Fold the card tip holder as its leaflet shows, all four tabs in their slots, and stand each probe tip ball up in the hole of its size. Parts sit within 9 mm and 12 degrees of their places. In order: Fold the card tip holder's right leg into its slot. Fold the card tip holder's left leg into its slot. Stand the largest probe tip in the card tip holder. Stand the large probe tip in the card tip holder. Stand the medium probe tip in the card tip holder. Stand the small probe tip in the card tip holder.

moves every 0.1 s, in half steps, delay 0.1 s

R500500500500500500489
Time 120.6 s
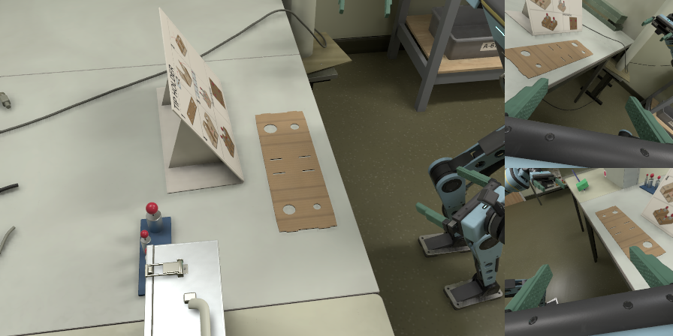C547 R579683561489545412401496510110e641695648 L598702423449531581577473558110e701702375

R491512492500502503500 L484502506500498497500
R478530477501504507475 L459504517501496492500
R463548463503506516500 L434508528500492484500e430510505
R452562454504508523481 L417510535499486477500e408516513
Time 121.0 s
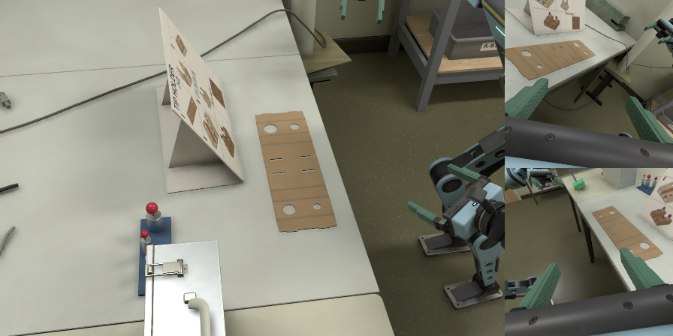C547 R576688557486545412401492512085e640697647 L592703426449533580574470560110e696702374

R451572450506512529500 L410508543496484471500e397508515
R451578450510514533475 L410508549495482467500e391500520
R457578453516516539500 L413508549492478467500e392494528
R461578457522518544500 L418510549491478465500
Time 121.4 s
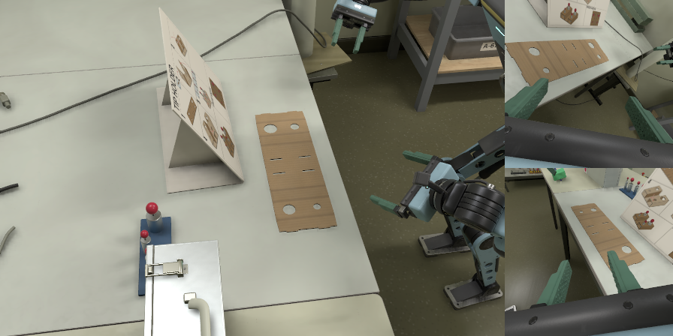C547 R566704546468546417407469519046e636704642 L573705436449546573559457568110e675704378

R469574461525518547500 L426510548488478468500
R477568467528516547500e512572453 L434512546485478473500
R482566470532514546500e527602427 L439512545483478478500
R485566473538514550500e547618401 L436516548480476480500
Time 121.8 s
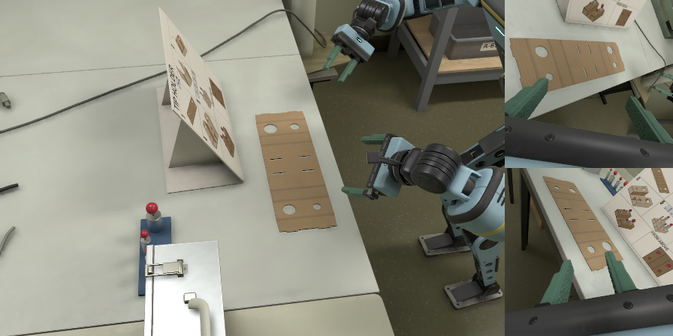C547 R560719538444545431426436519046e637716634 L557707446451564560537453580110e653701386

R488566476547516554497e570620382 L429522553474472485500
R496564483553518555500e577596391 L431530555469470492500
R501558489553516552500e576566416 L435534553467470502500
R505552490552514551500e573544434 L437540549467472508500
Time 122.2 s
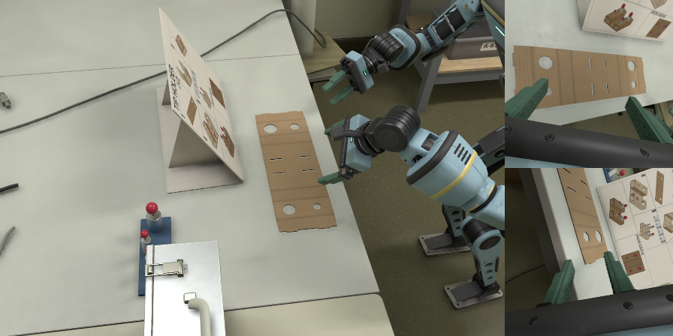C547 R558733533420538452458409498043e650739612 L542713457448578535515468593110e635696398

R511548491553516549500e575534437 L440546547471472512500
R516542494551516546500e578528435 L444550543472474514500
R519532497545514540500 L455550536478478514500
R520526499541514536500 L462548530484484512500
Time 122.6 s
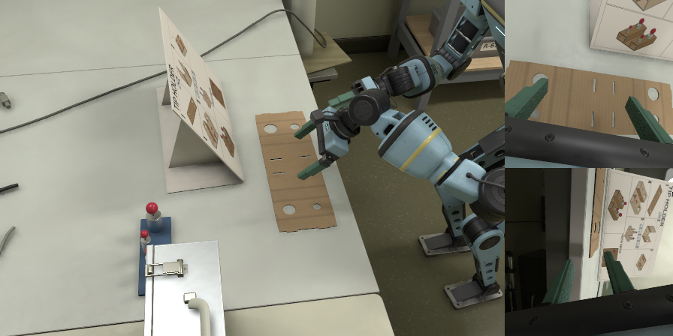C547 R560742532406520473490407465043e666747599 L530722467437578507498490599110e624695414

R521524500539514533500 L467550526488486510500
R525522502535514528500e570502431 L471546522489488509500
R527518503530514522500e551498456 L476542518492492507500e490506538
R517510501519508516500 L486528512495496504500e494500521
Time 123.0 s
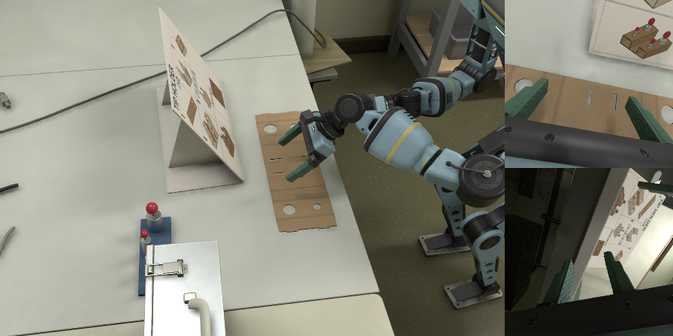C547 R565747532401504486506420441043e682749584 L523732472432573493489499599110e620698426

R506502500
hold
hold
L482504497
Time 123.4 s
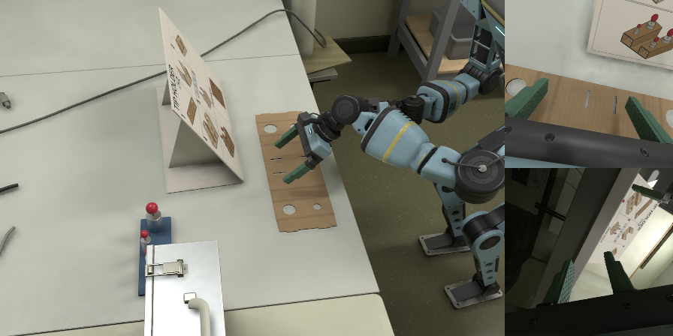C547 R567748532401500488508423436043e685749581 L522734473431572491488500599110e619698429

L461510497
L451516498e481478540
L451520498e480472544
L458524497
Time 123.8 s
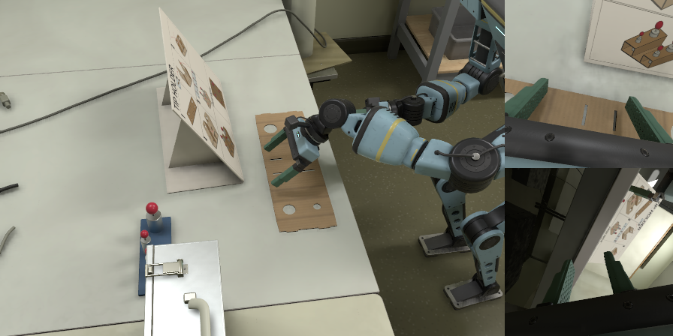C547 R567748532401500488508423436043e685749581 L513737472431572491488500599110e617696434

L468530496
L482530497
L494522500
L507512502
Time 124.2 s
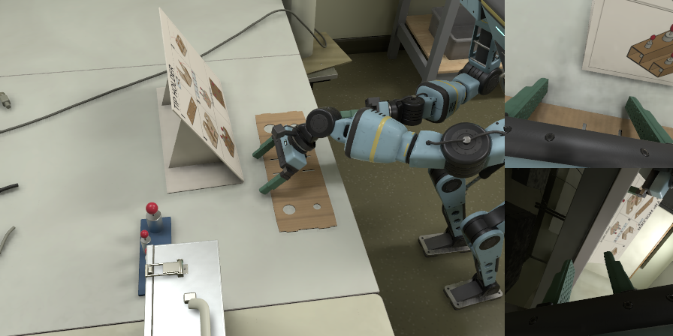C547 R567748532401500488508423436043e685749581 L507743471431572492488500599110e615694443

L518504503
L527504501499500498500
L537504503
L549502505
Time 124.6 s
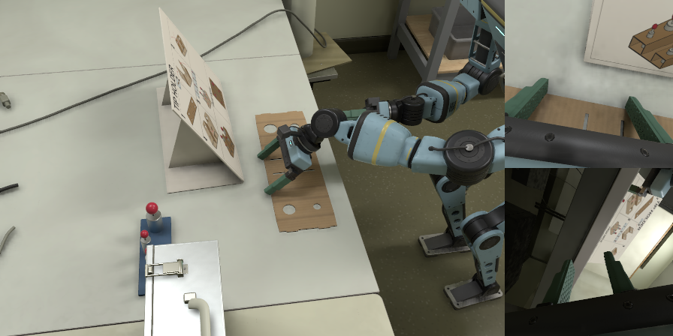C547 R567748532401500488508423436043e685749581 L512743472431572491488501599110e616696440

L561504506
L566504506
L566506506
L555506505502502499500
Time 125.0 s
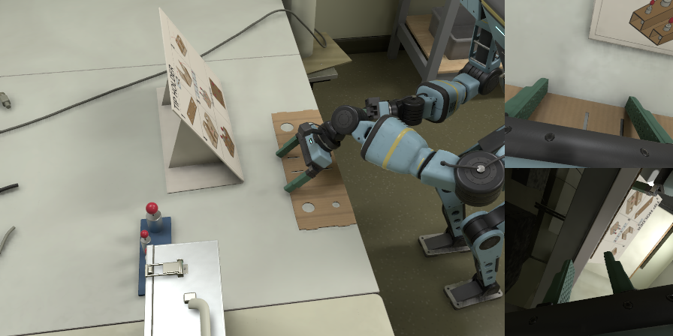C547 R567748532401500488508423436043e685749581 L524743474431572491488501599110e620700429

L544504505
L525500502
L508494501500500497462
L504484499500504497500
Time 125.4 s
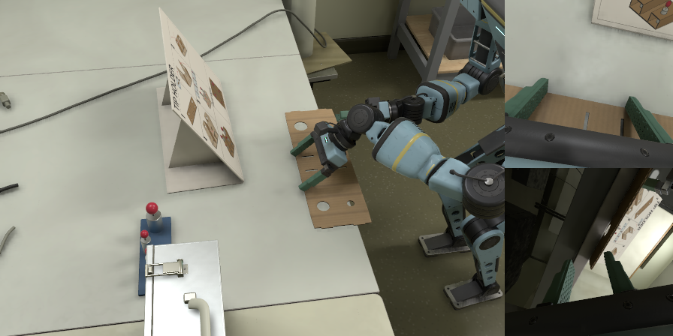C547 R567748532401500488508423436043e685749581 L532743474431572492489501599110e623702423

L510476499500508497460
L520476499499516496460
L524482498499522496468
L527486498499528493500
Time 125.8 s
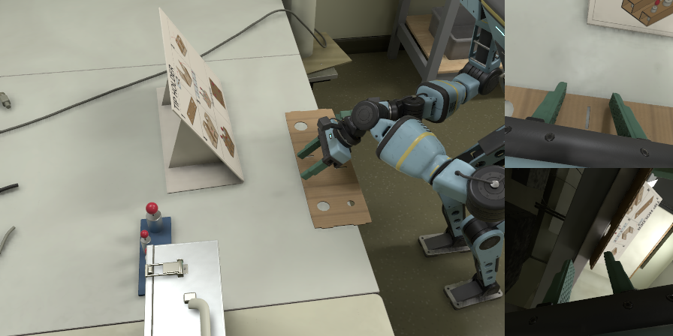C547 R567748532401500488508423436043e685749581 L535738474432574498498501600054e624700419

L533488498498530491500
L536490498499532493500
L537494497499534490500e516480457
L534496497499536490500
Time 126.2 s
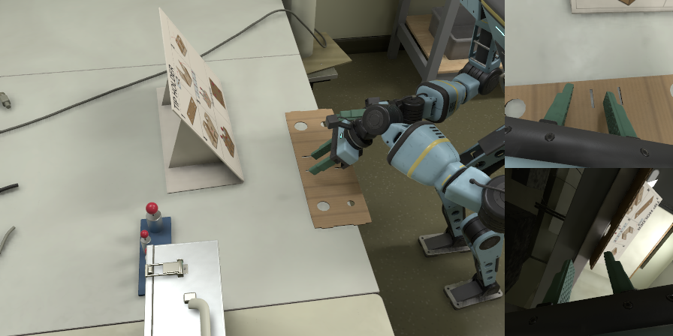C547 R567748532401500488508423436043e685749581 L542736474438577512521502598044e627698410

L533496498499534490500
L526502499499530493500
L516502500499524493500
L508504501
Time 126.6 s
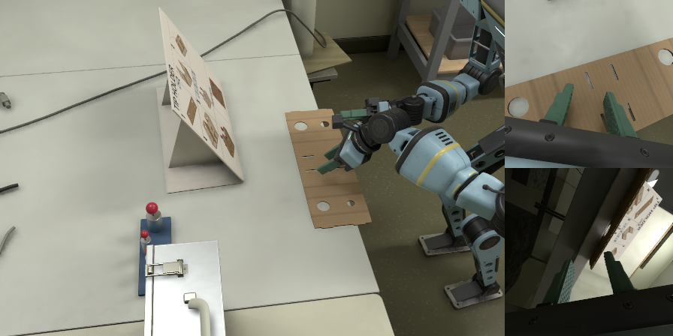C547 R567748532401500488508423436043e685749581 L549736473447581525544500590044e630695404

L503500500500504500500
hold
hold
R493488495502502499500 L500516500
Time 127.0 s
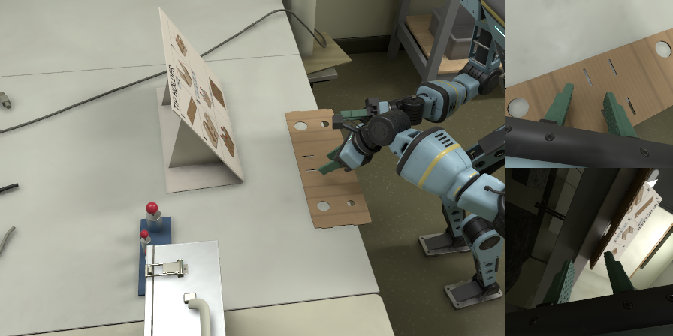C547 R567748532401500488508423436043e685749581 L549736473449582527547500588044e631694403

R485478492 L502532499
R477482491500502500500 L502534499
R471490494 L500524500
R468496496 L500518500
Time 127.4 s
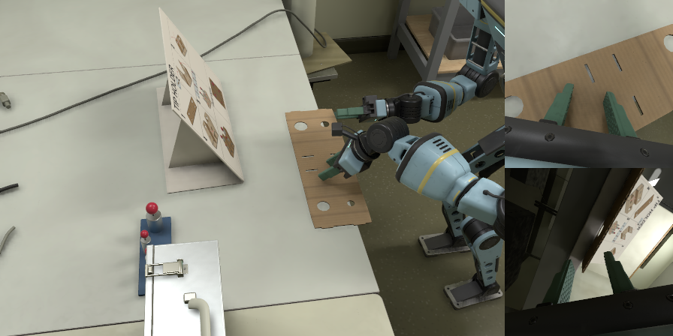C547 R563744530401500489507424436043e682750579 L550742473449582527547500588044e632697403

R472496498500500500460 L500516500
R484486500500500500460 L500510500
R495478504500500500460
R498484504
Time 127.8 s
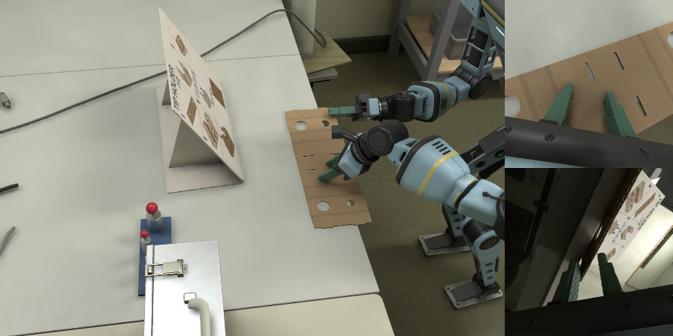C547 R558742530401500489507424436019e677751578 L549743473448581527547500588044e632698403

R498490501
R499480498508500501500
R500464494517500501500
R499464490525500502500e472498519
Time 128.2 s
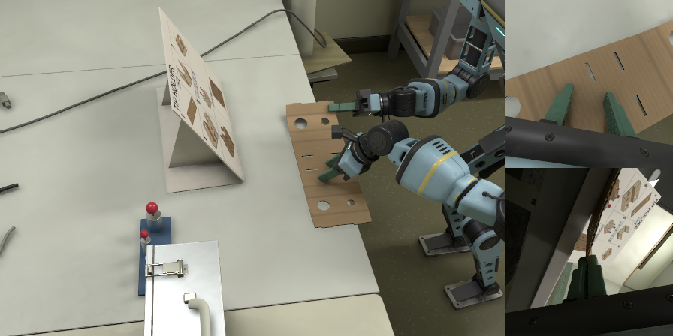C547 R558737530401500489508426433002e675751579 L549743473448581527547500588043e632698403

R500468487535500504500e469498519
R501466480548500504500e462498514
R502460472561502506500e454500511
R503458463567500508500e446498505
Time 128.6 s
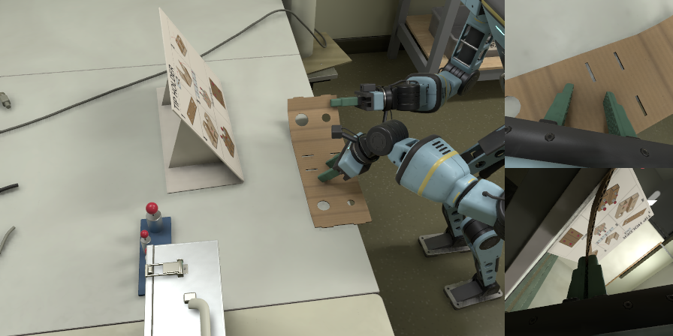C547 R559730526401500489510450414002e669750582 L549743473448581527547500588044e632698403

R503462458572500507500e445496497
R502468453572500507500e447494488
R504474449573500505500e447494482
R504480446575500507500e451494477
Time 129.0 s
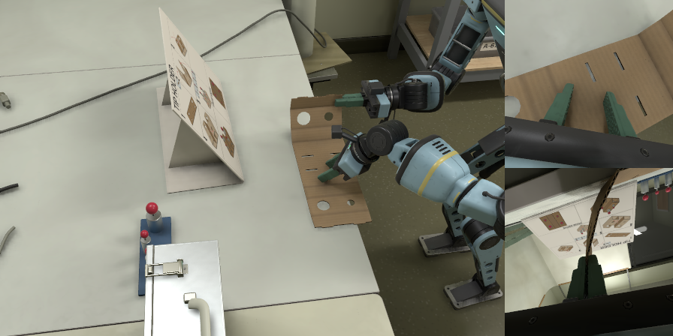C547 R560722517401500489511501401002e657750582 L549743473448581527547500588044e632698403

R503488445575502507500e452492472
R502494448573502505500
R501502449573500505500
R501508452575500507500
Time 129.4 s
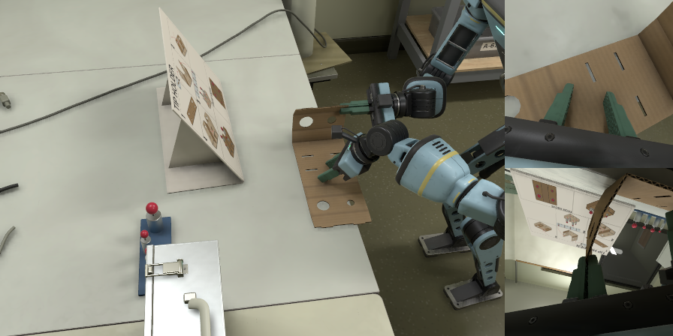C547 R561719505401499489509554416002e647748577 L549743473448581527547500588044e632698403

R500512457575502507500
R501518462573502505500e466488482
R500524466575502507500
R499528469575502507500
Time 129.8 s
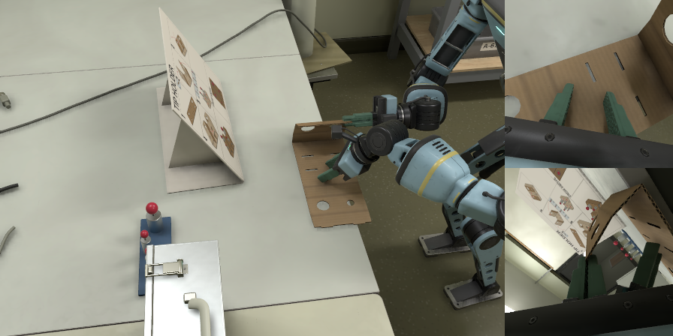C547 R562721496401499489504590457002e640746572 L549743473448581527547500588044e632698403

R498532473575502507500
R497534479573502505500
R497532484573502505500e475488498
R496530490575502507500
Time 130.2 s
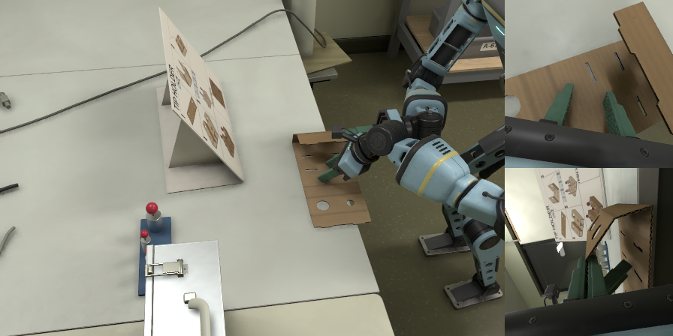C547 R563727490401500489498599511002e635744570 L549743473448581527547500588044e632698403

R496526495575502507500
R494524500575502507500
R496524501573502508500
R495520504572502507500e475488508
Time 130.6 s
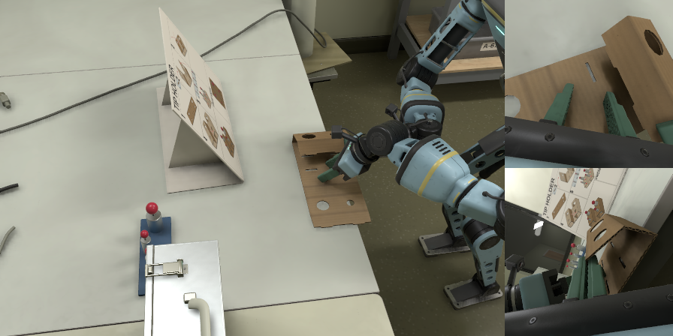C547 R563733489401500489493578562002e630741570 L549743473448581527547500588044e632698403

R495516507570502508500
R495514507566500506500
R495510507561500506500
R494508508556500507500
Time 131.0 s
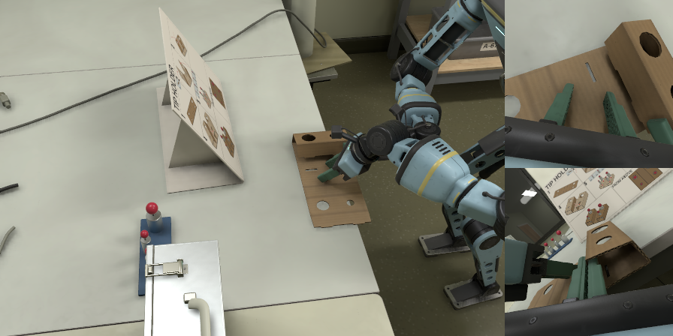C547 R563736490401500489490538592002e626739572 L549743473448581527547500588044e632698403

R494506508551500507500
R495504507541502504500
R497502505527502503500
R497502503515502503500
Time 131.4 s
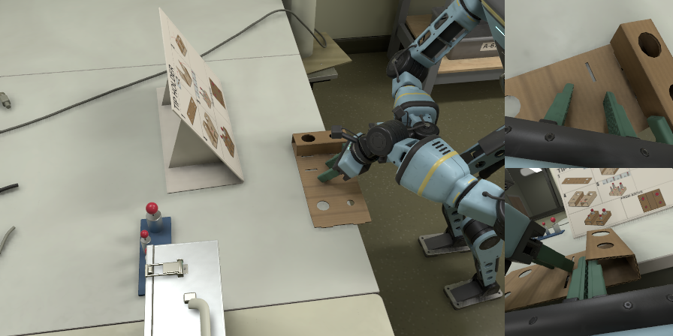C547 R563737491401500489489504599002e623737574 L549743473448581527547500588044e632698403

hold
hold
R498504504
R500508506
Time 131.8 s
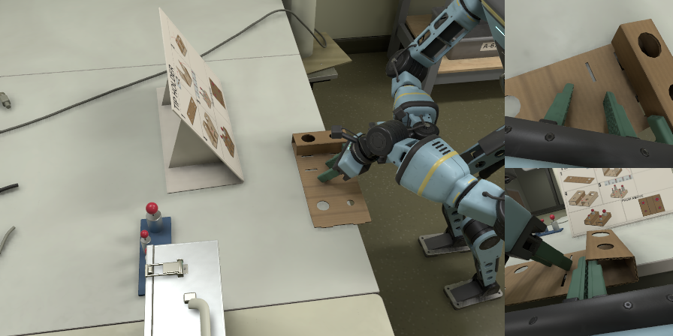C547 R563737491401500489489500599002e622737574 L549743473448581527547500588044e632698403

R498510504e497498503
R500510503
R498508501
R500508500
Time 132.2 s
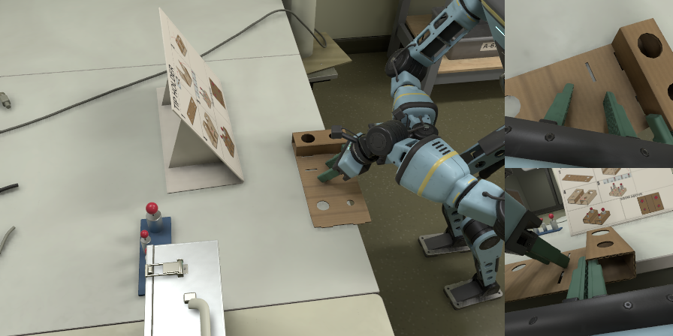C547 R563739492401500489489500599002e622737575 L549743473448581527547500588044e632698403

hold
hold
R500500500
R500496500
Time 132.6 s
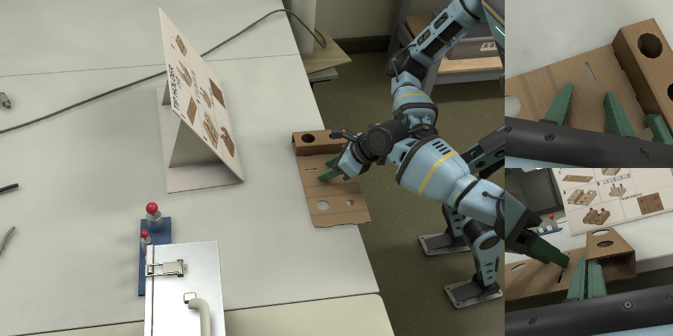C547 R563739492401500489489500599002e622737575 L549743473448581527547500588044e632698403

R500494500
hold
hold
hold
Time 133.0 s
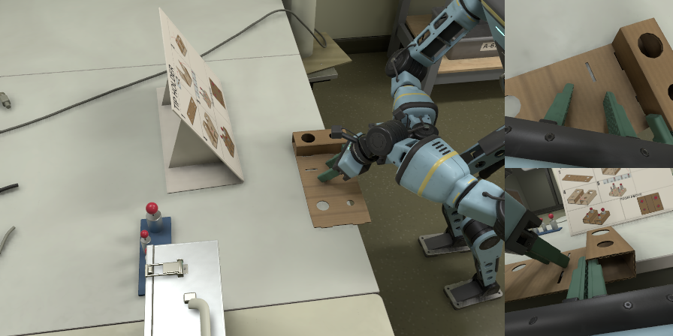C547 R563738492401500489489500599002e622737575 L549743473448581528547500588044e632698403

R500502500
R500506500500500500516 L502506499
L502486499
L502464493504496499500
R514500501 L504458468524482503500
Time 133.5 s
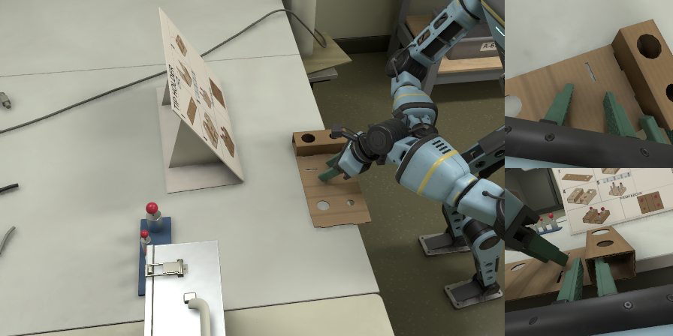C547 R563739492401500489489500599018e622737575 L549741473449581527547500588044e632697403

R531500502 L507470441546466508500e564514437
R538498501 L512478437562456510500
R535494501500500494503 L514482449569456506500
R523488499503498485500 L517488464574460503500
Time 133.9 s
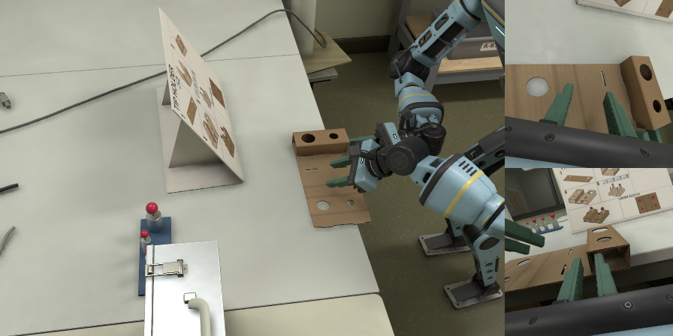C547 R569739492401501489489500599020e624738575 L552735462436566539524468592044e644700392

R511482498505496475500 L518490469577464500500
R500480500508494469500 L520492475577468494500
R491480502508494467504 L520494480579470490500e564538492
R483482504507494465500 L520498483579474487500
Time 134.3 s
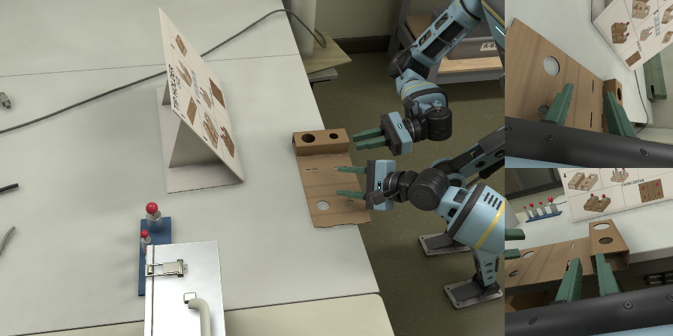C547 R571735492403521486485498599025e624738576 L556732456425541551500422563044e661710387

R479482503505494466500 L521498485579476485500
R476486505508494467500 L521500485579478482500
R472486508508492467500 L522502489580480479500
R470486508507492465500 L521504490578482475500e537516503
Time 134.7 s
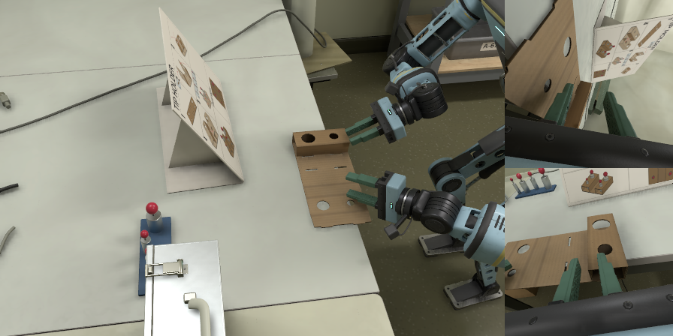C547 R566731493412545484480496598025e620735574 L560732453419518555482402506044e673718387

R467486508507492465500 L522504492578484475500
R464488507507492465500 L522506489577482473500
R461490507505492466500 L521508490576482472500
R457488508507492468500 L523510493576484472500e529518509
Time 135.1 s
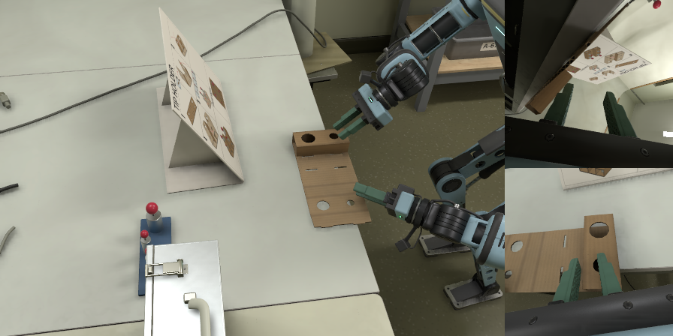C547 R558729495428567482473497596025e613729571 L565733450413504550467421448044e680721388

R457490508506494471500 L522510492576482472500e523506502
R464492504503496476500 L521512490576480472500e528516511
R472494501501496483500 L521516490577478473500
R483498502 L521516490577476476500
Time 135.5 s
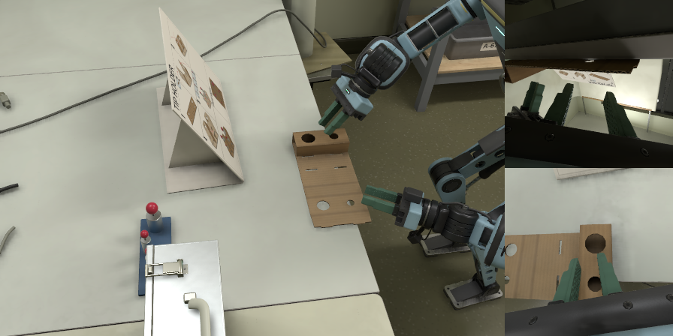C547 R550727496444581482469500595025e606722568 L570736448407497536466472410044e687725390

L521518490575474477500
L521520487575474480500e535538544
L519522486576470484500e539542554
L518524484575468488500e540548571
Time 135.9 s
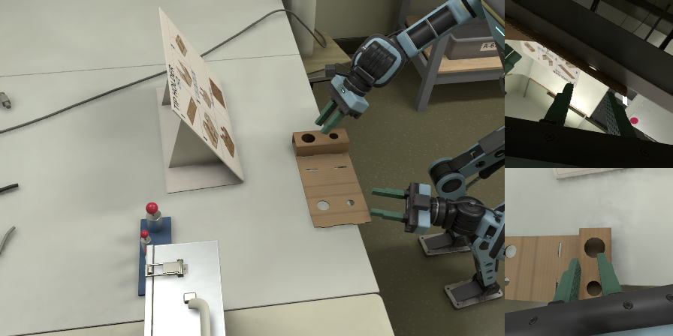C547 R548727496446582482468500595025e605721567 L575740446401498515485531406044e695733398

L516526481571468494500e541548584
L511526480558472497500e533538578
L506520482543478500500e521526561
L502512490523488502500e510514533
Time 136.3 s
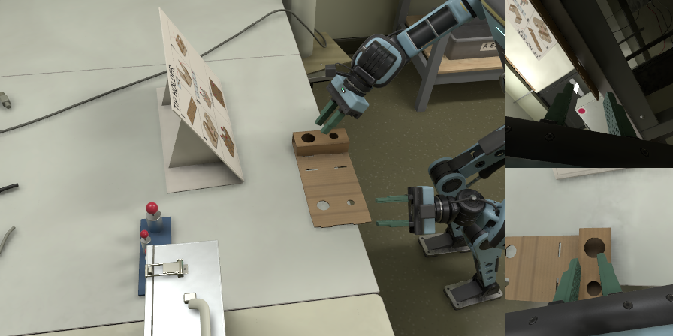C547 R548727496446582482468500595025e605721567 L578745442400500492505572431044e703742414

hold
hold
hold
R501516502 L486494499
R500534503 L470490496
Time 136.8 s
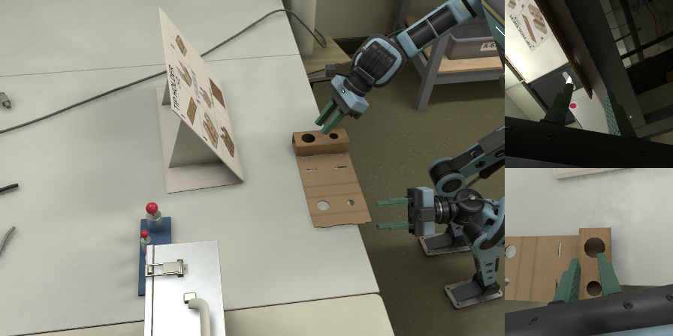C547 R548727496446582482468500595025e605721567 L578746441401500489507577436044e704744419

R498536501 L462490496
R498528501 L463496497
R500520500 L466498498
R501516502 L470498496500500500460
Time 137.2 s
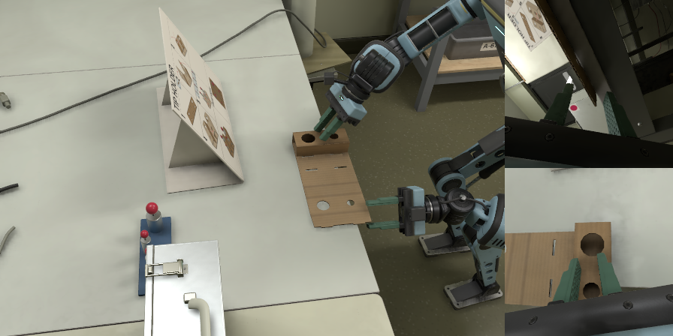C547 R548733497446582482468500595025e607723569 L571745440401500489507576436044e697744419

R500514500 L483486496500500500460
L495478494500500500462e489492478
L499482496
R501512502 L499492498
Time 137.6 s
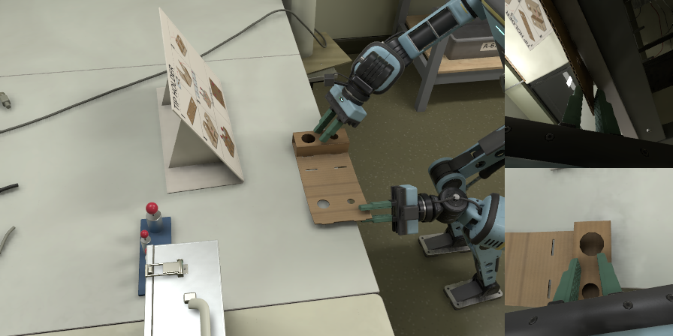C547 R548734497445581481468501595025e607724569 L567742440401500489507577436011e693744417

L500480500492500499500
L498464504483500499500
L499462508473500497500
L499468511465500496500
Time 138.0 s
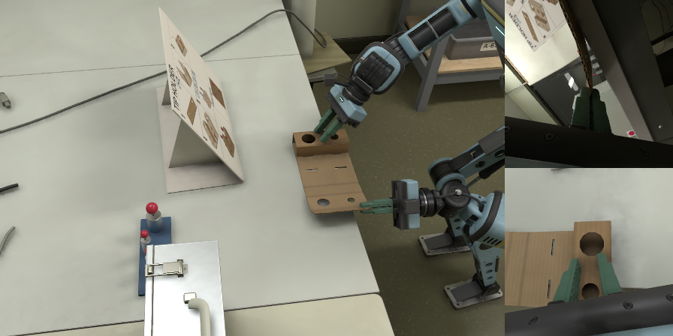C547 R548734496445581481468501595025e607724569 L566737441401500489507573432002e691743414

L497464518452500494500e467478468
L497458527441500493500e457474466
L496460535433500492500e451476474
L494464542428500493500e446480483
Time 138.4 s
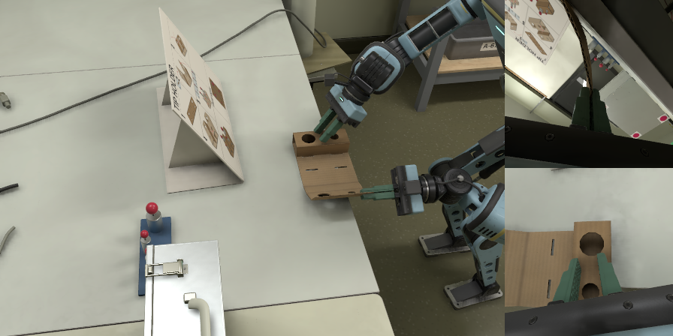C547 R548734496445581481468501595025e607724569 L566729445401500489510545411002e684738408

L492468546427500492500e444482493
L492472549427500492500e443484502
L493480553427500492500e446488507
L492488555427500492500e446490515
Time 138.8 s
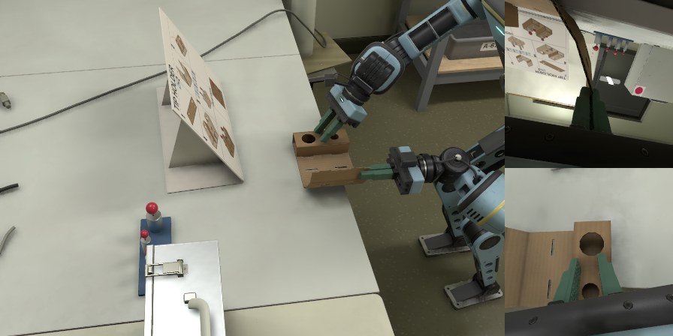C547 R548734496445581481468501595025e607724569 L565722454401500489511492401002e673734405

L492496555427500492500e448490519
L492502552427500492500e450488519
L491510548427500492500e455488518
L493516543426500490500e459488517
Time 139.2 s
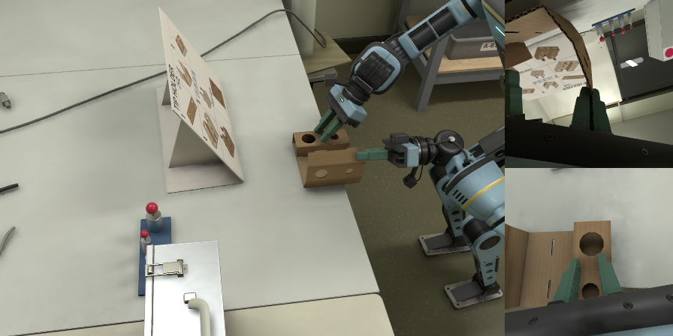C547 R548734497445581481468501595025e607724569 L564719466401500489509441420002e661732409

L493520538424498492500e462488517
L493524535427498492500e465488517
L493526532427500492500e468488515
L492528528427500492500e469488513
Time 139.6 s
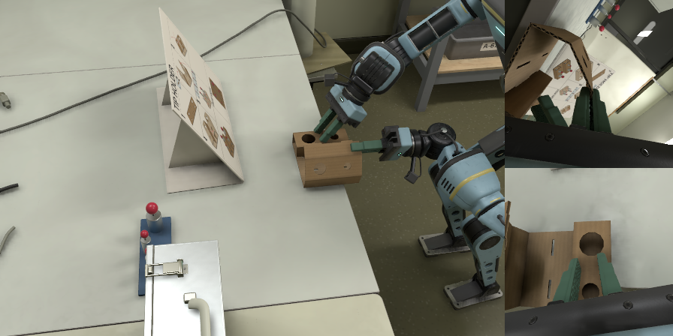C547 R548734497445581481468501595025e607724569 L563723475401500489504407463002e653729412

L493528522427500492500e472486511
L495528515425498493500e474484509
L496526511427498492500e474482507
L495524507427498492500e477482504
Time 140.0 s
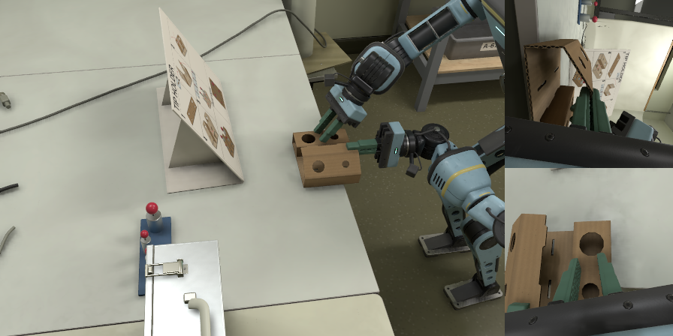C547 R548734497445581481468501595025e607724569 L562729480401500489498402518002e647726415

L497524503427500492500e479482503
L497522500425500493500e479480500
L497520497428500493500e480480499
L497516497431500494500e480480499
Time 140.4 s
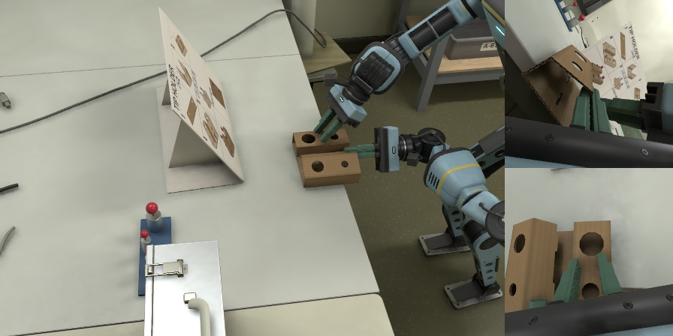C547 R548734497445581481468501595025e607724569 L562734481401500489492427568002e642722415

L498512494434500494500e482480497
L498508494439500494500e482480497
L499506493444500496500e485480497
L499506493449500496500
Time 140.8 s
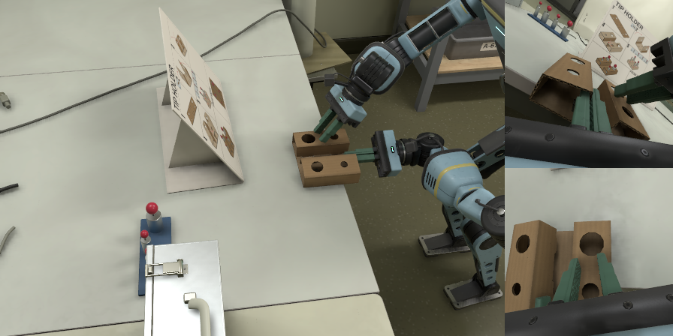C547 R548734497445581481468501595025e607724569 L562737480401500489490468594002e638718414

L498504494461500497500
L499502496472500498500
L499500498486498499500
hold
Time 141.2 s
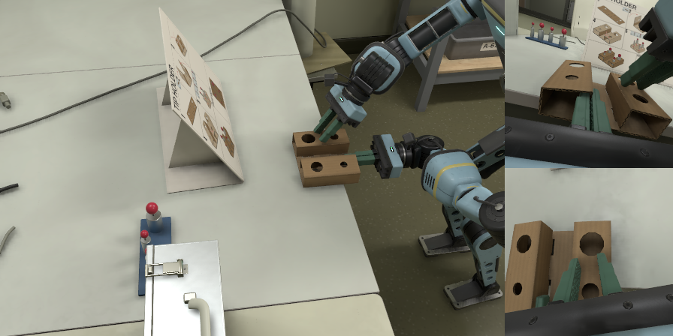C547 R548734497445581481468501595025e607724569 L562737479401500489489498599002e636715413

hold
L499500498498500501500
hold
hold
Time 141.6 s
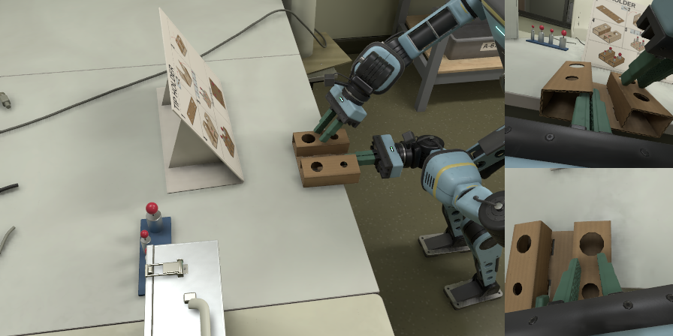C547 R548734497445581481468501595025e607724569 L562737479401500489489500599002e636714413

L500506500
L500510500
L500512500
L500510500
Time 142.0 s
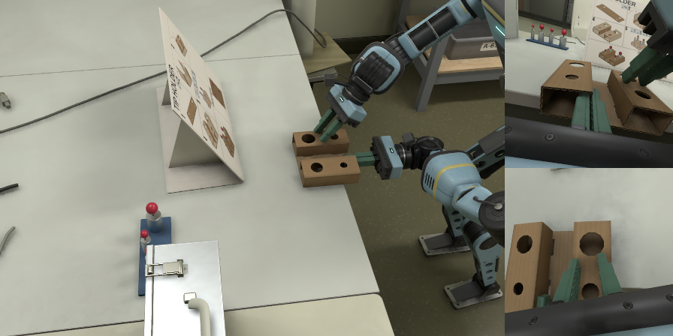C547 R548734497445581481468501595025e607724569 L562739479401500489489500599002e636715413

L500510500
L500508500
hold
hold
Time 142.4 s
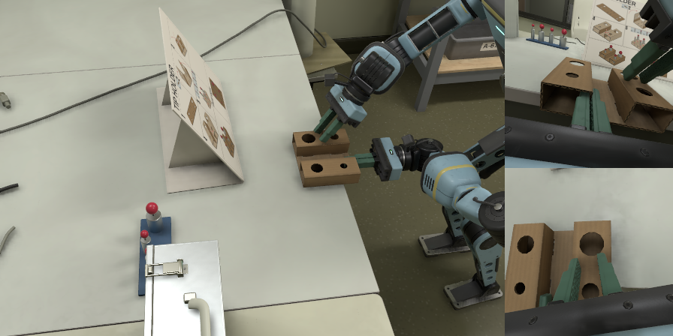C547 R548734497445581481468500595025e607724569 L562740479401499489489500599002e636716414

L500500500
L500496500
L500494500
hold
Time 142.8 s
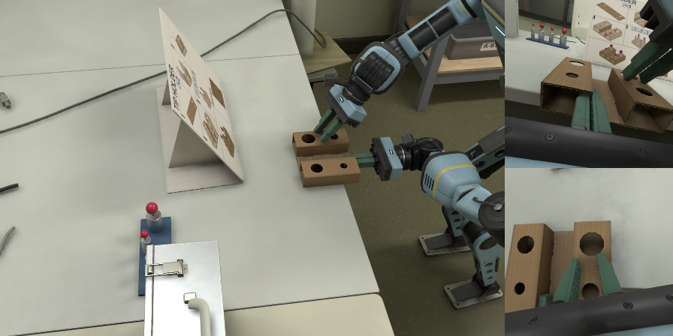C547 R548734497445581481468501595025e607724569 L562740479401500489489500599002e636716414

hold
hold
L500502500
L499506498500500500516
L497506500500500500500
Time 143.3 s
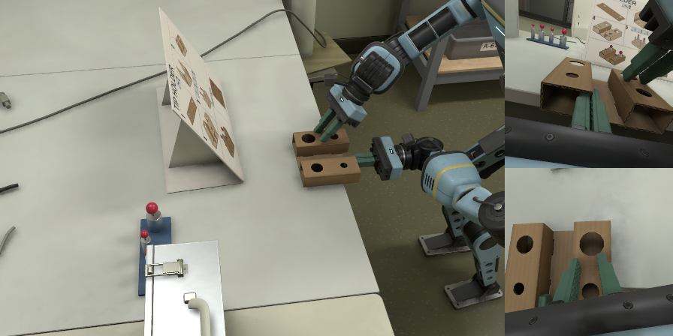C547 R548734497445581481468501595025e607724569 L562739479401500489489500599002e636716414

L501502502
L518500503e500500500
L534500502e505502496
L538502504e509506495
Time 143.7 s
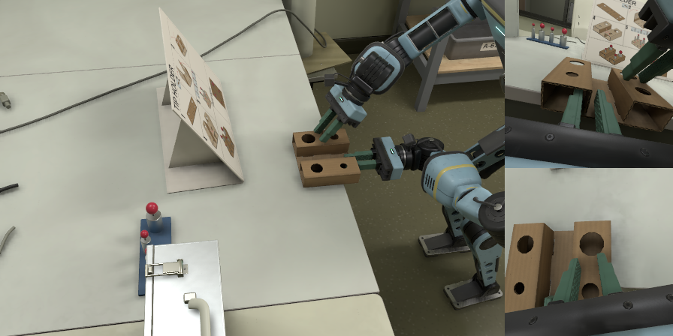C547 R548734497445581481468500595025e607724569 L564740479401500489489500599018e637716414

R500508500502500499503 L534502505500500497540
R501484502 L519500507503500485540
R504464507500500497524 L505500512504500468540
R516478539 L500500516505500454534
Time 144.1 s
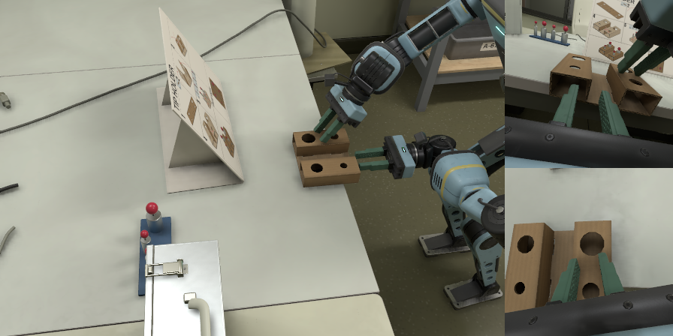C547 R548733497445582482468500595028e607723569 L571740480401505489489500599038e638717413

R528514576500500500514 L503502516506500442500
R528522600 L504502517506502439500e474470504
R523508607 L507502518506502439500
R518496609e533510593 L509500516505500445500
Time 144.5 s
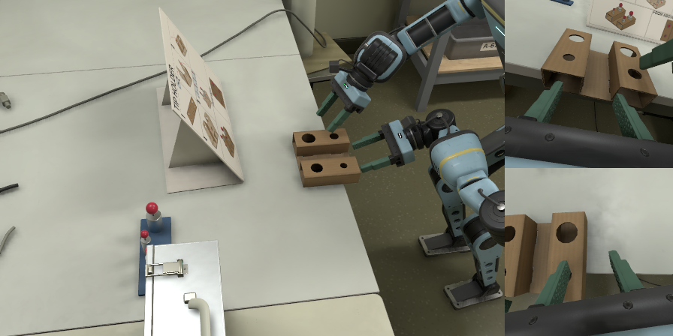C547 R553732511445582481468501595056e610726582 L571740483411544490489500599072e634712413

R516490608e533502590 L506498516505500454500
R516488610501500502500e536494593 L494498511504500470500
R515486609e539486594 L480500501502500487500
R512482609e541480594 L466500498
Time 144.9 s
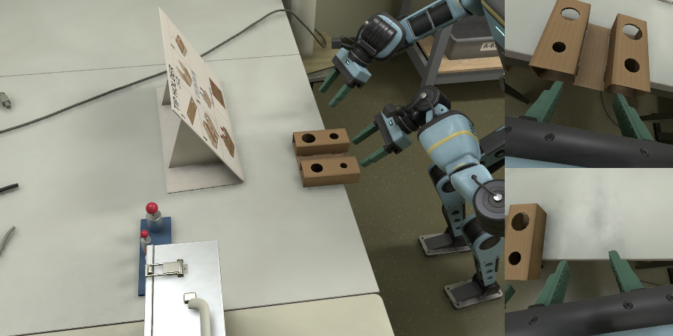C547 R557731535445581481468500595056e617727603 L571740486430571492489500599072e629708416

R511482604e543474587 L455500494
R508486586e540476571 L445500495
R507488563 L438500493
R503494534 L444500493
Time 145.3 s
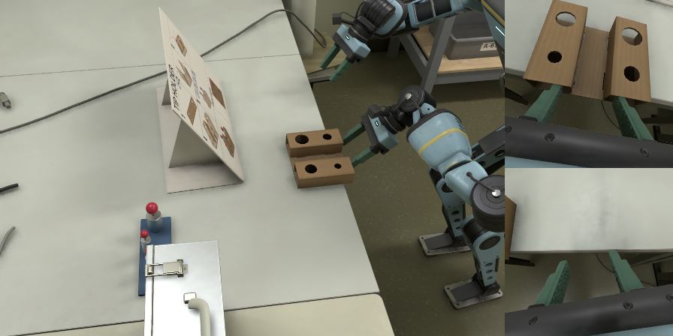C547 R559727556445581481468500595056e626722621 L562740485431572492489500599072e627705417

L459500496
L496498501
L527490503499502498488
L521460497499502496500
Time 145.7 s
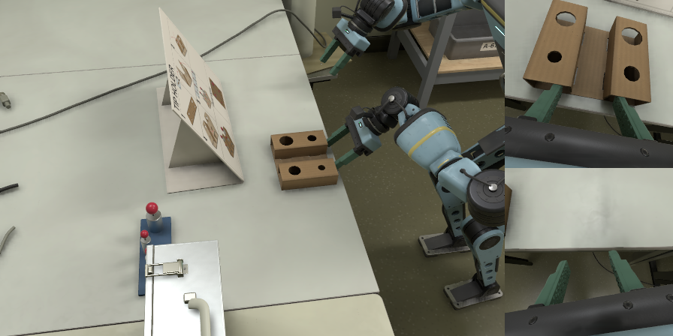C547 R559726561445581481468500595056e628720625 L554739485431572493489500599072e626704419

L494432487501502492487
L471422467501502492500
L461426449501502492500
L456430437502502493500
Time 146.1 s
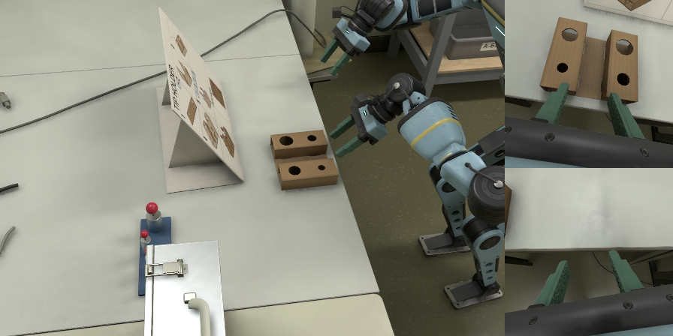C547 R559726561445581482468500595056e628720625 L554727481434575494491500600056e624697416

L455434433500502494500
L455440430499502496500
L454440429500502497500
L454442426500502497500
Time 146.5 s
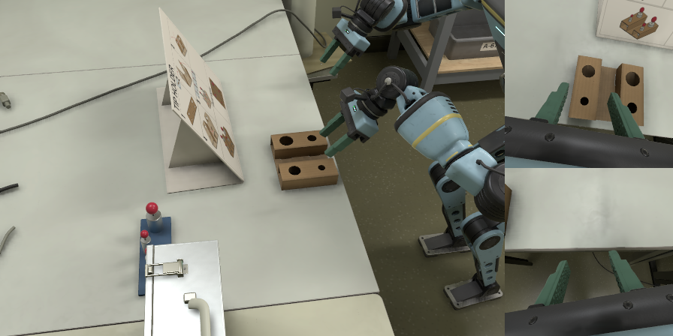C547 R559726561445581482468500595056e628720625 L545713467438578495492500600056e624687410

L455446430
L463456442502500499500
L473470457
L485484476
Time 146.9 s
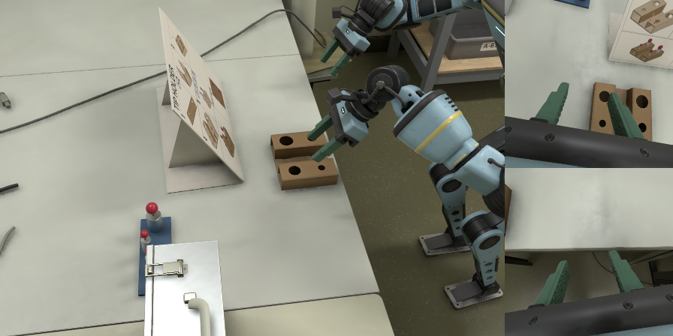C547 R559726561445581482468500595056e628720625 L536702452440580496493500600056e625680406

hold
L500498500
hold
L500500500
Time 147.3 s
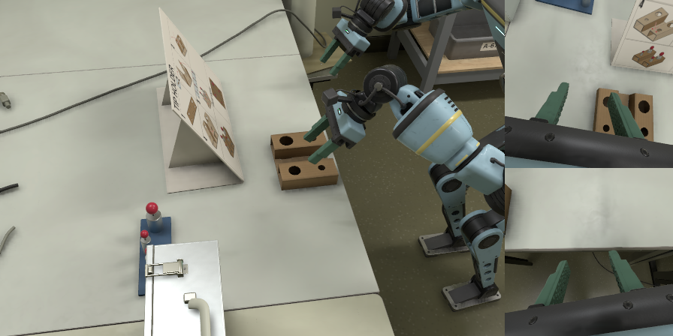C547 R559726561445581482468500595056e628720625 L534699449440580496493500600056e625679405

B506503498
B515510496
B526517493
B536522490
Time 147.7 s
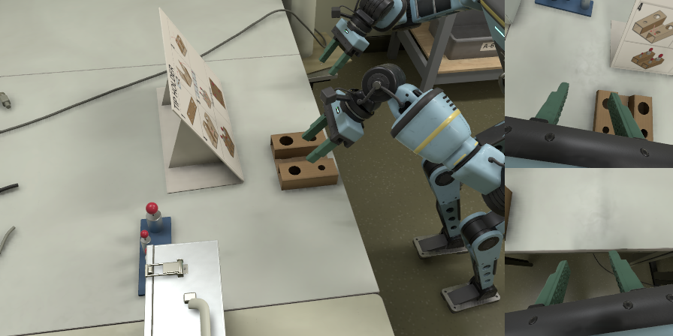C547 R558726560445581482469500595056e627720623 L532699449439579496494500600056e622679403

B544527487
B550530486
R499500498 B553532485
B554533484
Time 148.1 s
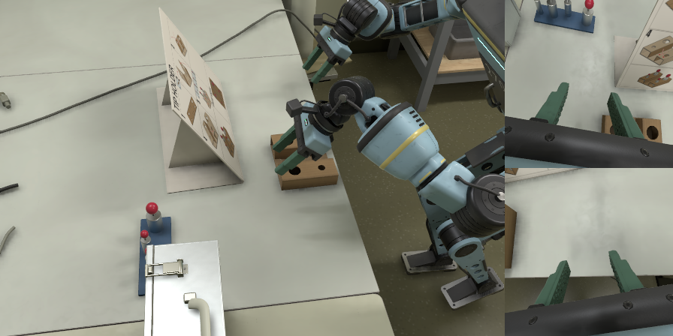C547 R543726550444581484472500596056e615720611 L513699440439579498497500600056e602679392

B553533484
B550531486
B544527488
B537523489
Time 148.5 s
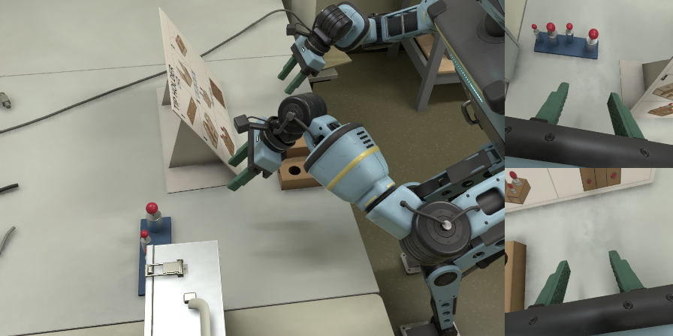C547 R525726538444582487477500597056e599720596 L489700430439580501502500600056e576679378

B528518491
B518511494
B508505498
hold
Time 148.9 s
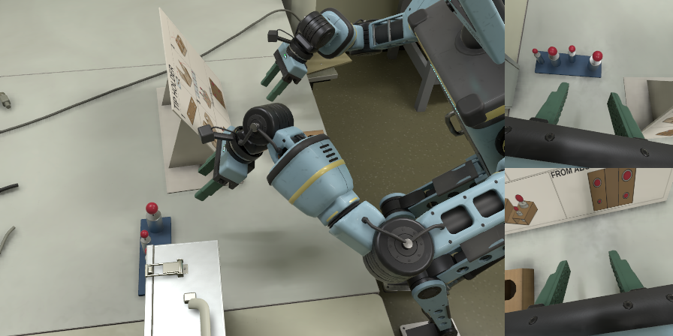C547 R514726533443582488479500598056e590720589 L476700425440580503504499600056e561679371

hold
hold
hold
hold
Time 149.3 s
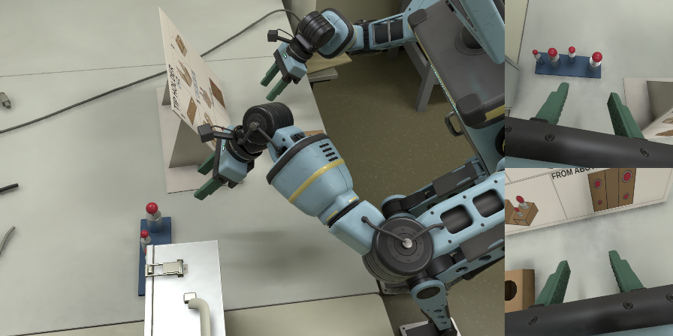C547 R514726533443581488479500598056e590720588 L476699425439579503504500600056e561679371

hold
L476508502
L446520505499498498500
L424534510
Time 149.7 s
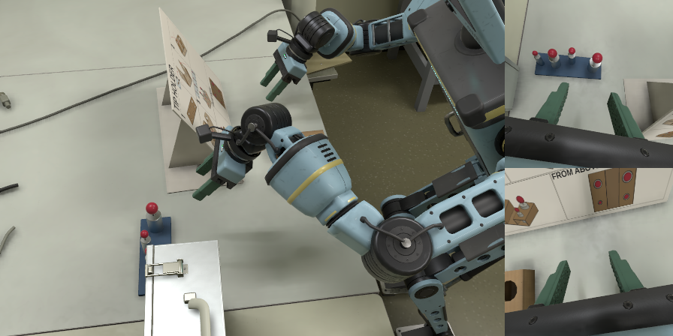C547 R514726533443581488479500598056e590720588 L474700425439579503504500600056e561679372

L414542516501498502500
L414548519501498504500
L419550520500498506500
L436548518500498506500
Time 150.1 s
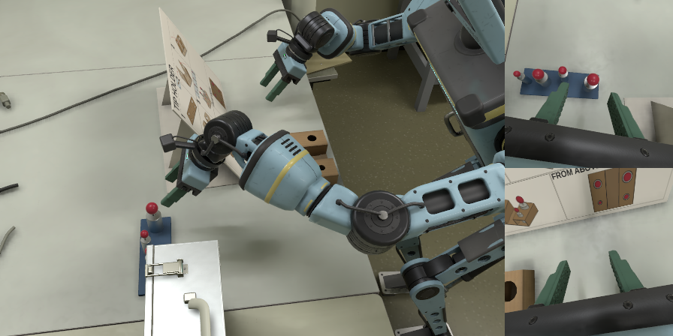C547 R514726533443581488479500598056e590720588 L456709428439580502503500600056e555679387

L455546512
L476532505500500503500
hold
L498502501
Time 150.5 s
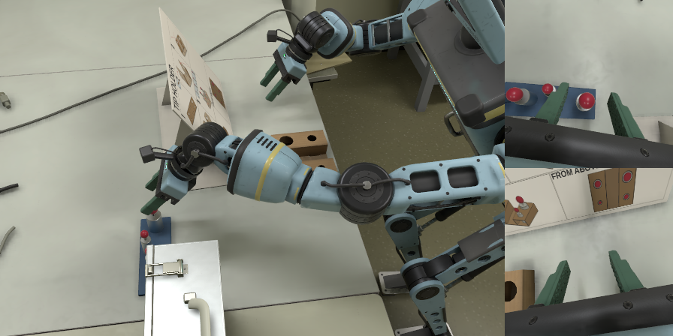C547 R514726533443581488479500598056e590720588 L446718430438578501502500600056e553679402

hold
L500502503500500500485
L501516502
L501536502
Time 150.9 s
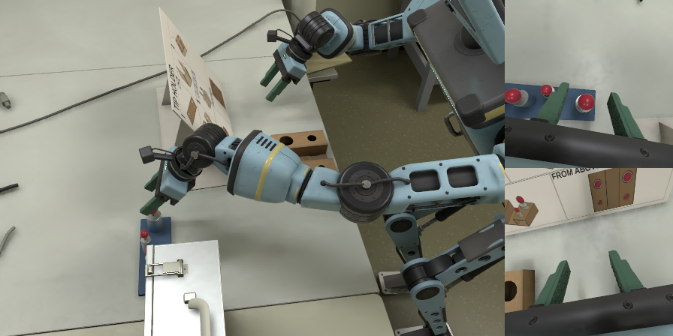C547 R514726533443581488479500598056e590720588 L446718430437578501502500600049e553679402

L500546500
L498544501
L500540500
L500534500
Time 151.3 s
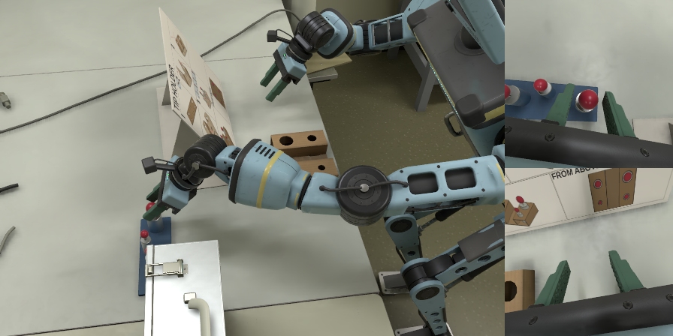C547 R514726533443581488479500598056e590720588 L446727431437578501502500600041e553683404

L500522500
hold
L500500500
L500500500501500502460
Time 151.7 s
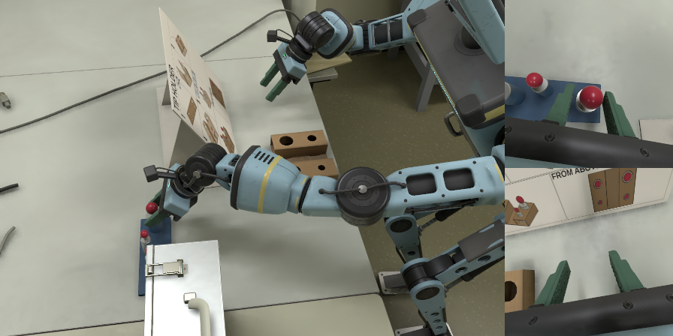C547 R514726533443581488479500598056e590720588 L446732431437578501502500600041e553685405

hold
L500500500500500500500
hold
hold
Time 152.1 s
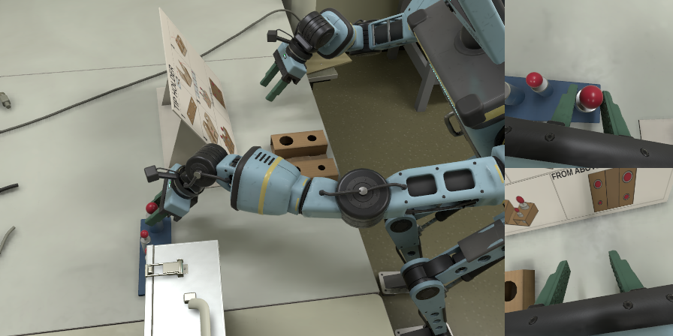C547 R514726533443581488479500598056e590720588 L446732431437578502502500600033e554685404

hold
L500474500
L503448500
L517424507
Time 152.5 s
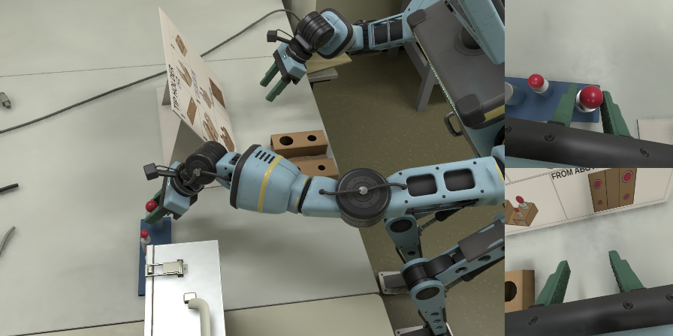C547 R514726533443581488479500598056e590720588 L446728431437578502502500600033e553685404

L536422514
L556434525500506500500e508490435
L576458532500512500500
L588480538500516500500
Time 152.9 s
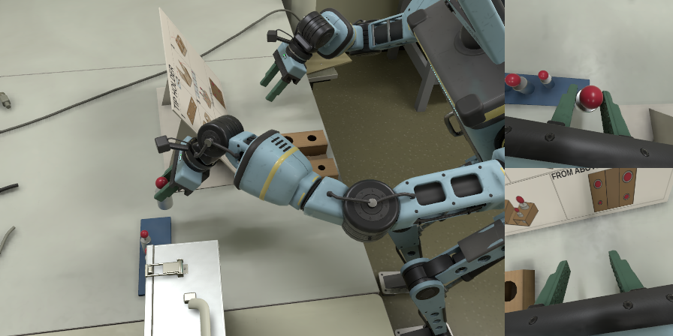C547 R514726533443581488479500598056e590720588 L455713435437577503505500600033e554681393

L593496544500520500500
L596508550500524500500
L595516552500526500500
L592520555501528502500
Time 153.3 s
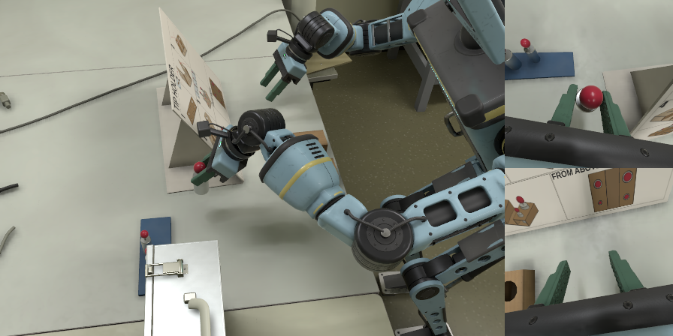C547 R514726533443581488479500598056e590720588 L475713445437577513520500598033e558686381

L592524561500530500500
L586522566500532500500
L581518573500532500500
L579516577500532500500
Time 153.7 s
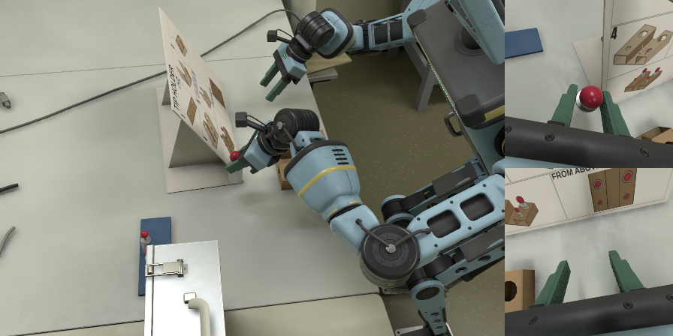C547 R514726533443581488479500598056e590720588 L494717458441576527542500591033e561691376

L576512582499530498500
L570506585499526498500
L568504584499524498500
L568502584500520497500
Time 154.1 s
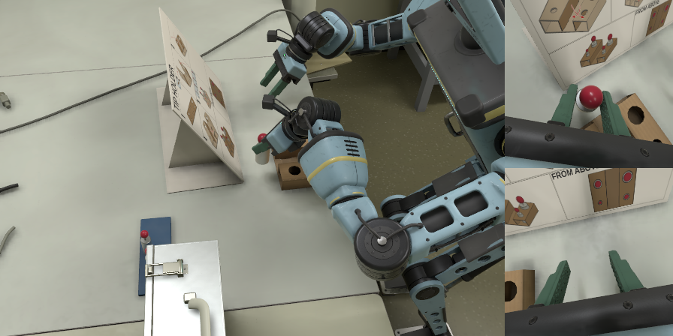C547 R514726533443581488479500598056e590720588 L510719476448577538560501580033e560694382

L566504583500518497500
L555508569500514500500
L539510551500510500500
L521508527502506499500
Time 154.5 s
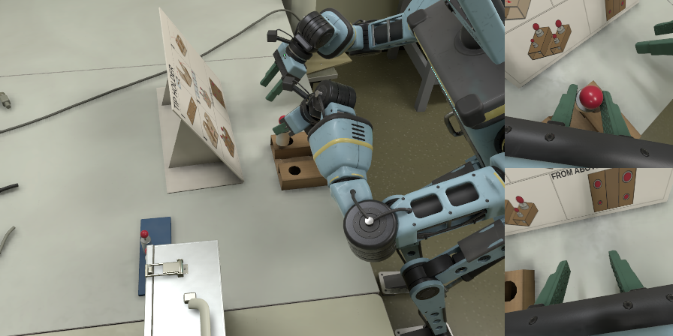C547 R514726533443581488479500598056e590720588 L523721492454578543569501572033e558695393

hold
hold
L500498500
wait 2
L501504504
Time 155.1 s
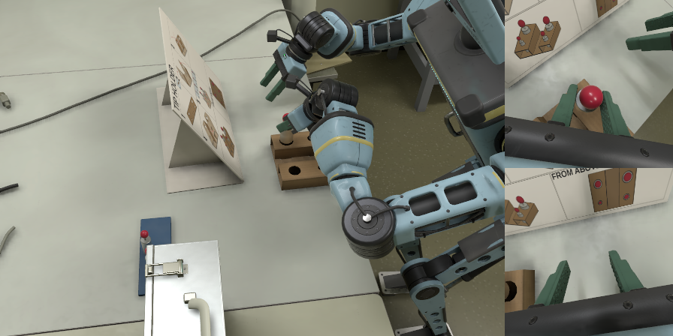C547 R514726533443581488479500598056e590720588 L524722495455578545570500571033e558696395

L501508507
L502510506
L501510502
L500510500
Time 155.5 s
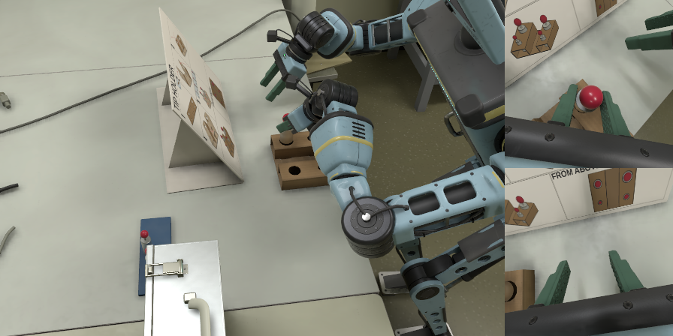C547 R514726533443581488479500598056e590720588 L525723496455578545570500571033e558697396

L499510498
hold
L502502499
hold
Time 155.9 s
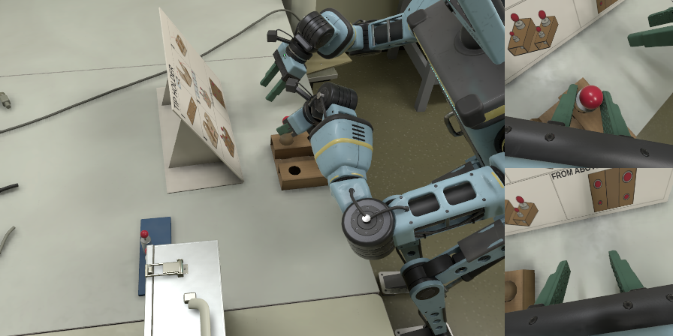C547 R514726533443581488479500598056e590720588 L524725496455578545570500571033e558698396

hold
L500514500
L500528500
L500530500
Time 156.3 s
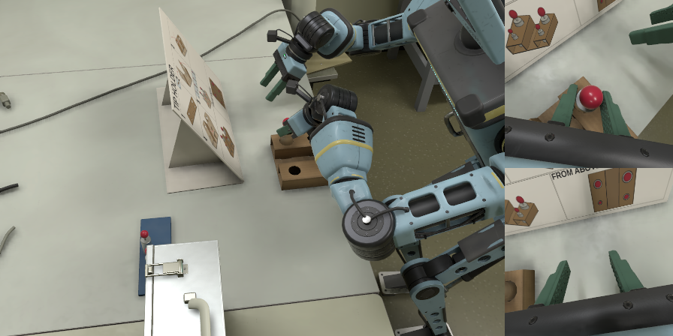C547 R514726533443581488479500598056e590720588 L525727496455578545570500571033e558698396

L500526500
L500520500
L500512500500500500513
L500504500
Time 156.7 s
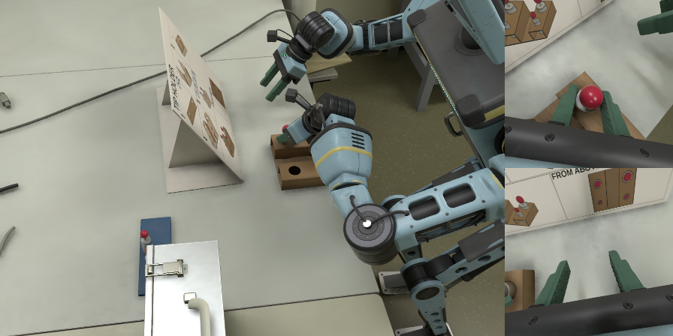C547 R514726533443581488479500598056e590720588 L525733496455578545570500571033e560701395

L500502500
hold
hold
hold
L500472500
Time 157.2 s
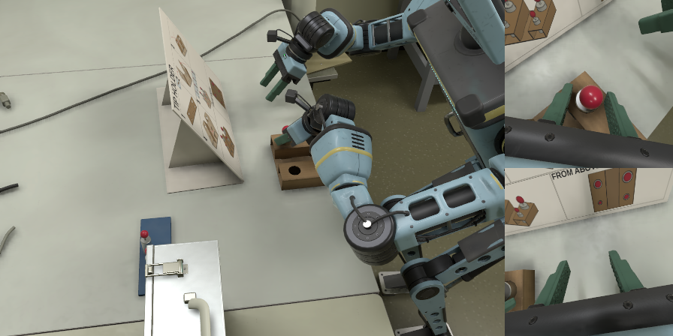C547 R514726533443581488479500598056e590720588 L525733496455578545570500571046e560702395

L497442497
L481428487
L462434472500498500500
L443450452502490499500
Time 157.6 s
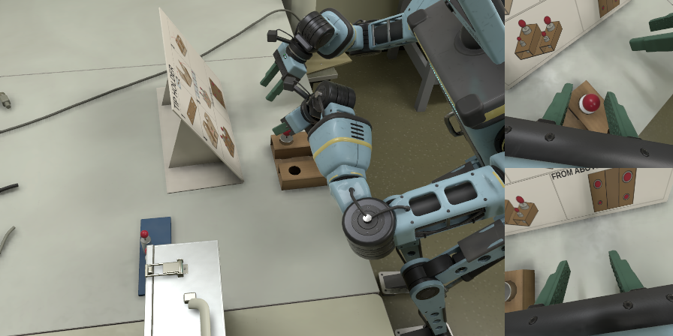C547 R514726533443581488479500598056e590720588 L522721494455577545570500571046e558696395

L431468433503480497503
L429478421503476497500
L434480417503476497500
L437478412503474497500
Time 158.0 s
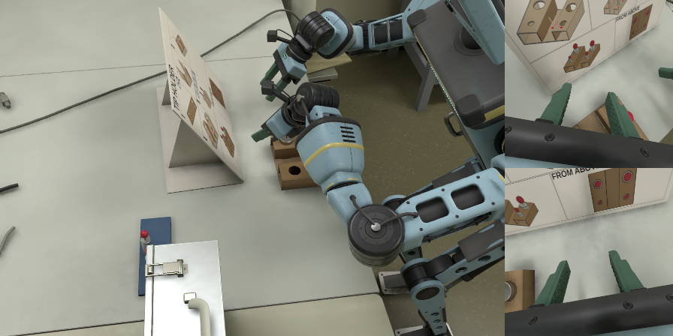C547 R514726533443581488479500598056e590720588 L507714479450577539559497581049e558691387

L441476411502472499500
L447474408502472499500
L450472406503470497500
L452472404502470499500
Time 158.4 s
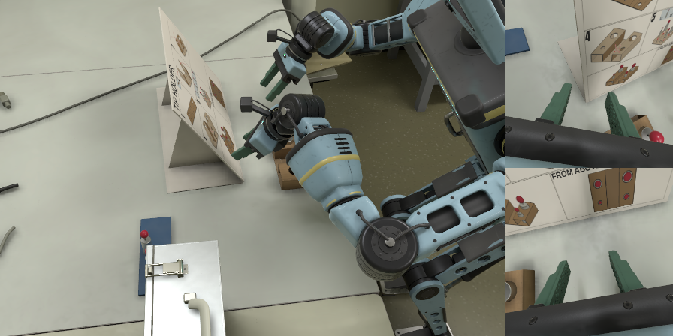C547 R514726533443581488479500598056e590720588 L495709459444578530541494591049e560688377

L451470407499470498500
L450468408499470498500
L449466407499468498500
L446468410499468498500
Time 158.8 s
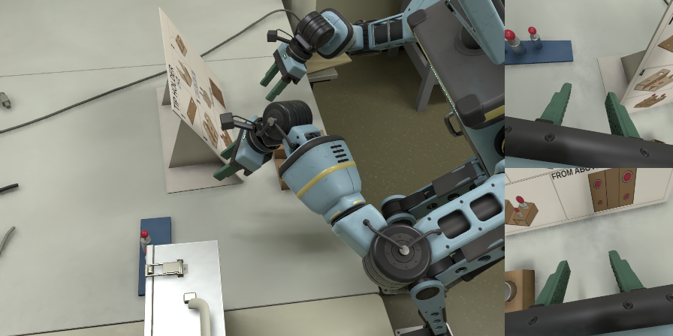C547 R514726533443581488479500598056e590720588 L485702438440578517519494598049e562683371

L441472413497470500500
L435476416496470501500
L429482418494468500500
L423496426496470501500
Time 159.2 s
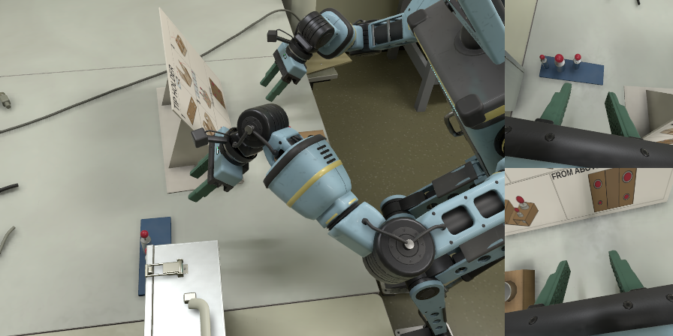C547 R514726533443581488479500598056e590720588 L471696419438579501496496600049e561678370

L418512433496470501500
L423536445496474501500
L432556458494478502500
L451570474497486503500
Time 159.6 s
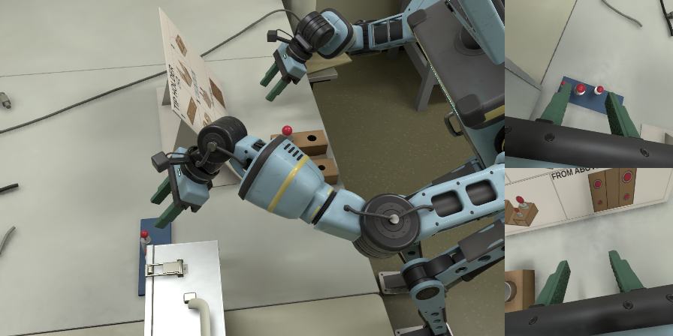C547 R514726533443581488479500598056e590720588 L455701405440579486475499597049e557674379

L467576486498492501500
L482568494
L492556499
L498532501
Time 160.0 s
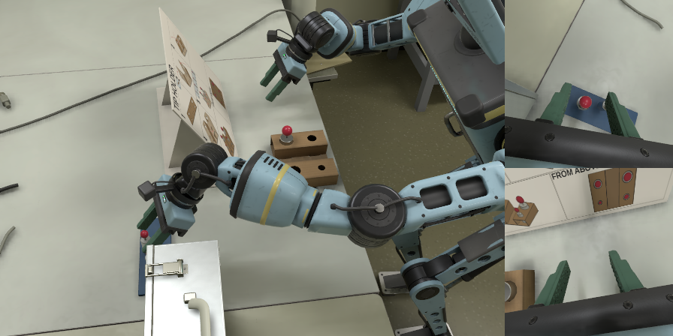C547 R514726533443581488479500598056e590720588 L449715402441578481470500595049e555678388

hold
hold
hold
L498522501500500500486
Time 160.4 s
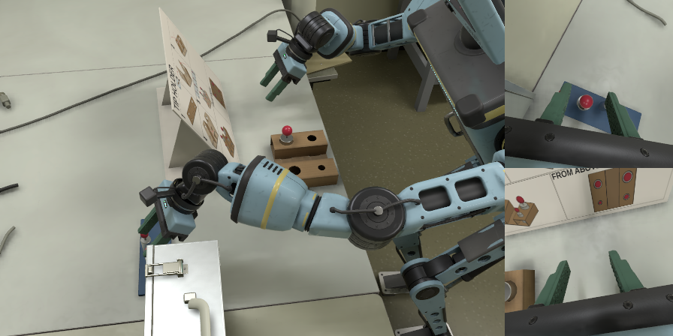C547 R514726533443581488479500598056e590720588 L449718402440578481470500595049e555680388

L498544504
L500550503
L500542503
L500538500
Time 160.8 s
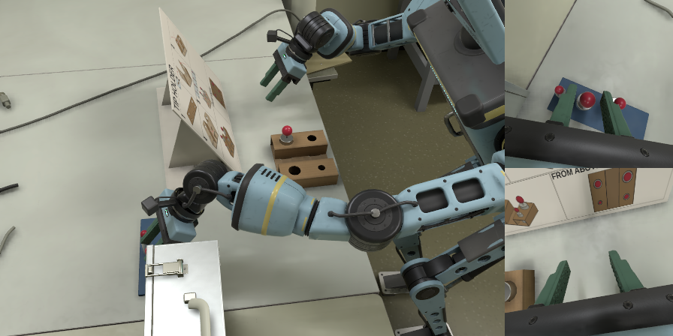C547 R514726533443581488479500598056e590720588 L448726402440578481470500595035e555683390

L500532500
L500518500
hold
hold
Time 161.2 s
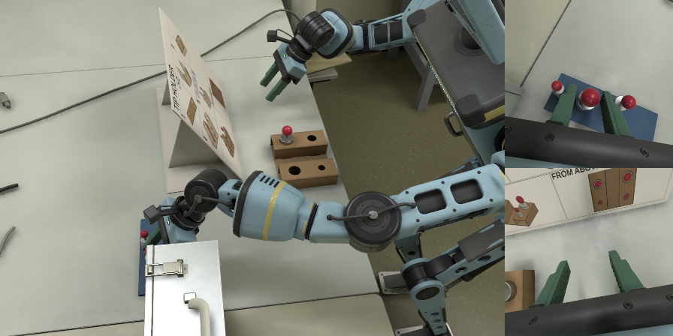C547 R514726533443581488479500598056e590720588 L448732402440578481470500595035e555686391

L500500500500500500465
hold
hold
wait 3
L500474500
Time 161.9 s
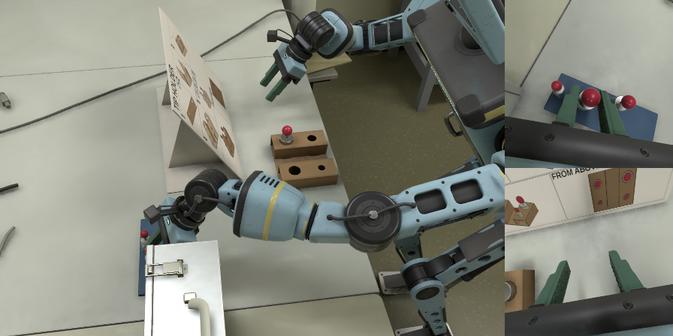C547 R514726533443581488479500598056e590720588 L448732402440578481470500595027e555686391

L504448502
L517424507
L534418518
L557432533500504500500e514484443
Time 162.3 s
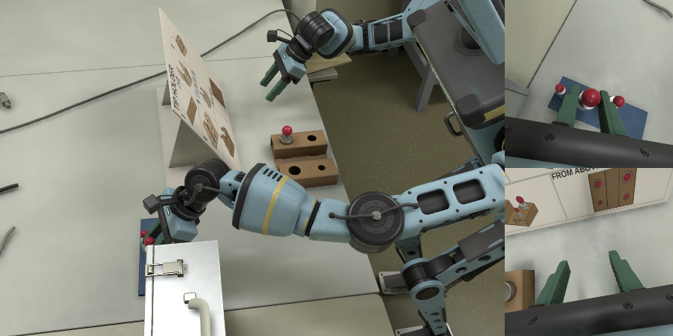C547 R514726533443581488479500598056e590720588 L450722403440578481470500595027e556683388

L576454545500510500500
L585480553502514499500
L588496562500516497500
L589508566500518497500
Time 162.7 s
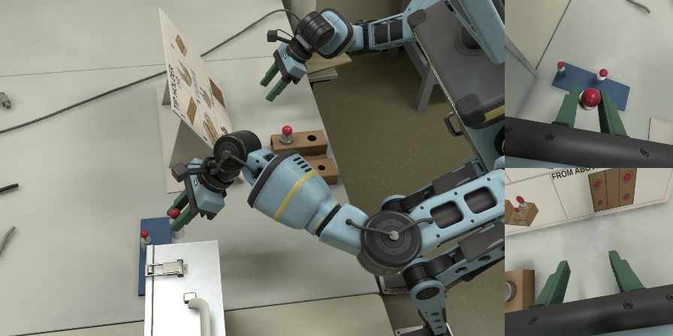C547 R514726533443581488479500598056e590720588 L465711412439578485476500597027e560682375

L586516569502520499500
L581522570502520499500
L581526573500522497500
L578526578500526497500
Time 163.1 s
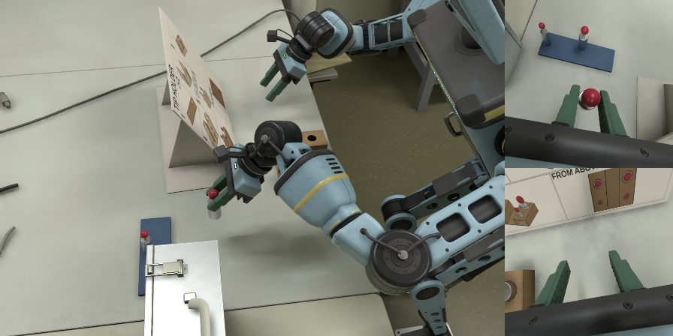C547 R514726533443581488479500598056e590720588 L483714427438578494490499600027e563687370

L576524579502528499500
L575522581502530499500
L573518582500530500500
L576512582500532500500
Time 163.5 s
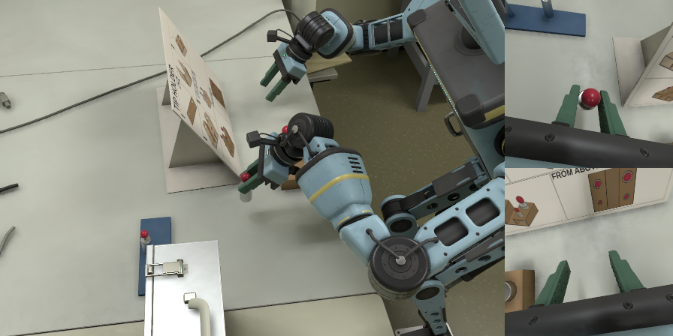C547 R514726533443581488479500598056e590720588 L499719444439579507511499599027e564692371

L579508580500534500500
L583504574500534503500
L582502564500532503500
L569504549500524500500
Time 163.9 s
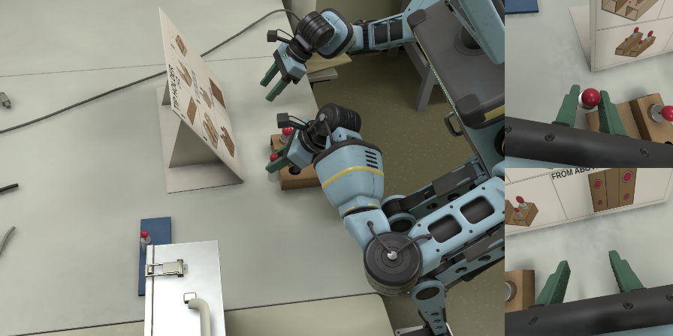C547 R514726533443581488479500598056e590720588 L516721461441578522535500594027e563695375

L552506532500516500500
L529504515500508500500
hold
L501500502
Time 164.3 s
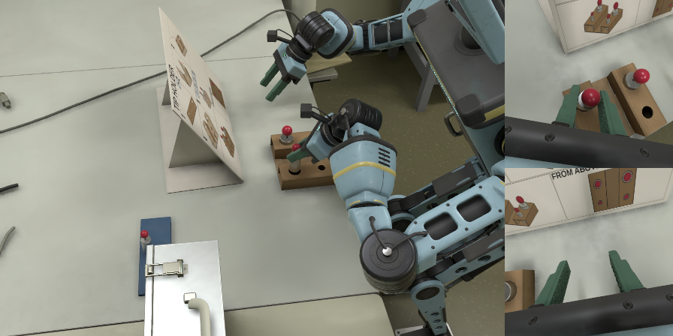C547 R514726533443581488479500598056e590720588 L528722469444578529547500588027e563697377

hold
hold
hold
L500504500
L498508501
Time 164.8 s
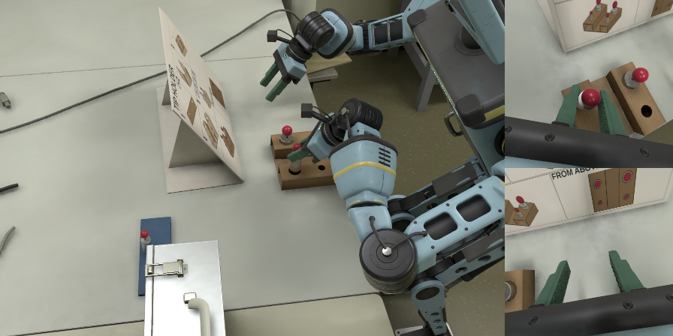C547 R514726533443581488479500598056e590720588 L528722469444578529547500588027e563697378

L498510501
L500510500
L502510499
L499510498
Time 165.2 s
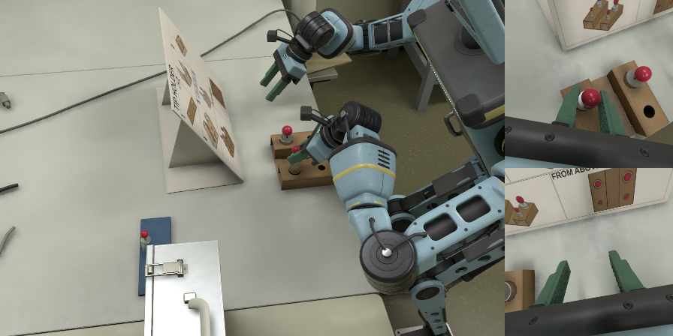C547 R514726533443581488479500598056e590720588 L528724469444578529547500588027e563698378

L500506500
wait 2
L500500500
L500502500
L500514500
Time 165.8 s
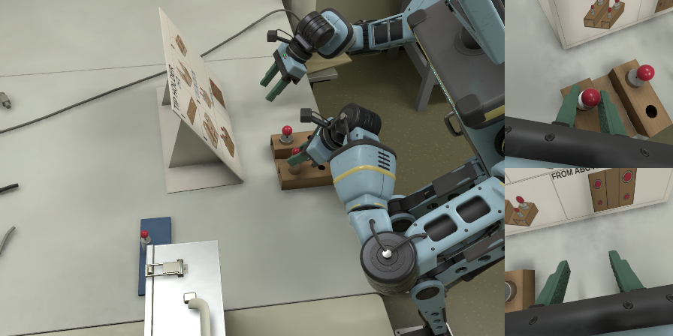C547 R514726533443581488479500598056e590720588 L528725469444578529547500588027e564698377

L500528500
L500530500
L500526500
L500520500
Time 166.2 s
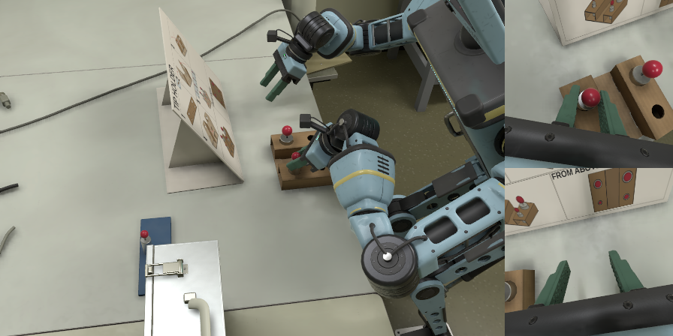C547 R514726533443581488479500598056e590720588 L528730469444578529547500588027e565701377

L500514500500500500513
hold
hold
hold
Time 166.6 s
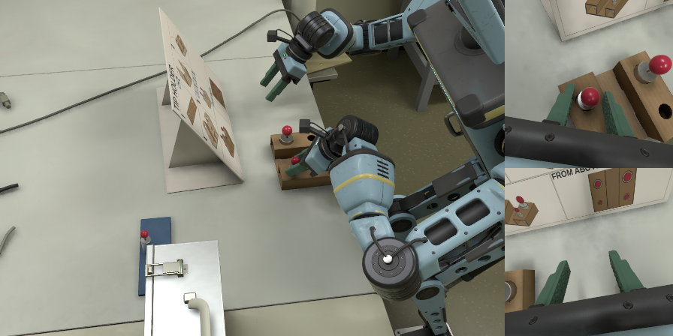C547 R514726533443581488479500598056e590720588 L528733469444578529547500588040e566702377

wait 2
L500470500
L495440497
L473432487500496500500
L447442475499492498503
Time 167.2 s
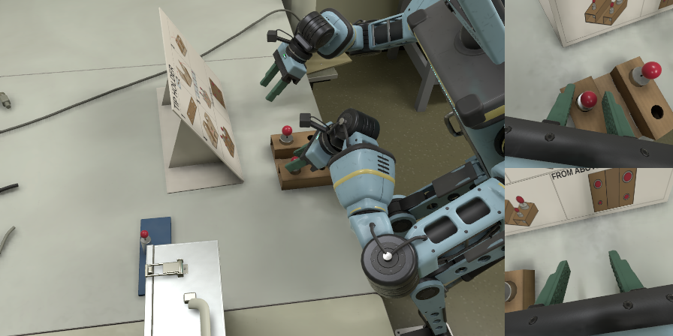C547 R514726533443581488479500598056e590720588 L527727469444578529547500588040e564699377

L421464460499486498500
L406486449499482498500
L401498443499480498500
L402498442500480500500
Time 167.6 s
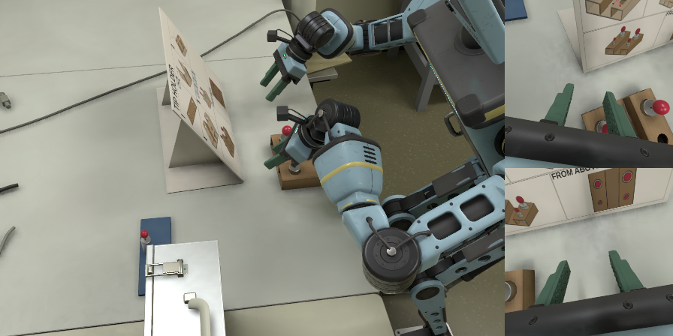C547 R514726533443581488479500598056e590720588 L512718461443579523538500593043e562692375

L404498440498478501500
L405498439498480501500
L405496439500480500500
L405494439501480502500
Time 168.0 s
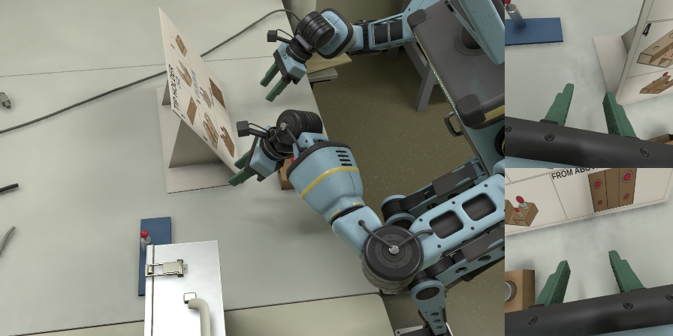C547 R514726533443581488479500598056e590720588 L491718447440579513523501597043e562689374

L407494438500480503500
L407496435500480503500
L407494435500480503500
L407494435500480503500
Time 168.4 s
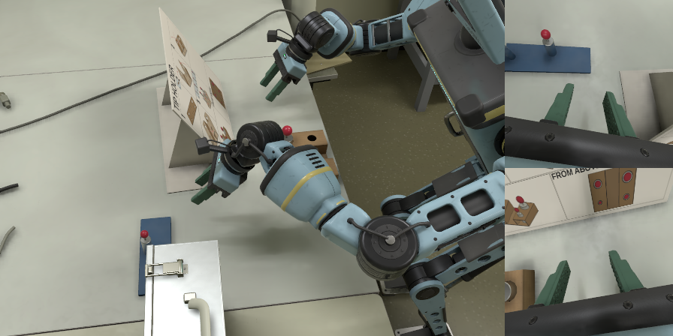C547 R514726533443581488479500598056e590720588 L470717433438579505508501600043e559686378

L414496440501482502500
L419498443501484502500
L430504452500486503500
L446510462500488503500
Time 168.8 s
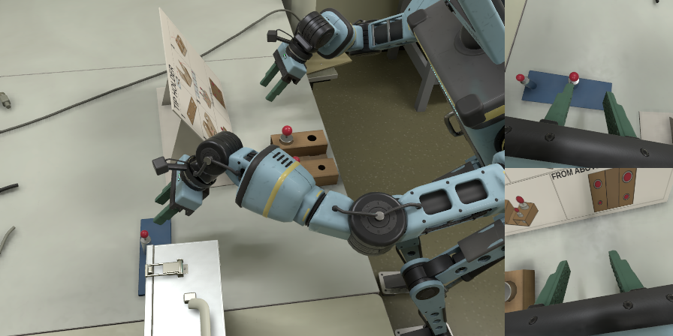C547 R514726533443581488479500598056e590720588 L451716419438578497494500600043e555681388

L468510478498492501500
hold
hold
hold
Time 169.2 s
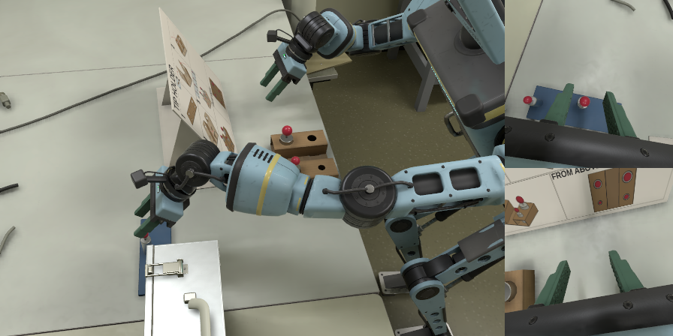C547 R514726533443581488479500598056e590720588 L444718414438578493489500599043e553678398

L499522498500500500486
L500544500
L500550500
L500544500
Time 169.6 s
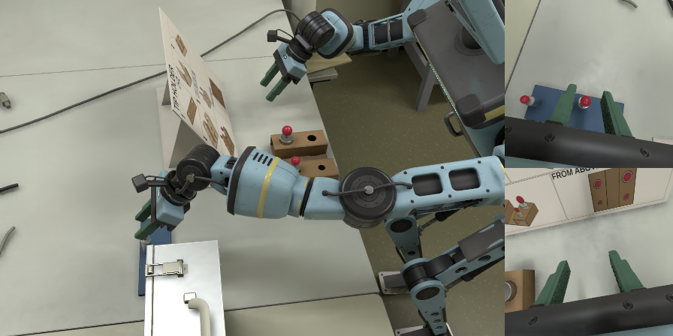C547 R514726533443581488479500598056e590720588 L444722414438578493488500599029e553680399

L501536502
L501532502
L500518500
hold
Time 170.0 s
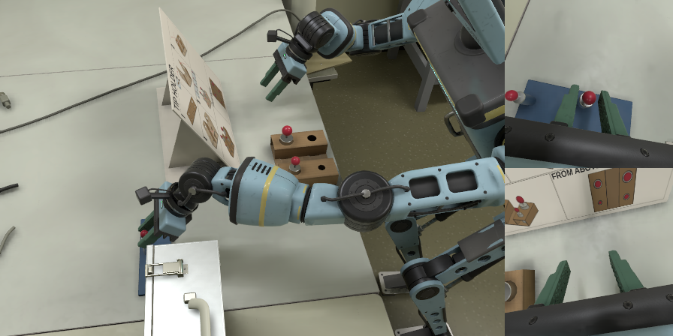C547 R514726533443581488479500598056e590720588 L444731414438578493489500599029e553683401

hold
L500500500500500500471
hold
hold
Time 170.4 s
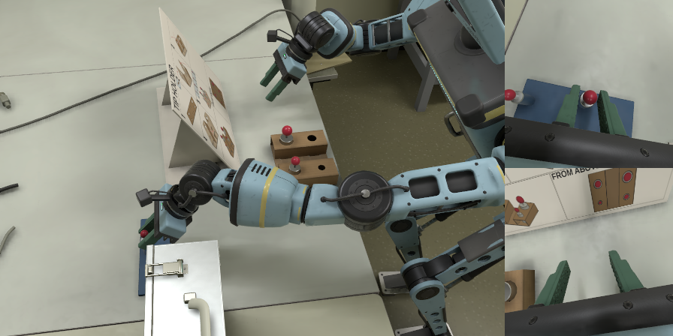C547 R514726533443581488479500598056e590720588 L444731414438578493489500599022e553684401

hold
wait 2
L500474500
L503444503
L515418508
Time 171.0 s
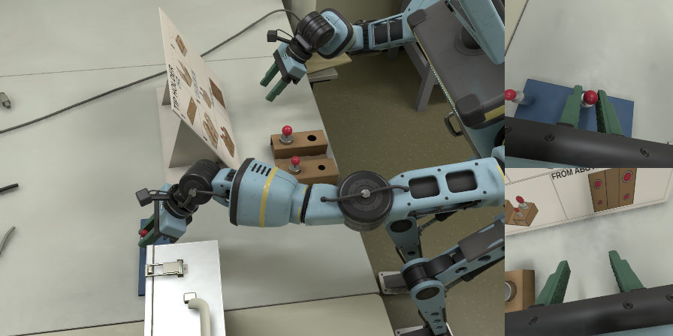C547 R514726533443581488479500598056e590720588 L444730414438578493489500599021e553683400

L528412518
L548424528501504502500e509482434
L564442540501510502500e513494433
L580464547500516500500e517508437
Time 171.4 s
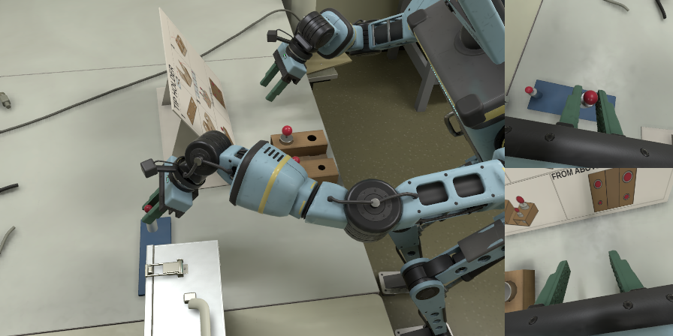C547 R514726533443581488479500598056e590720588 L450712418437577494490500599021e554678389

L589476558502520499500e520510443
L593486562502522499500
L595492564501524502500
L595496564501526502500
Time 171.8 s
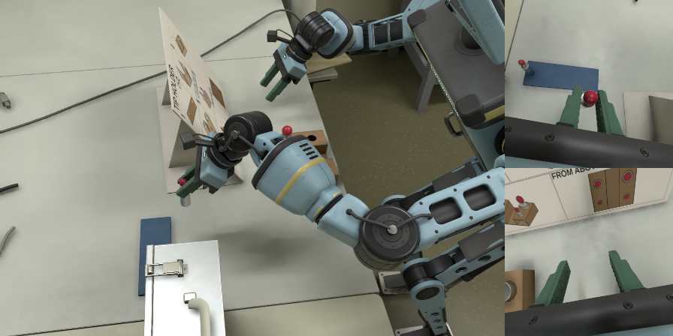C547 R514726533443581488479500598056e590720588 L468706430436577503503499600021e559680377

L596500565500528500500
L594500569500530500500
L594502572500532500500
L592502573502532499500
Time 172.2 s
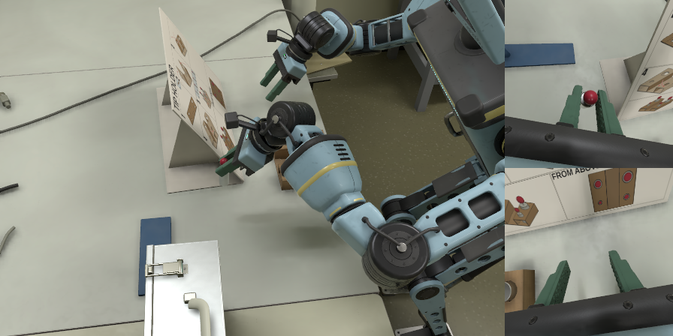C547 R514726533443581488479500598056e590720588 L488705444437576516523499597021e562684371

L590502573500532500500
L585504577500532500500
L585508580500532500500
L582512583499530498500
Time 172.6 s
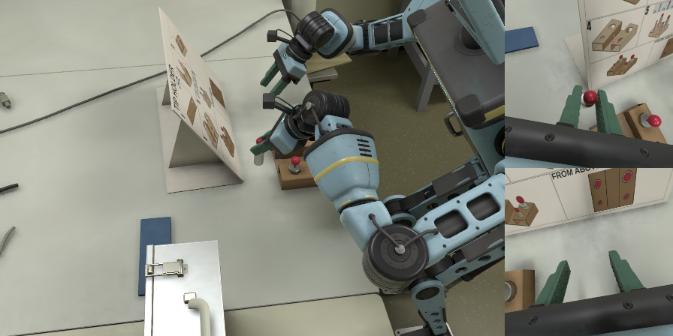C547 R514726533443581488479500598056e590720588 L508705460442576530546499589021e562686372

L579516582499528498500
L578522584499526498500
L575530583499524498500
L569538580499522498500
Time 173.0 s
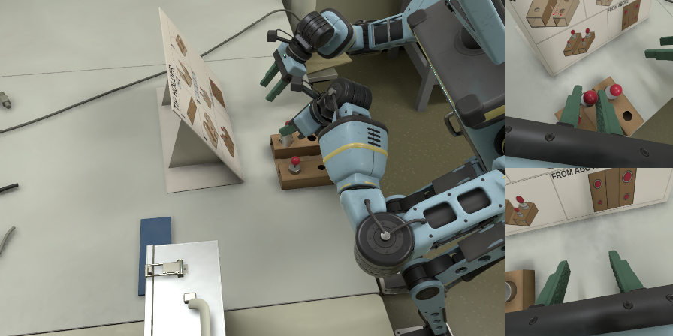C547 R514726533443581488479500598056e590720588 L525709478450576541563500577021e559688381

L565546578499520498500
L553546565499516498500
L538540547499510498500
L521526524
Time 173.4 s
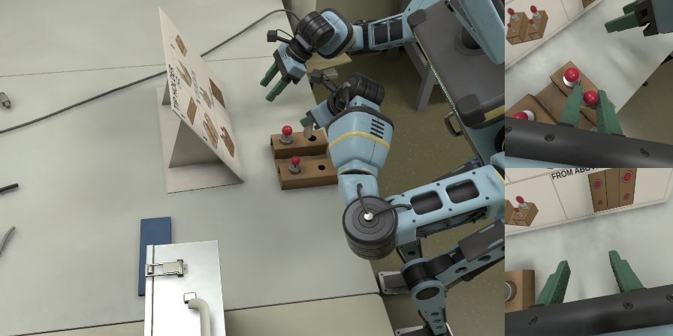C547 R514726533443581488479500598056e590720588 L539718495457577547574500567021e557693394

L508510509
hold
hold
L500504500
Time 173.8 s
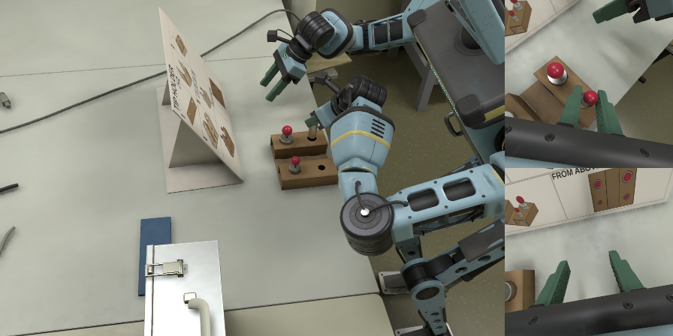C547 R514726533443581488479500598056e590720588 L542722498458578547575500566021e557695397

L501508502
L501510502
L501510502
L500510500
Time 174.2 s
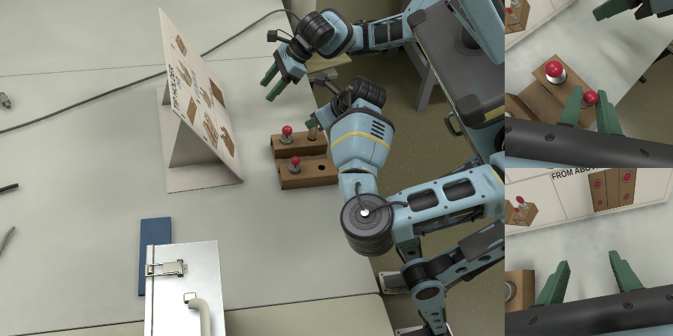C547 R514726533443581488479500598056e590720588 L542723498458578547575500566021e557696397

L499510498
L499506498
L500502500
hold
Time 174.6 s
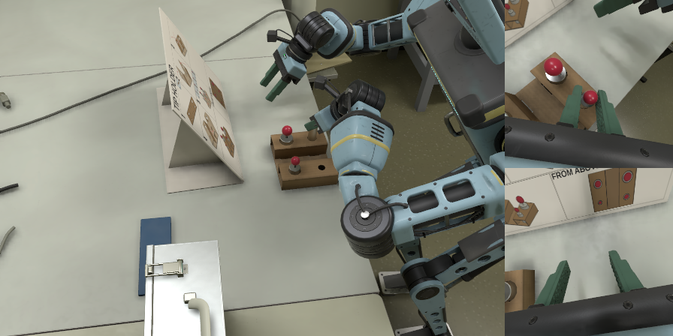C547 R514726533443581488479500598056e590720588 L542725498458578547575500566021e558697396

hold
L500514500
L500528500
L500532500
L500526500
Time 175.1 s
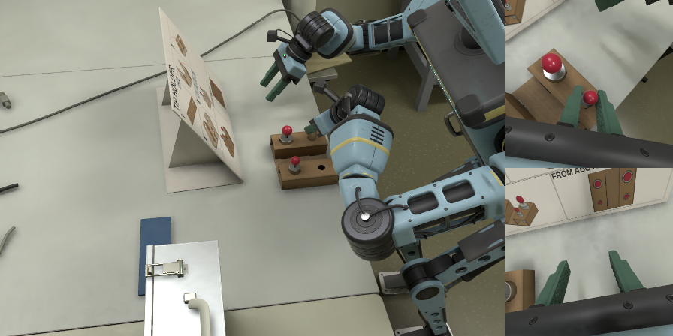C547 R514726533443581488479500598056e590720588 L542729498459578547575500566021e558699396

L500520500
L500514500500502500513
hold
L500502500500500500500
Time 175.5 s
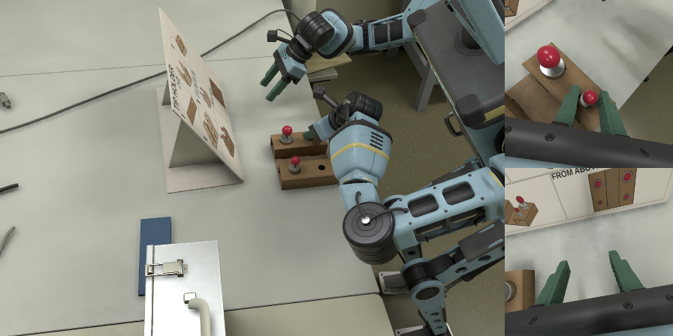C547 R514726533443581488479500598056e590720588 L542733498459578548576500565033e560701396

hold
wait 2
L502470499
L496442495
L476434481500494500500
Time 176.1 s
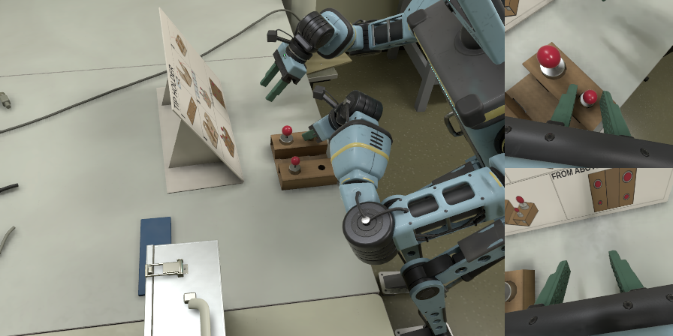C547 R514726533443581488479500598056e590720588 L542731498459578547576500566034e559700396

L452440460500486500500
L436456439499478498500
L429472424497470500503
L427478418497468500500e507488457
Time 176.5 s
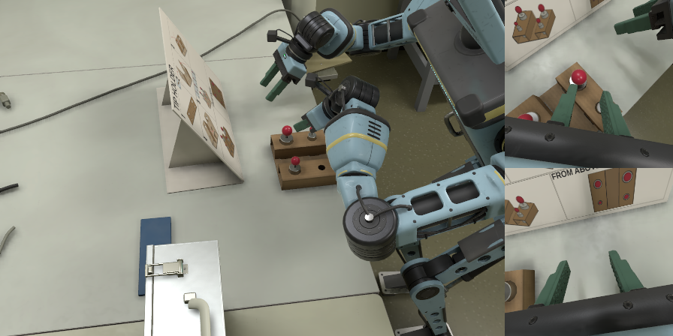C547 R514726533443581488479500598056e590720588 L533718490455578543569500573034e557692391

L428478414497468500500
L433480413497468500500
L434480414498468501500
L434480412498468501500
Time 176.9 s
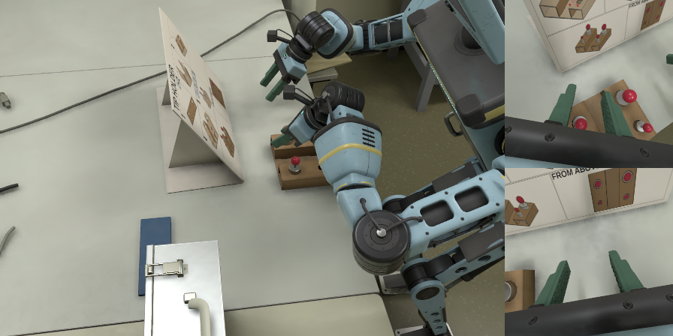C547 R514726533443581488479500598056e590720588 L518713471446579530549501587037e559689381

L436478410498468501500
L434478409498468501500
L436480410498468501500
L437480412498466501500
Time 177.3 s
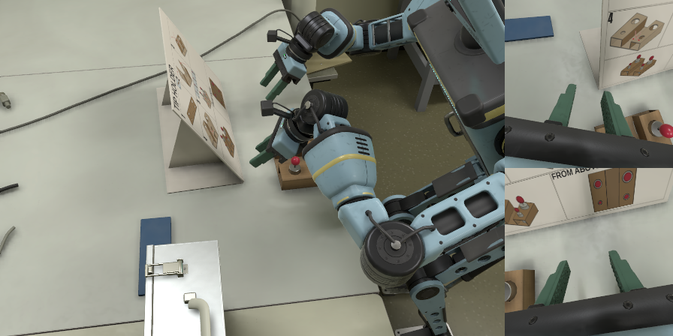C547 R514726533443581488479500598056e590720588 L503709452440579515527502596037e561685373

L435478413498466501500
L434480412500466503500
L434482412500464503500
L434484414500464503500
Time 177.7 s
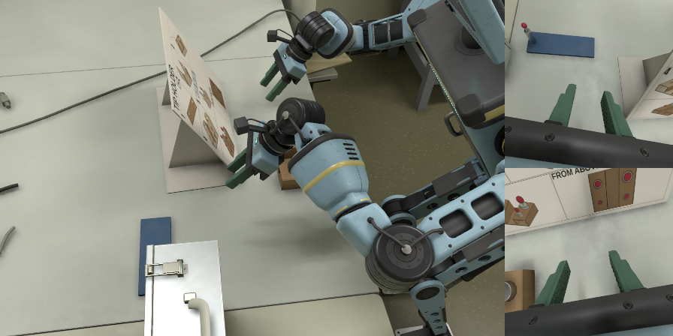C547 R514726533443581488479500598056e590720588 L489704432437578499502503600037e563682369

L434486417500464503500
L434492420500464503500
L435494424500464503500
L434498430500464503500
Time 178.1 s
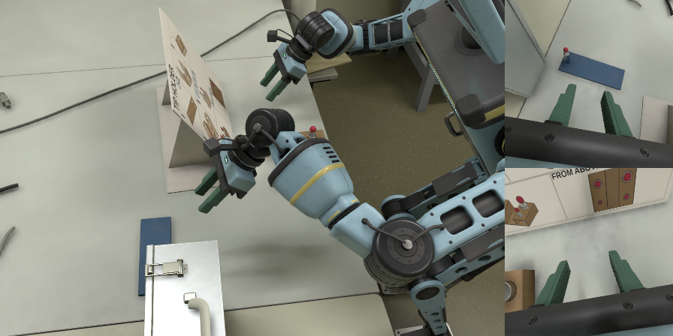C547 R514726533443581488479500598056e590720588 L475702413439577482475503597037e561679370

L435504434501464504500
L436516441501464504500
L438526450500464503500
L449538462500470503500
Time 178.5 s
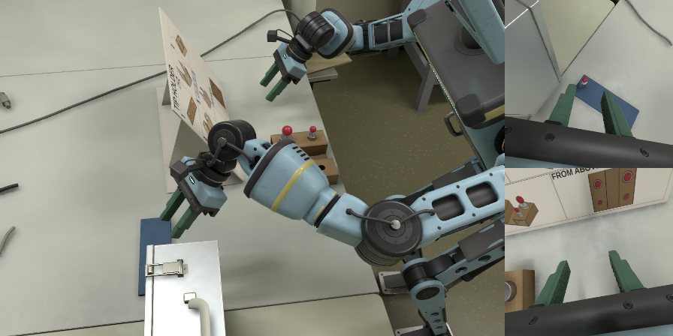C547 R514726533443581488479500598056e590720588 L461703398445576466449501586037e557676379

L459546474500476503500
L469550482500480503500
L479550491
L489546499
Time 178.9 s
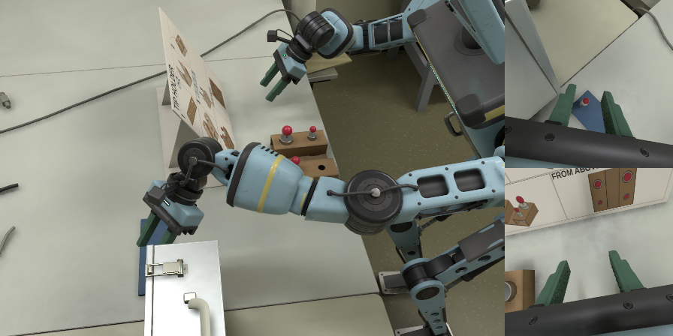C547 R514726533443581488479500598056e590720588 L452712391452576456433500574037e553675395

L496528501
L498510501500500500500
hold
hold
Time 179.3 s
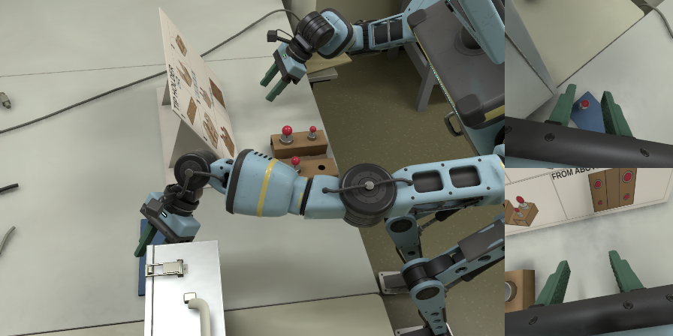C547 R514726533443581488479500598056e590720588 L451718391452575455432500573037e553677399

L500522503500500500486
L500542503
L500548503
L500542500
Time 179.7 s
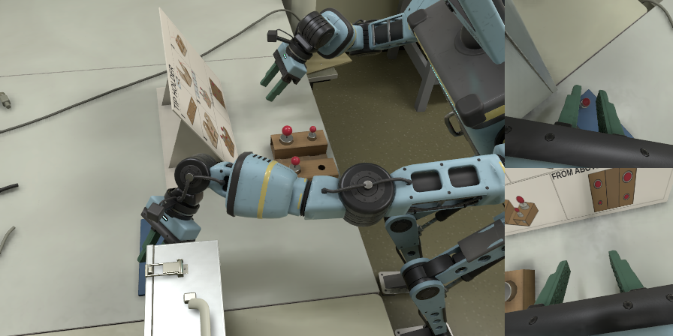C547 R514726533443581488479500598056e590720588 L451723391452575455432500573023e553679401

L502538499
L499530498
L498516501
hold
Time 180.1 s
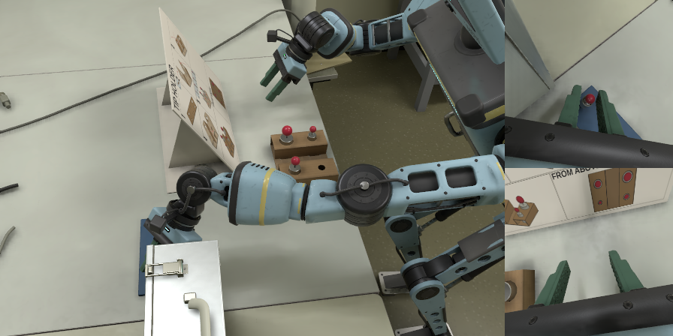C547 R514726533443581488479500598056e590720588 L451730391452575455432500573023e553682404

L502500499
L502502499500500500477
hold
hold
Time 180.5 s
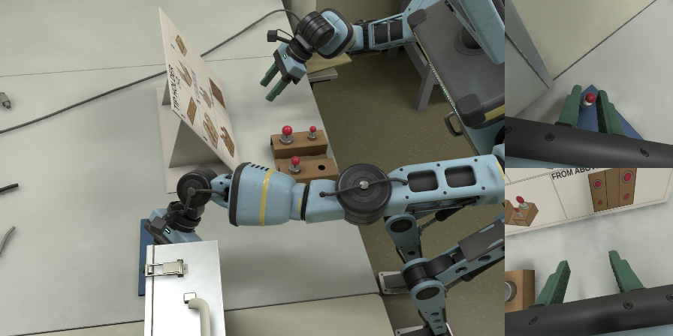C547 R514726533443581488479500598056e590720588 L451731391452575455432500573019e553682404

hold
hold
hold
L500474500
L501448502
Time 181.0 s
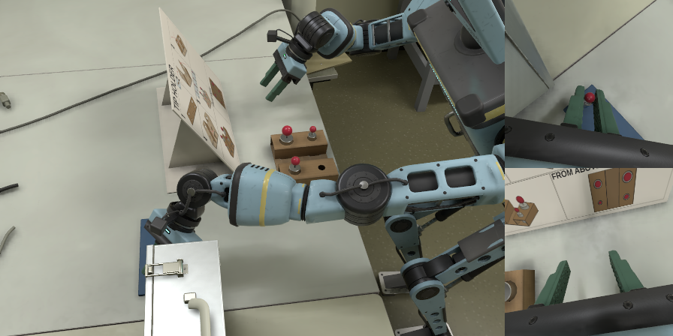C547 R514726533443581488479500598056e590720588 L451731391452575455432501573014e553682404

L513428502
L526422506
L540436510500504500500e514492422
L554460517502508499500e519498418
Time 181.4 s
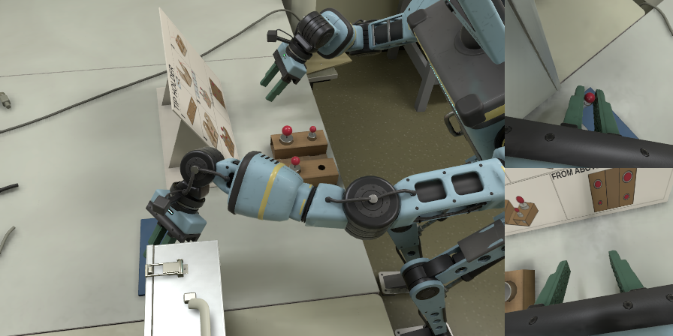C547 R514726533443581488479500598056e590720588 L454715392451575455432500574014e554679393

L562476520503510497500e522508425
L573488529503514497500e529520430
L585500537503520497500e532520430
L592510545503522497500e534522436
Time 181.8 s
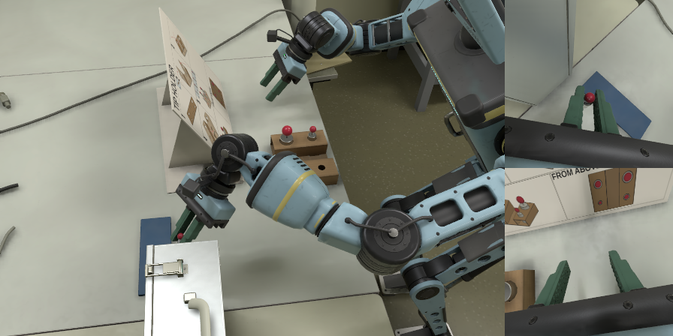C547 R514726533443581488479500598056e590720588 L469711398448576462440499580014e559681377

L593516552503524495500e532526451
L591520559503526495500e528526462
L588520562503526497500
L585522564503528497500
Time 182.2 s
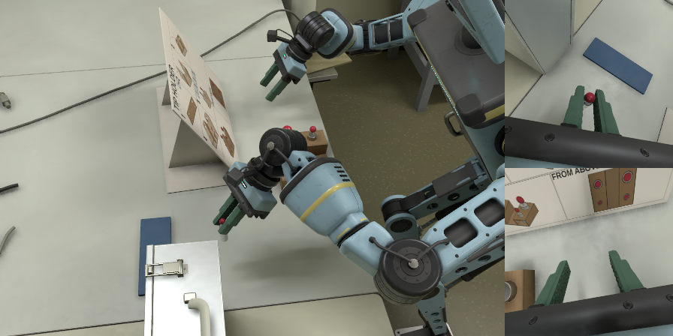C547 R514726533443581488479500598056e590720588 L488714410443578473456498590014e566686365

L581520570504530499500
L580516574504530499500
L578514578502530499500
L575512581500530500500
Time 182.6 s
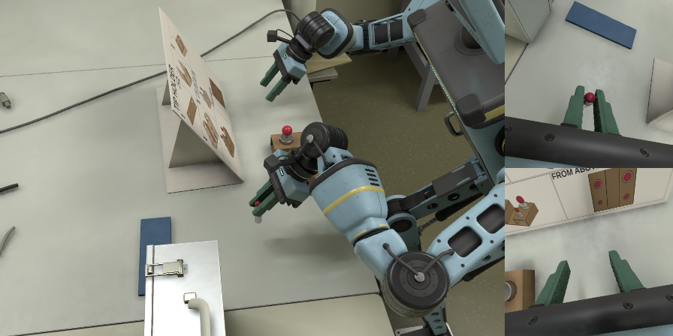C547 R514726533443581488479500598056e590720588 L506717425439579488476496597014e569690362

L573510585501530502500
L572506586501530502500
L570504585500530503500
L569502586500532503500
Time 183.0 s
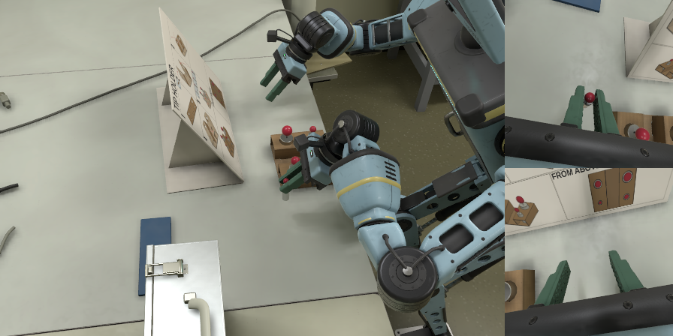C547 R514726533443581488479500598056e590720588 L522719443437578502499496600014e568694366

L567502587500532503500
L566502586497532503500
L569502583495530504500
L559506568497526505500
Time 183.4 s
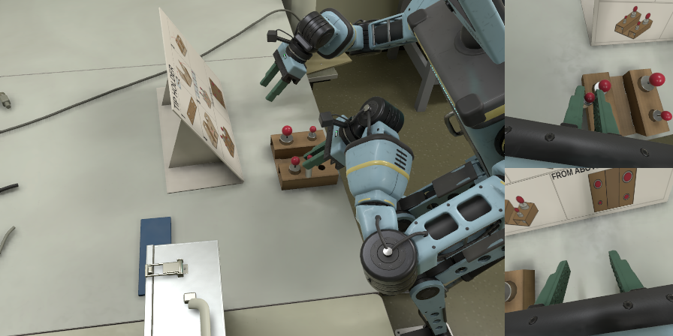C547 R514726533443581488479500598056e590720588 L536720462437576516522498597014e563696377

L545512549498520504500
L525512526500512500500
L509506511
hold
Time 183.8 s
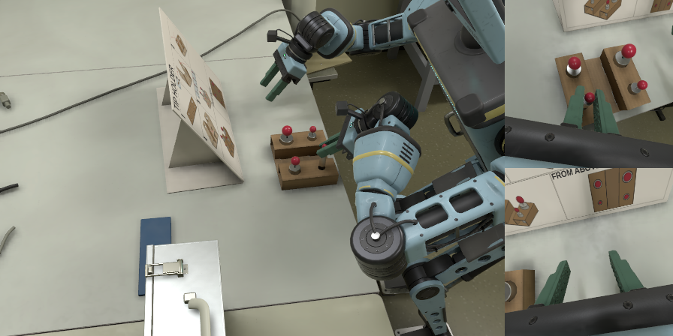C547 R514726533443581488479500598056e590720588 L545722471438575523534500594014e561698385

hold
L497504497
L496508495
L497510497
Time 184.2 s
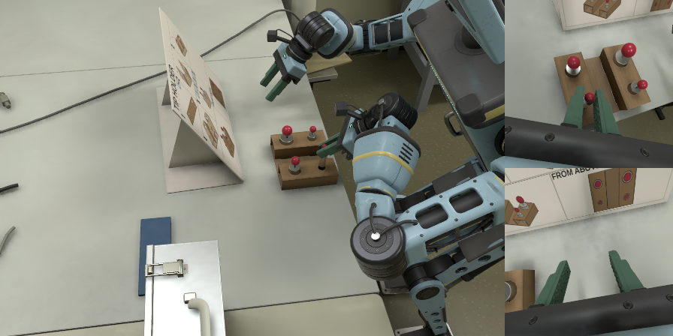C547 R514726533443581488479500598056e590720588 L544722471438575523534499594014e561698385

L500510500
L500510500
L500510500
L500508500
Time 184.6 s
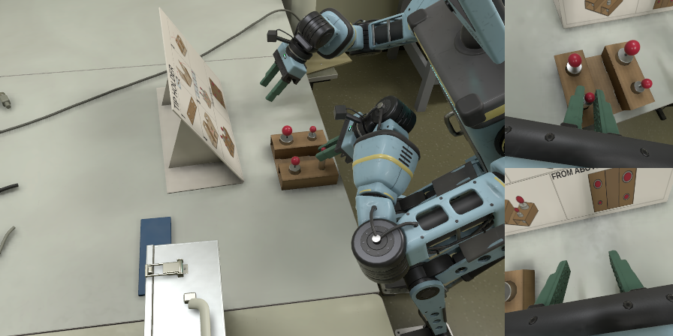C547 R514726533443581488479500598056e590720588 L544725471438575523534500594014e562699384

hold
hold
hold
L500514500
L500528500
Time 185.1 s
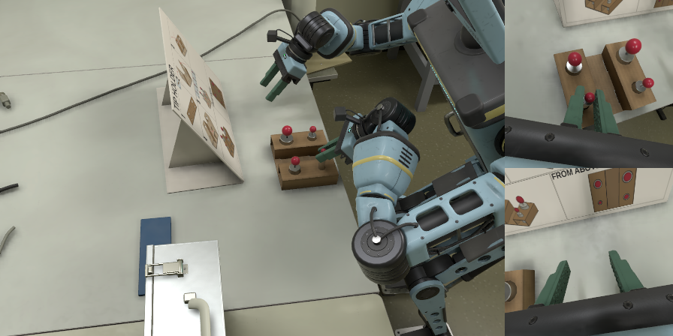C547 R514726533443581488479500598056e590720588 L544725471438575523534499594014e562700384

L500532500
L500526500
L500520500
L500512500500500500514
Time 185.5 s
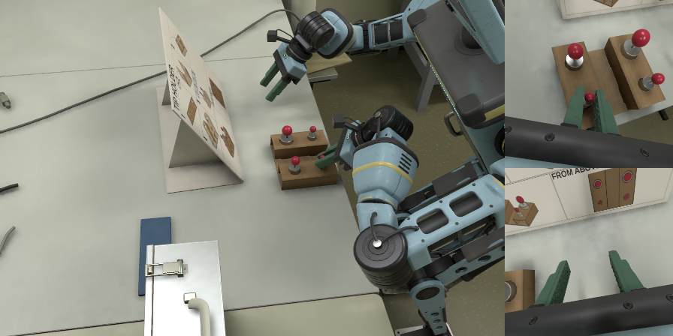C547 R514726533443581488479500598056e590720588 L544731471438575523534500594014e563703383

L500506500
hold
hold
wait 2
L500474500
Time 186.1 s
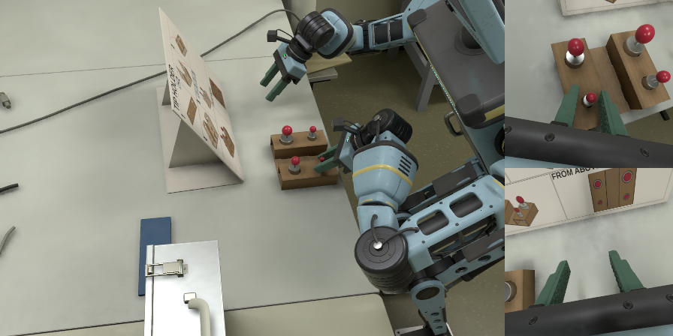C547 R514726533443581488479500598056e590720588 L544733471438575523534500594028e564703383

L499444498
L493420498
L485408497498500501500
L468410496
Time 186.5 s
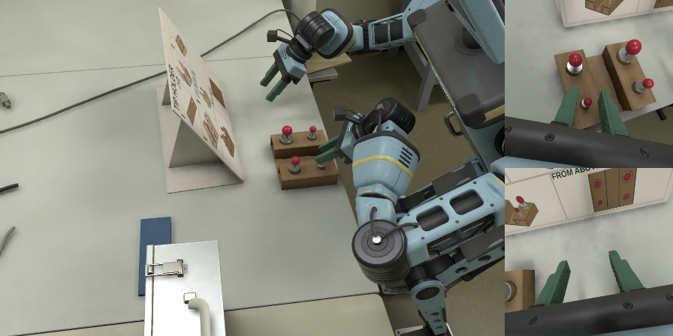C547 R514726533443581488479500598056e590720588 L544722471438575523534499594028e561698384

L455420494
L454440492
L461462494
L476482497
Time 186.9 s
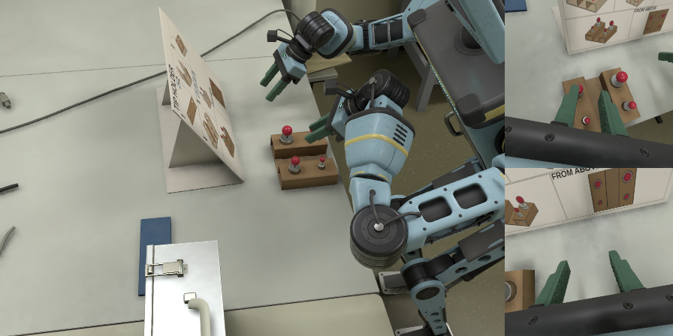C547 R514726533443581488479500598056e590720588 L535705469438575522534500594028e558687384

L490494498
hold
hold
hold
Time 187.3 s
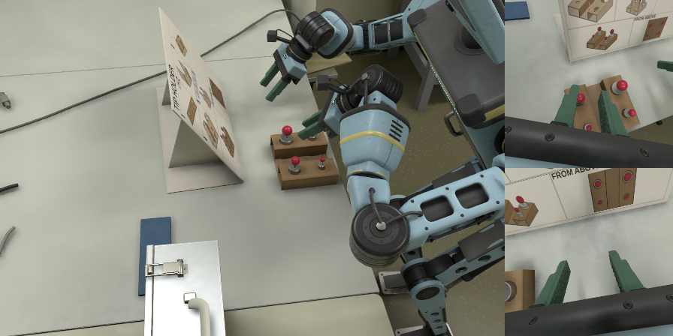C547 R514726533443581488479500598056e590720588 L532703469438575522534500594028e557686384

hold
hold
hold
hold
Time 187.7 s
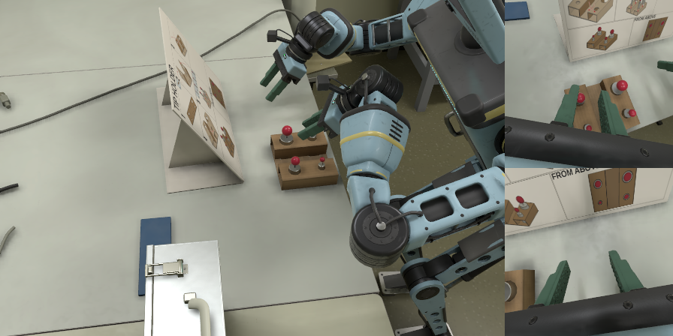C547 R514726533443581488479500598056e590720588 L532703469438575522534500594028e557686383

hold
hold
hold
hold
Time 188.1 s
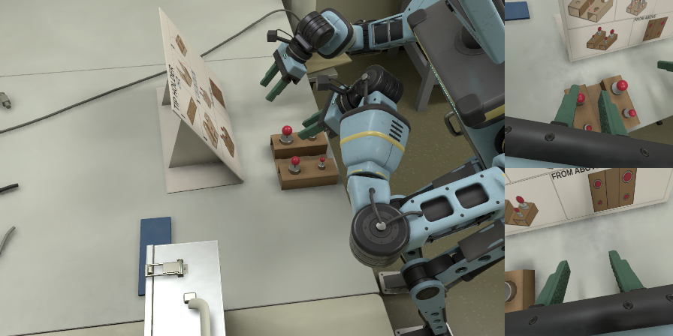C547 R514726533443581488479500598056e590720588 L532703469438575522534500594028e557686383

done
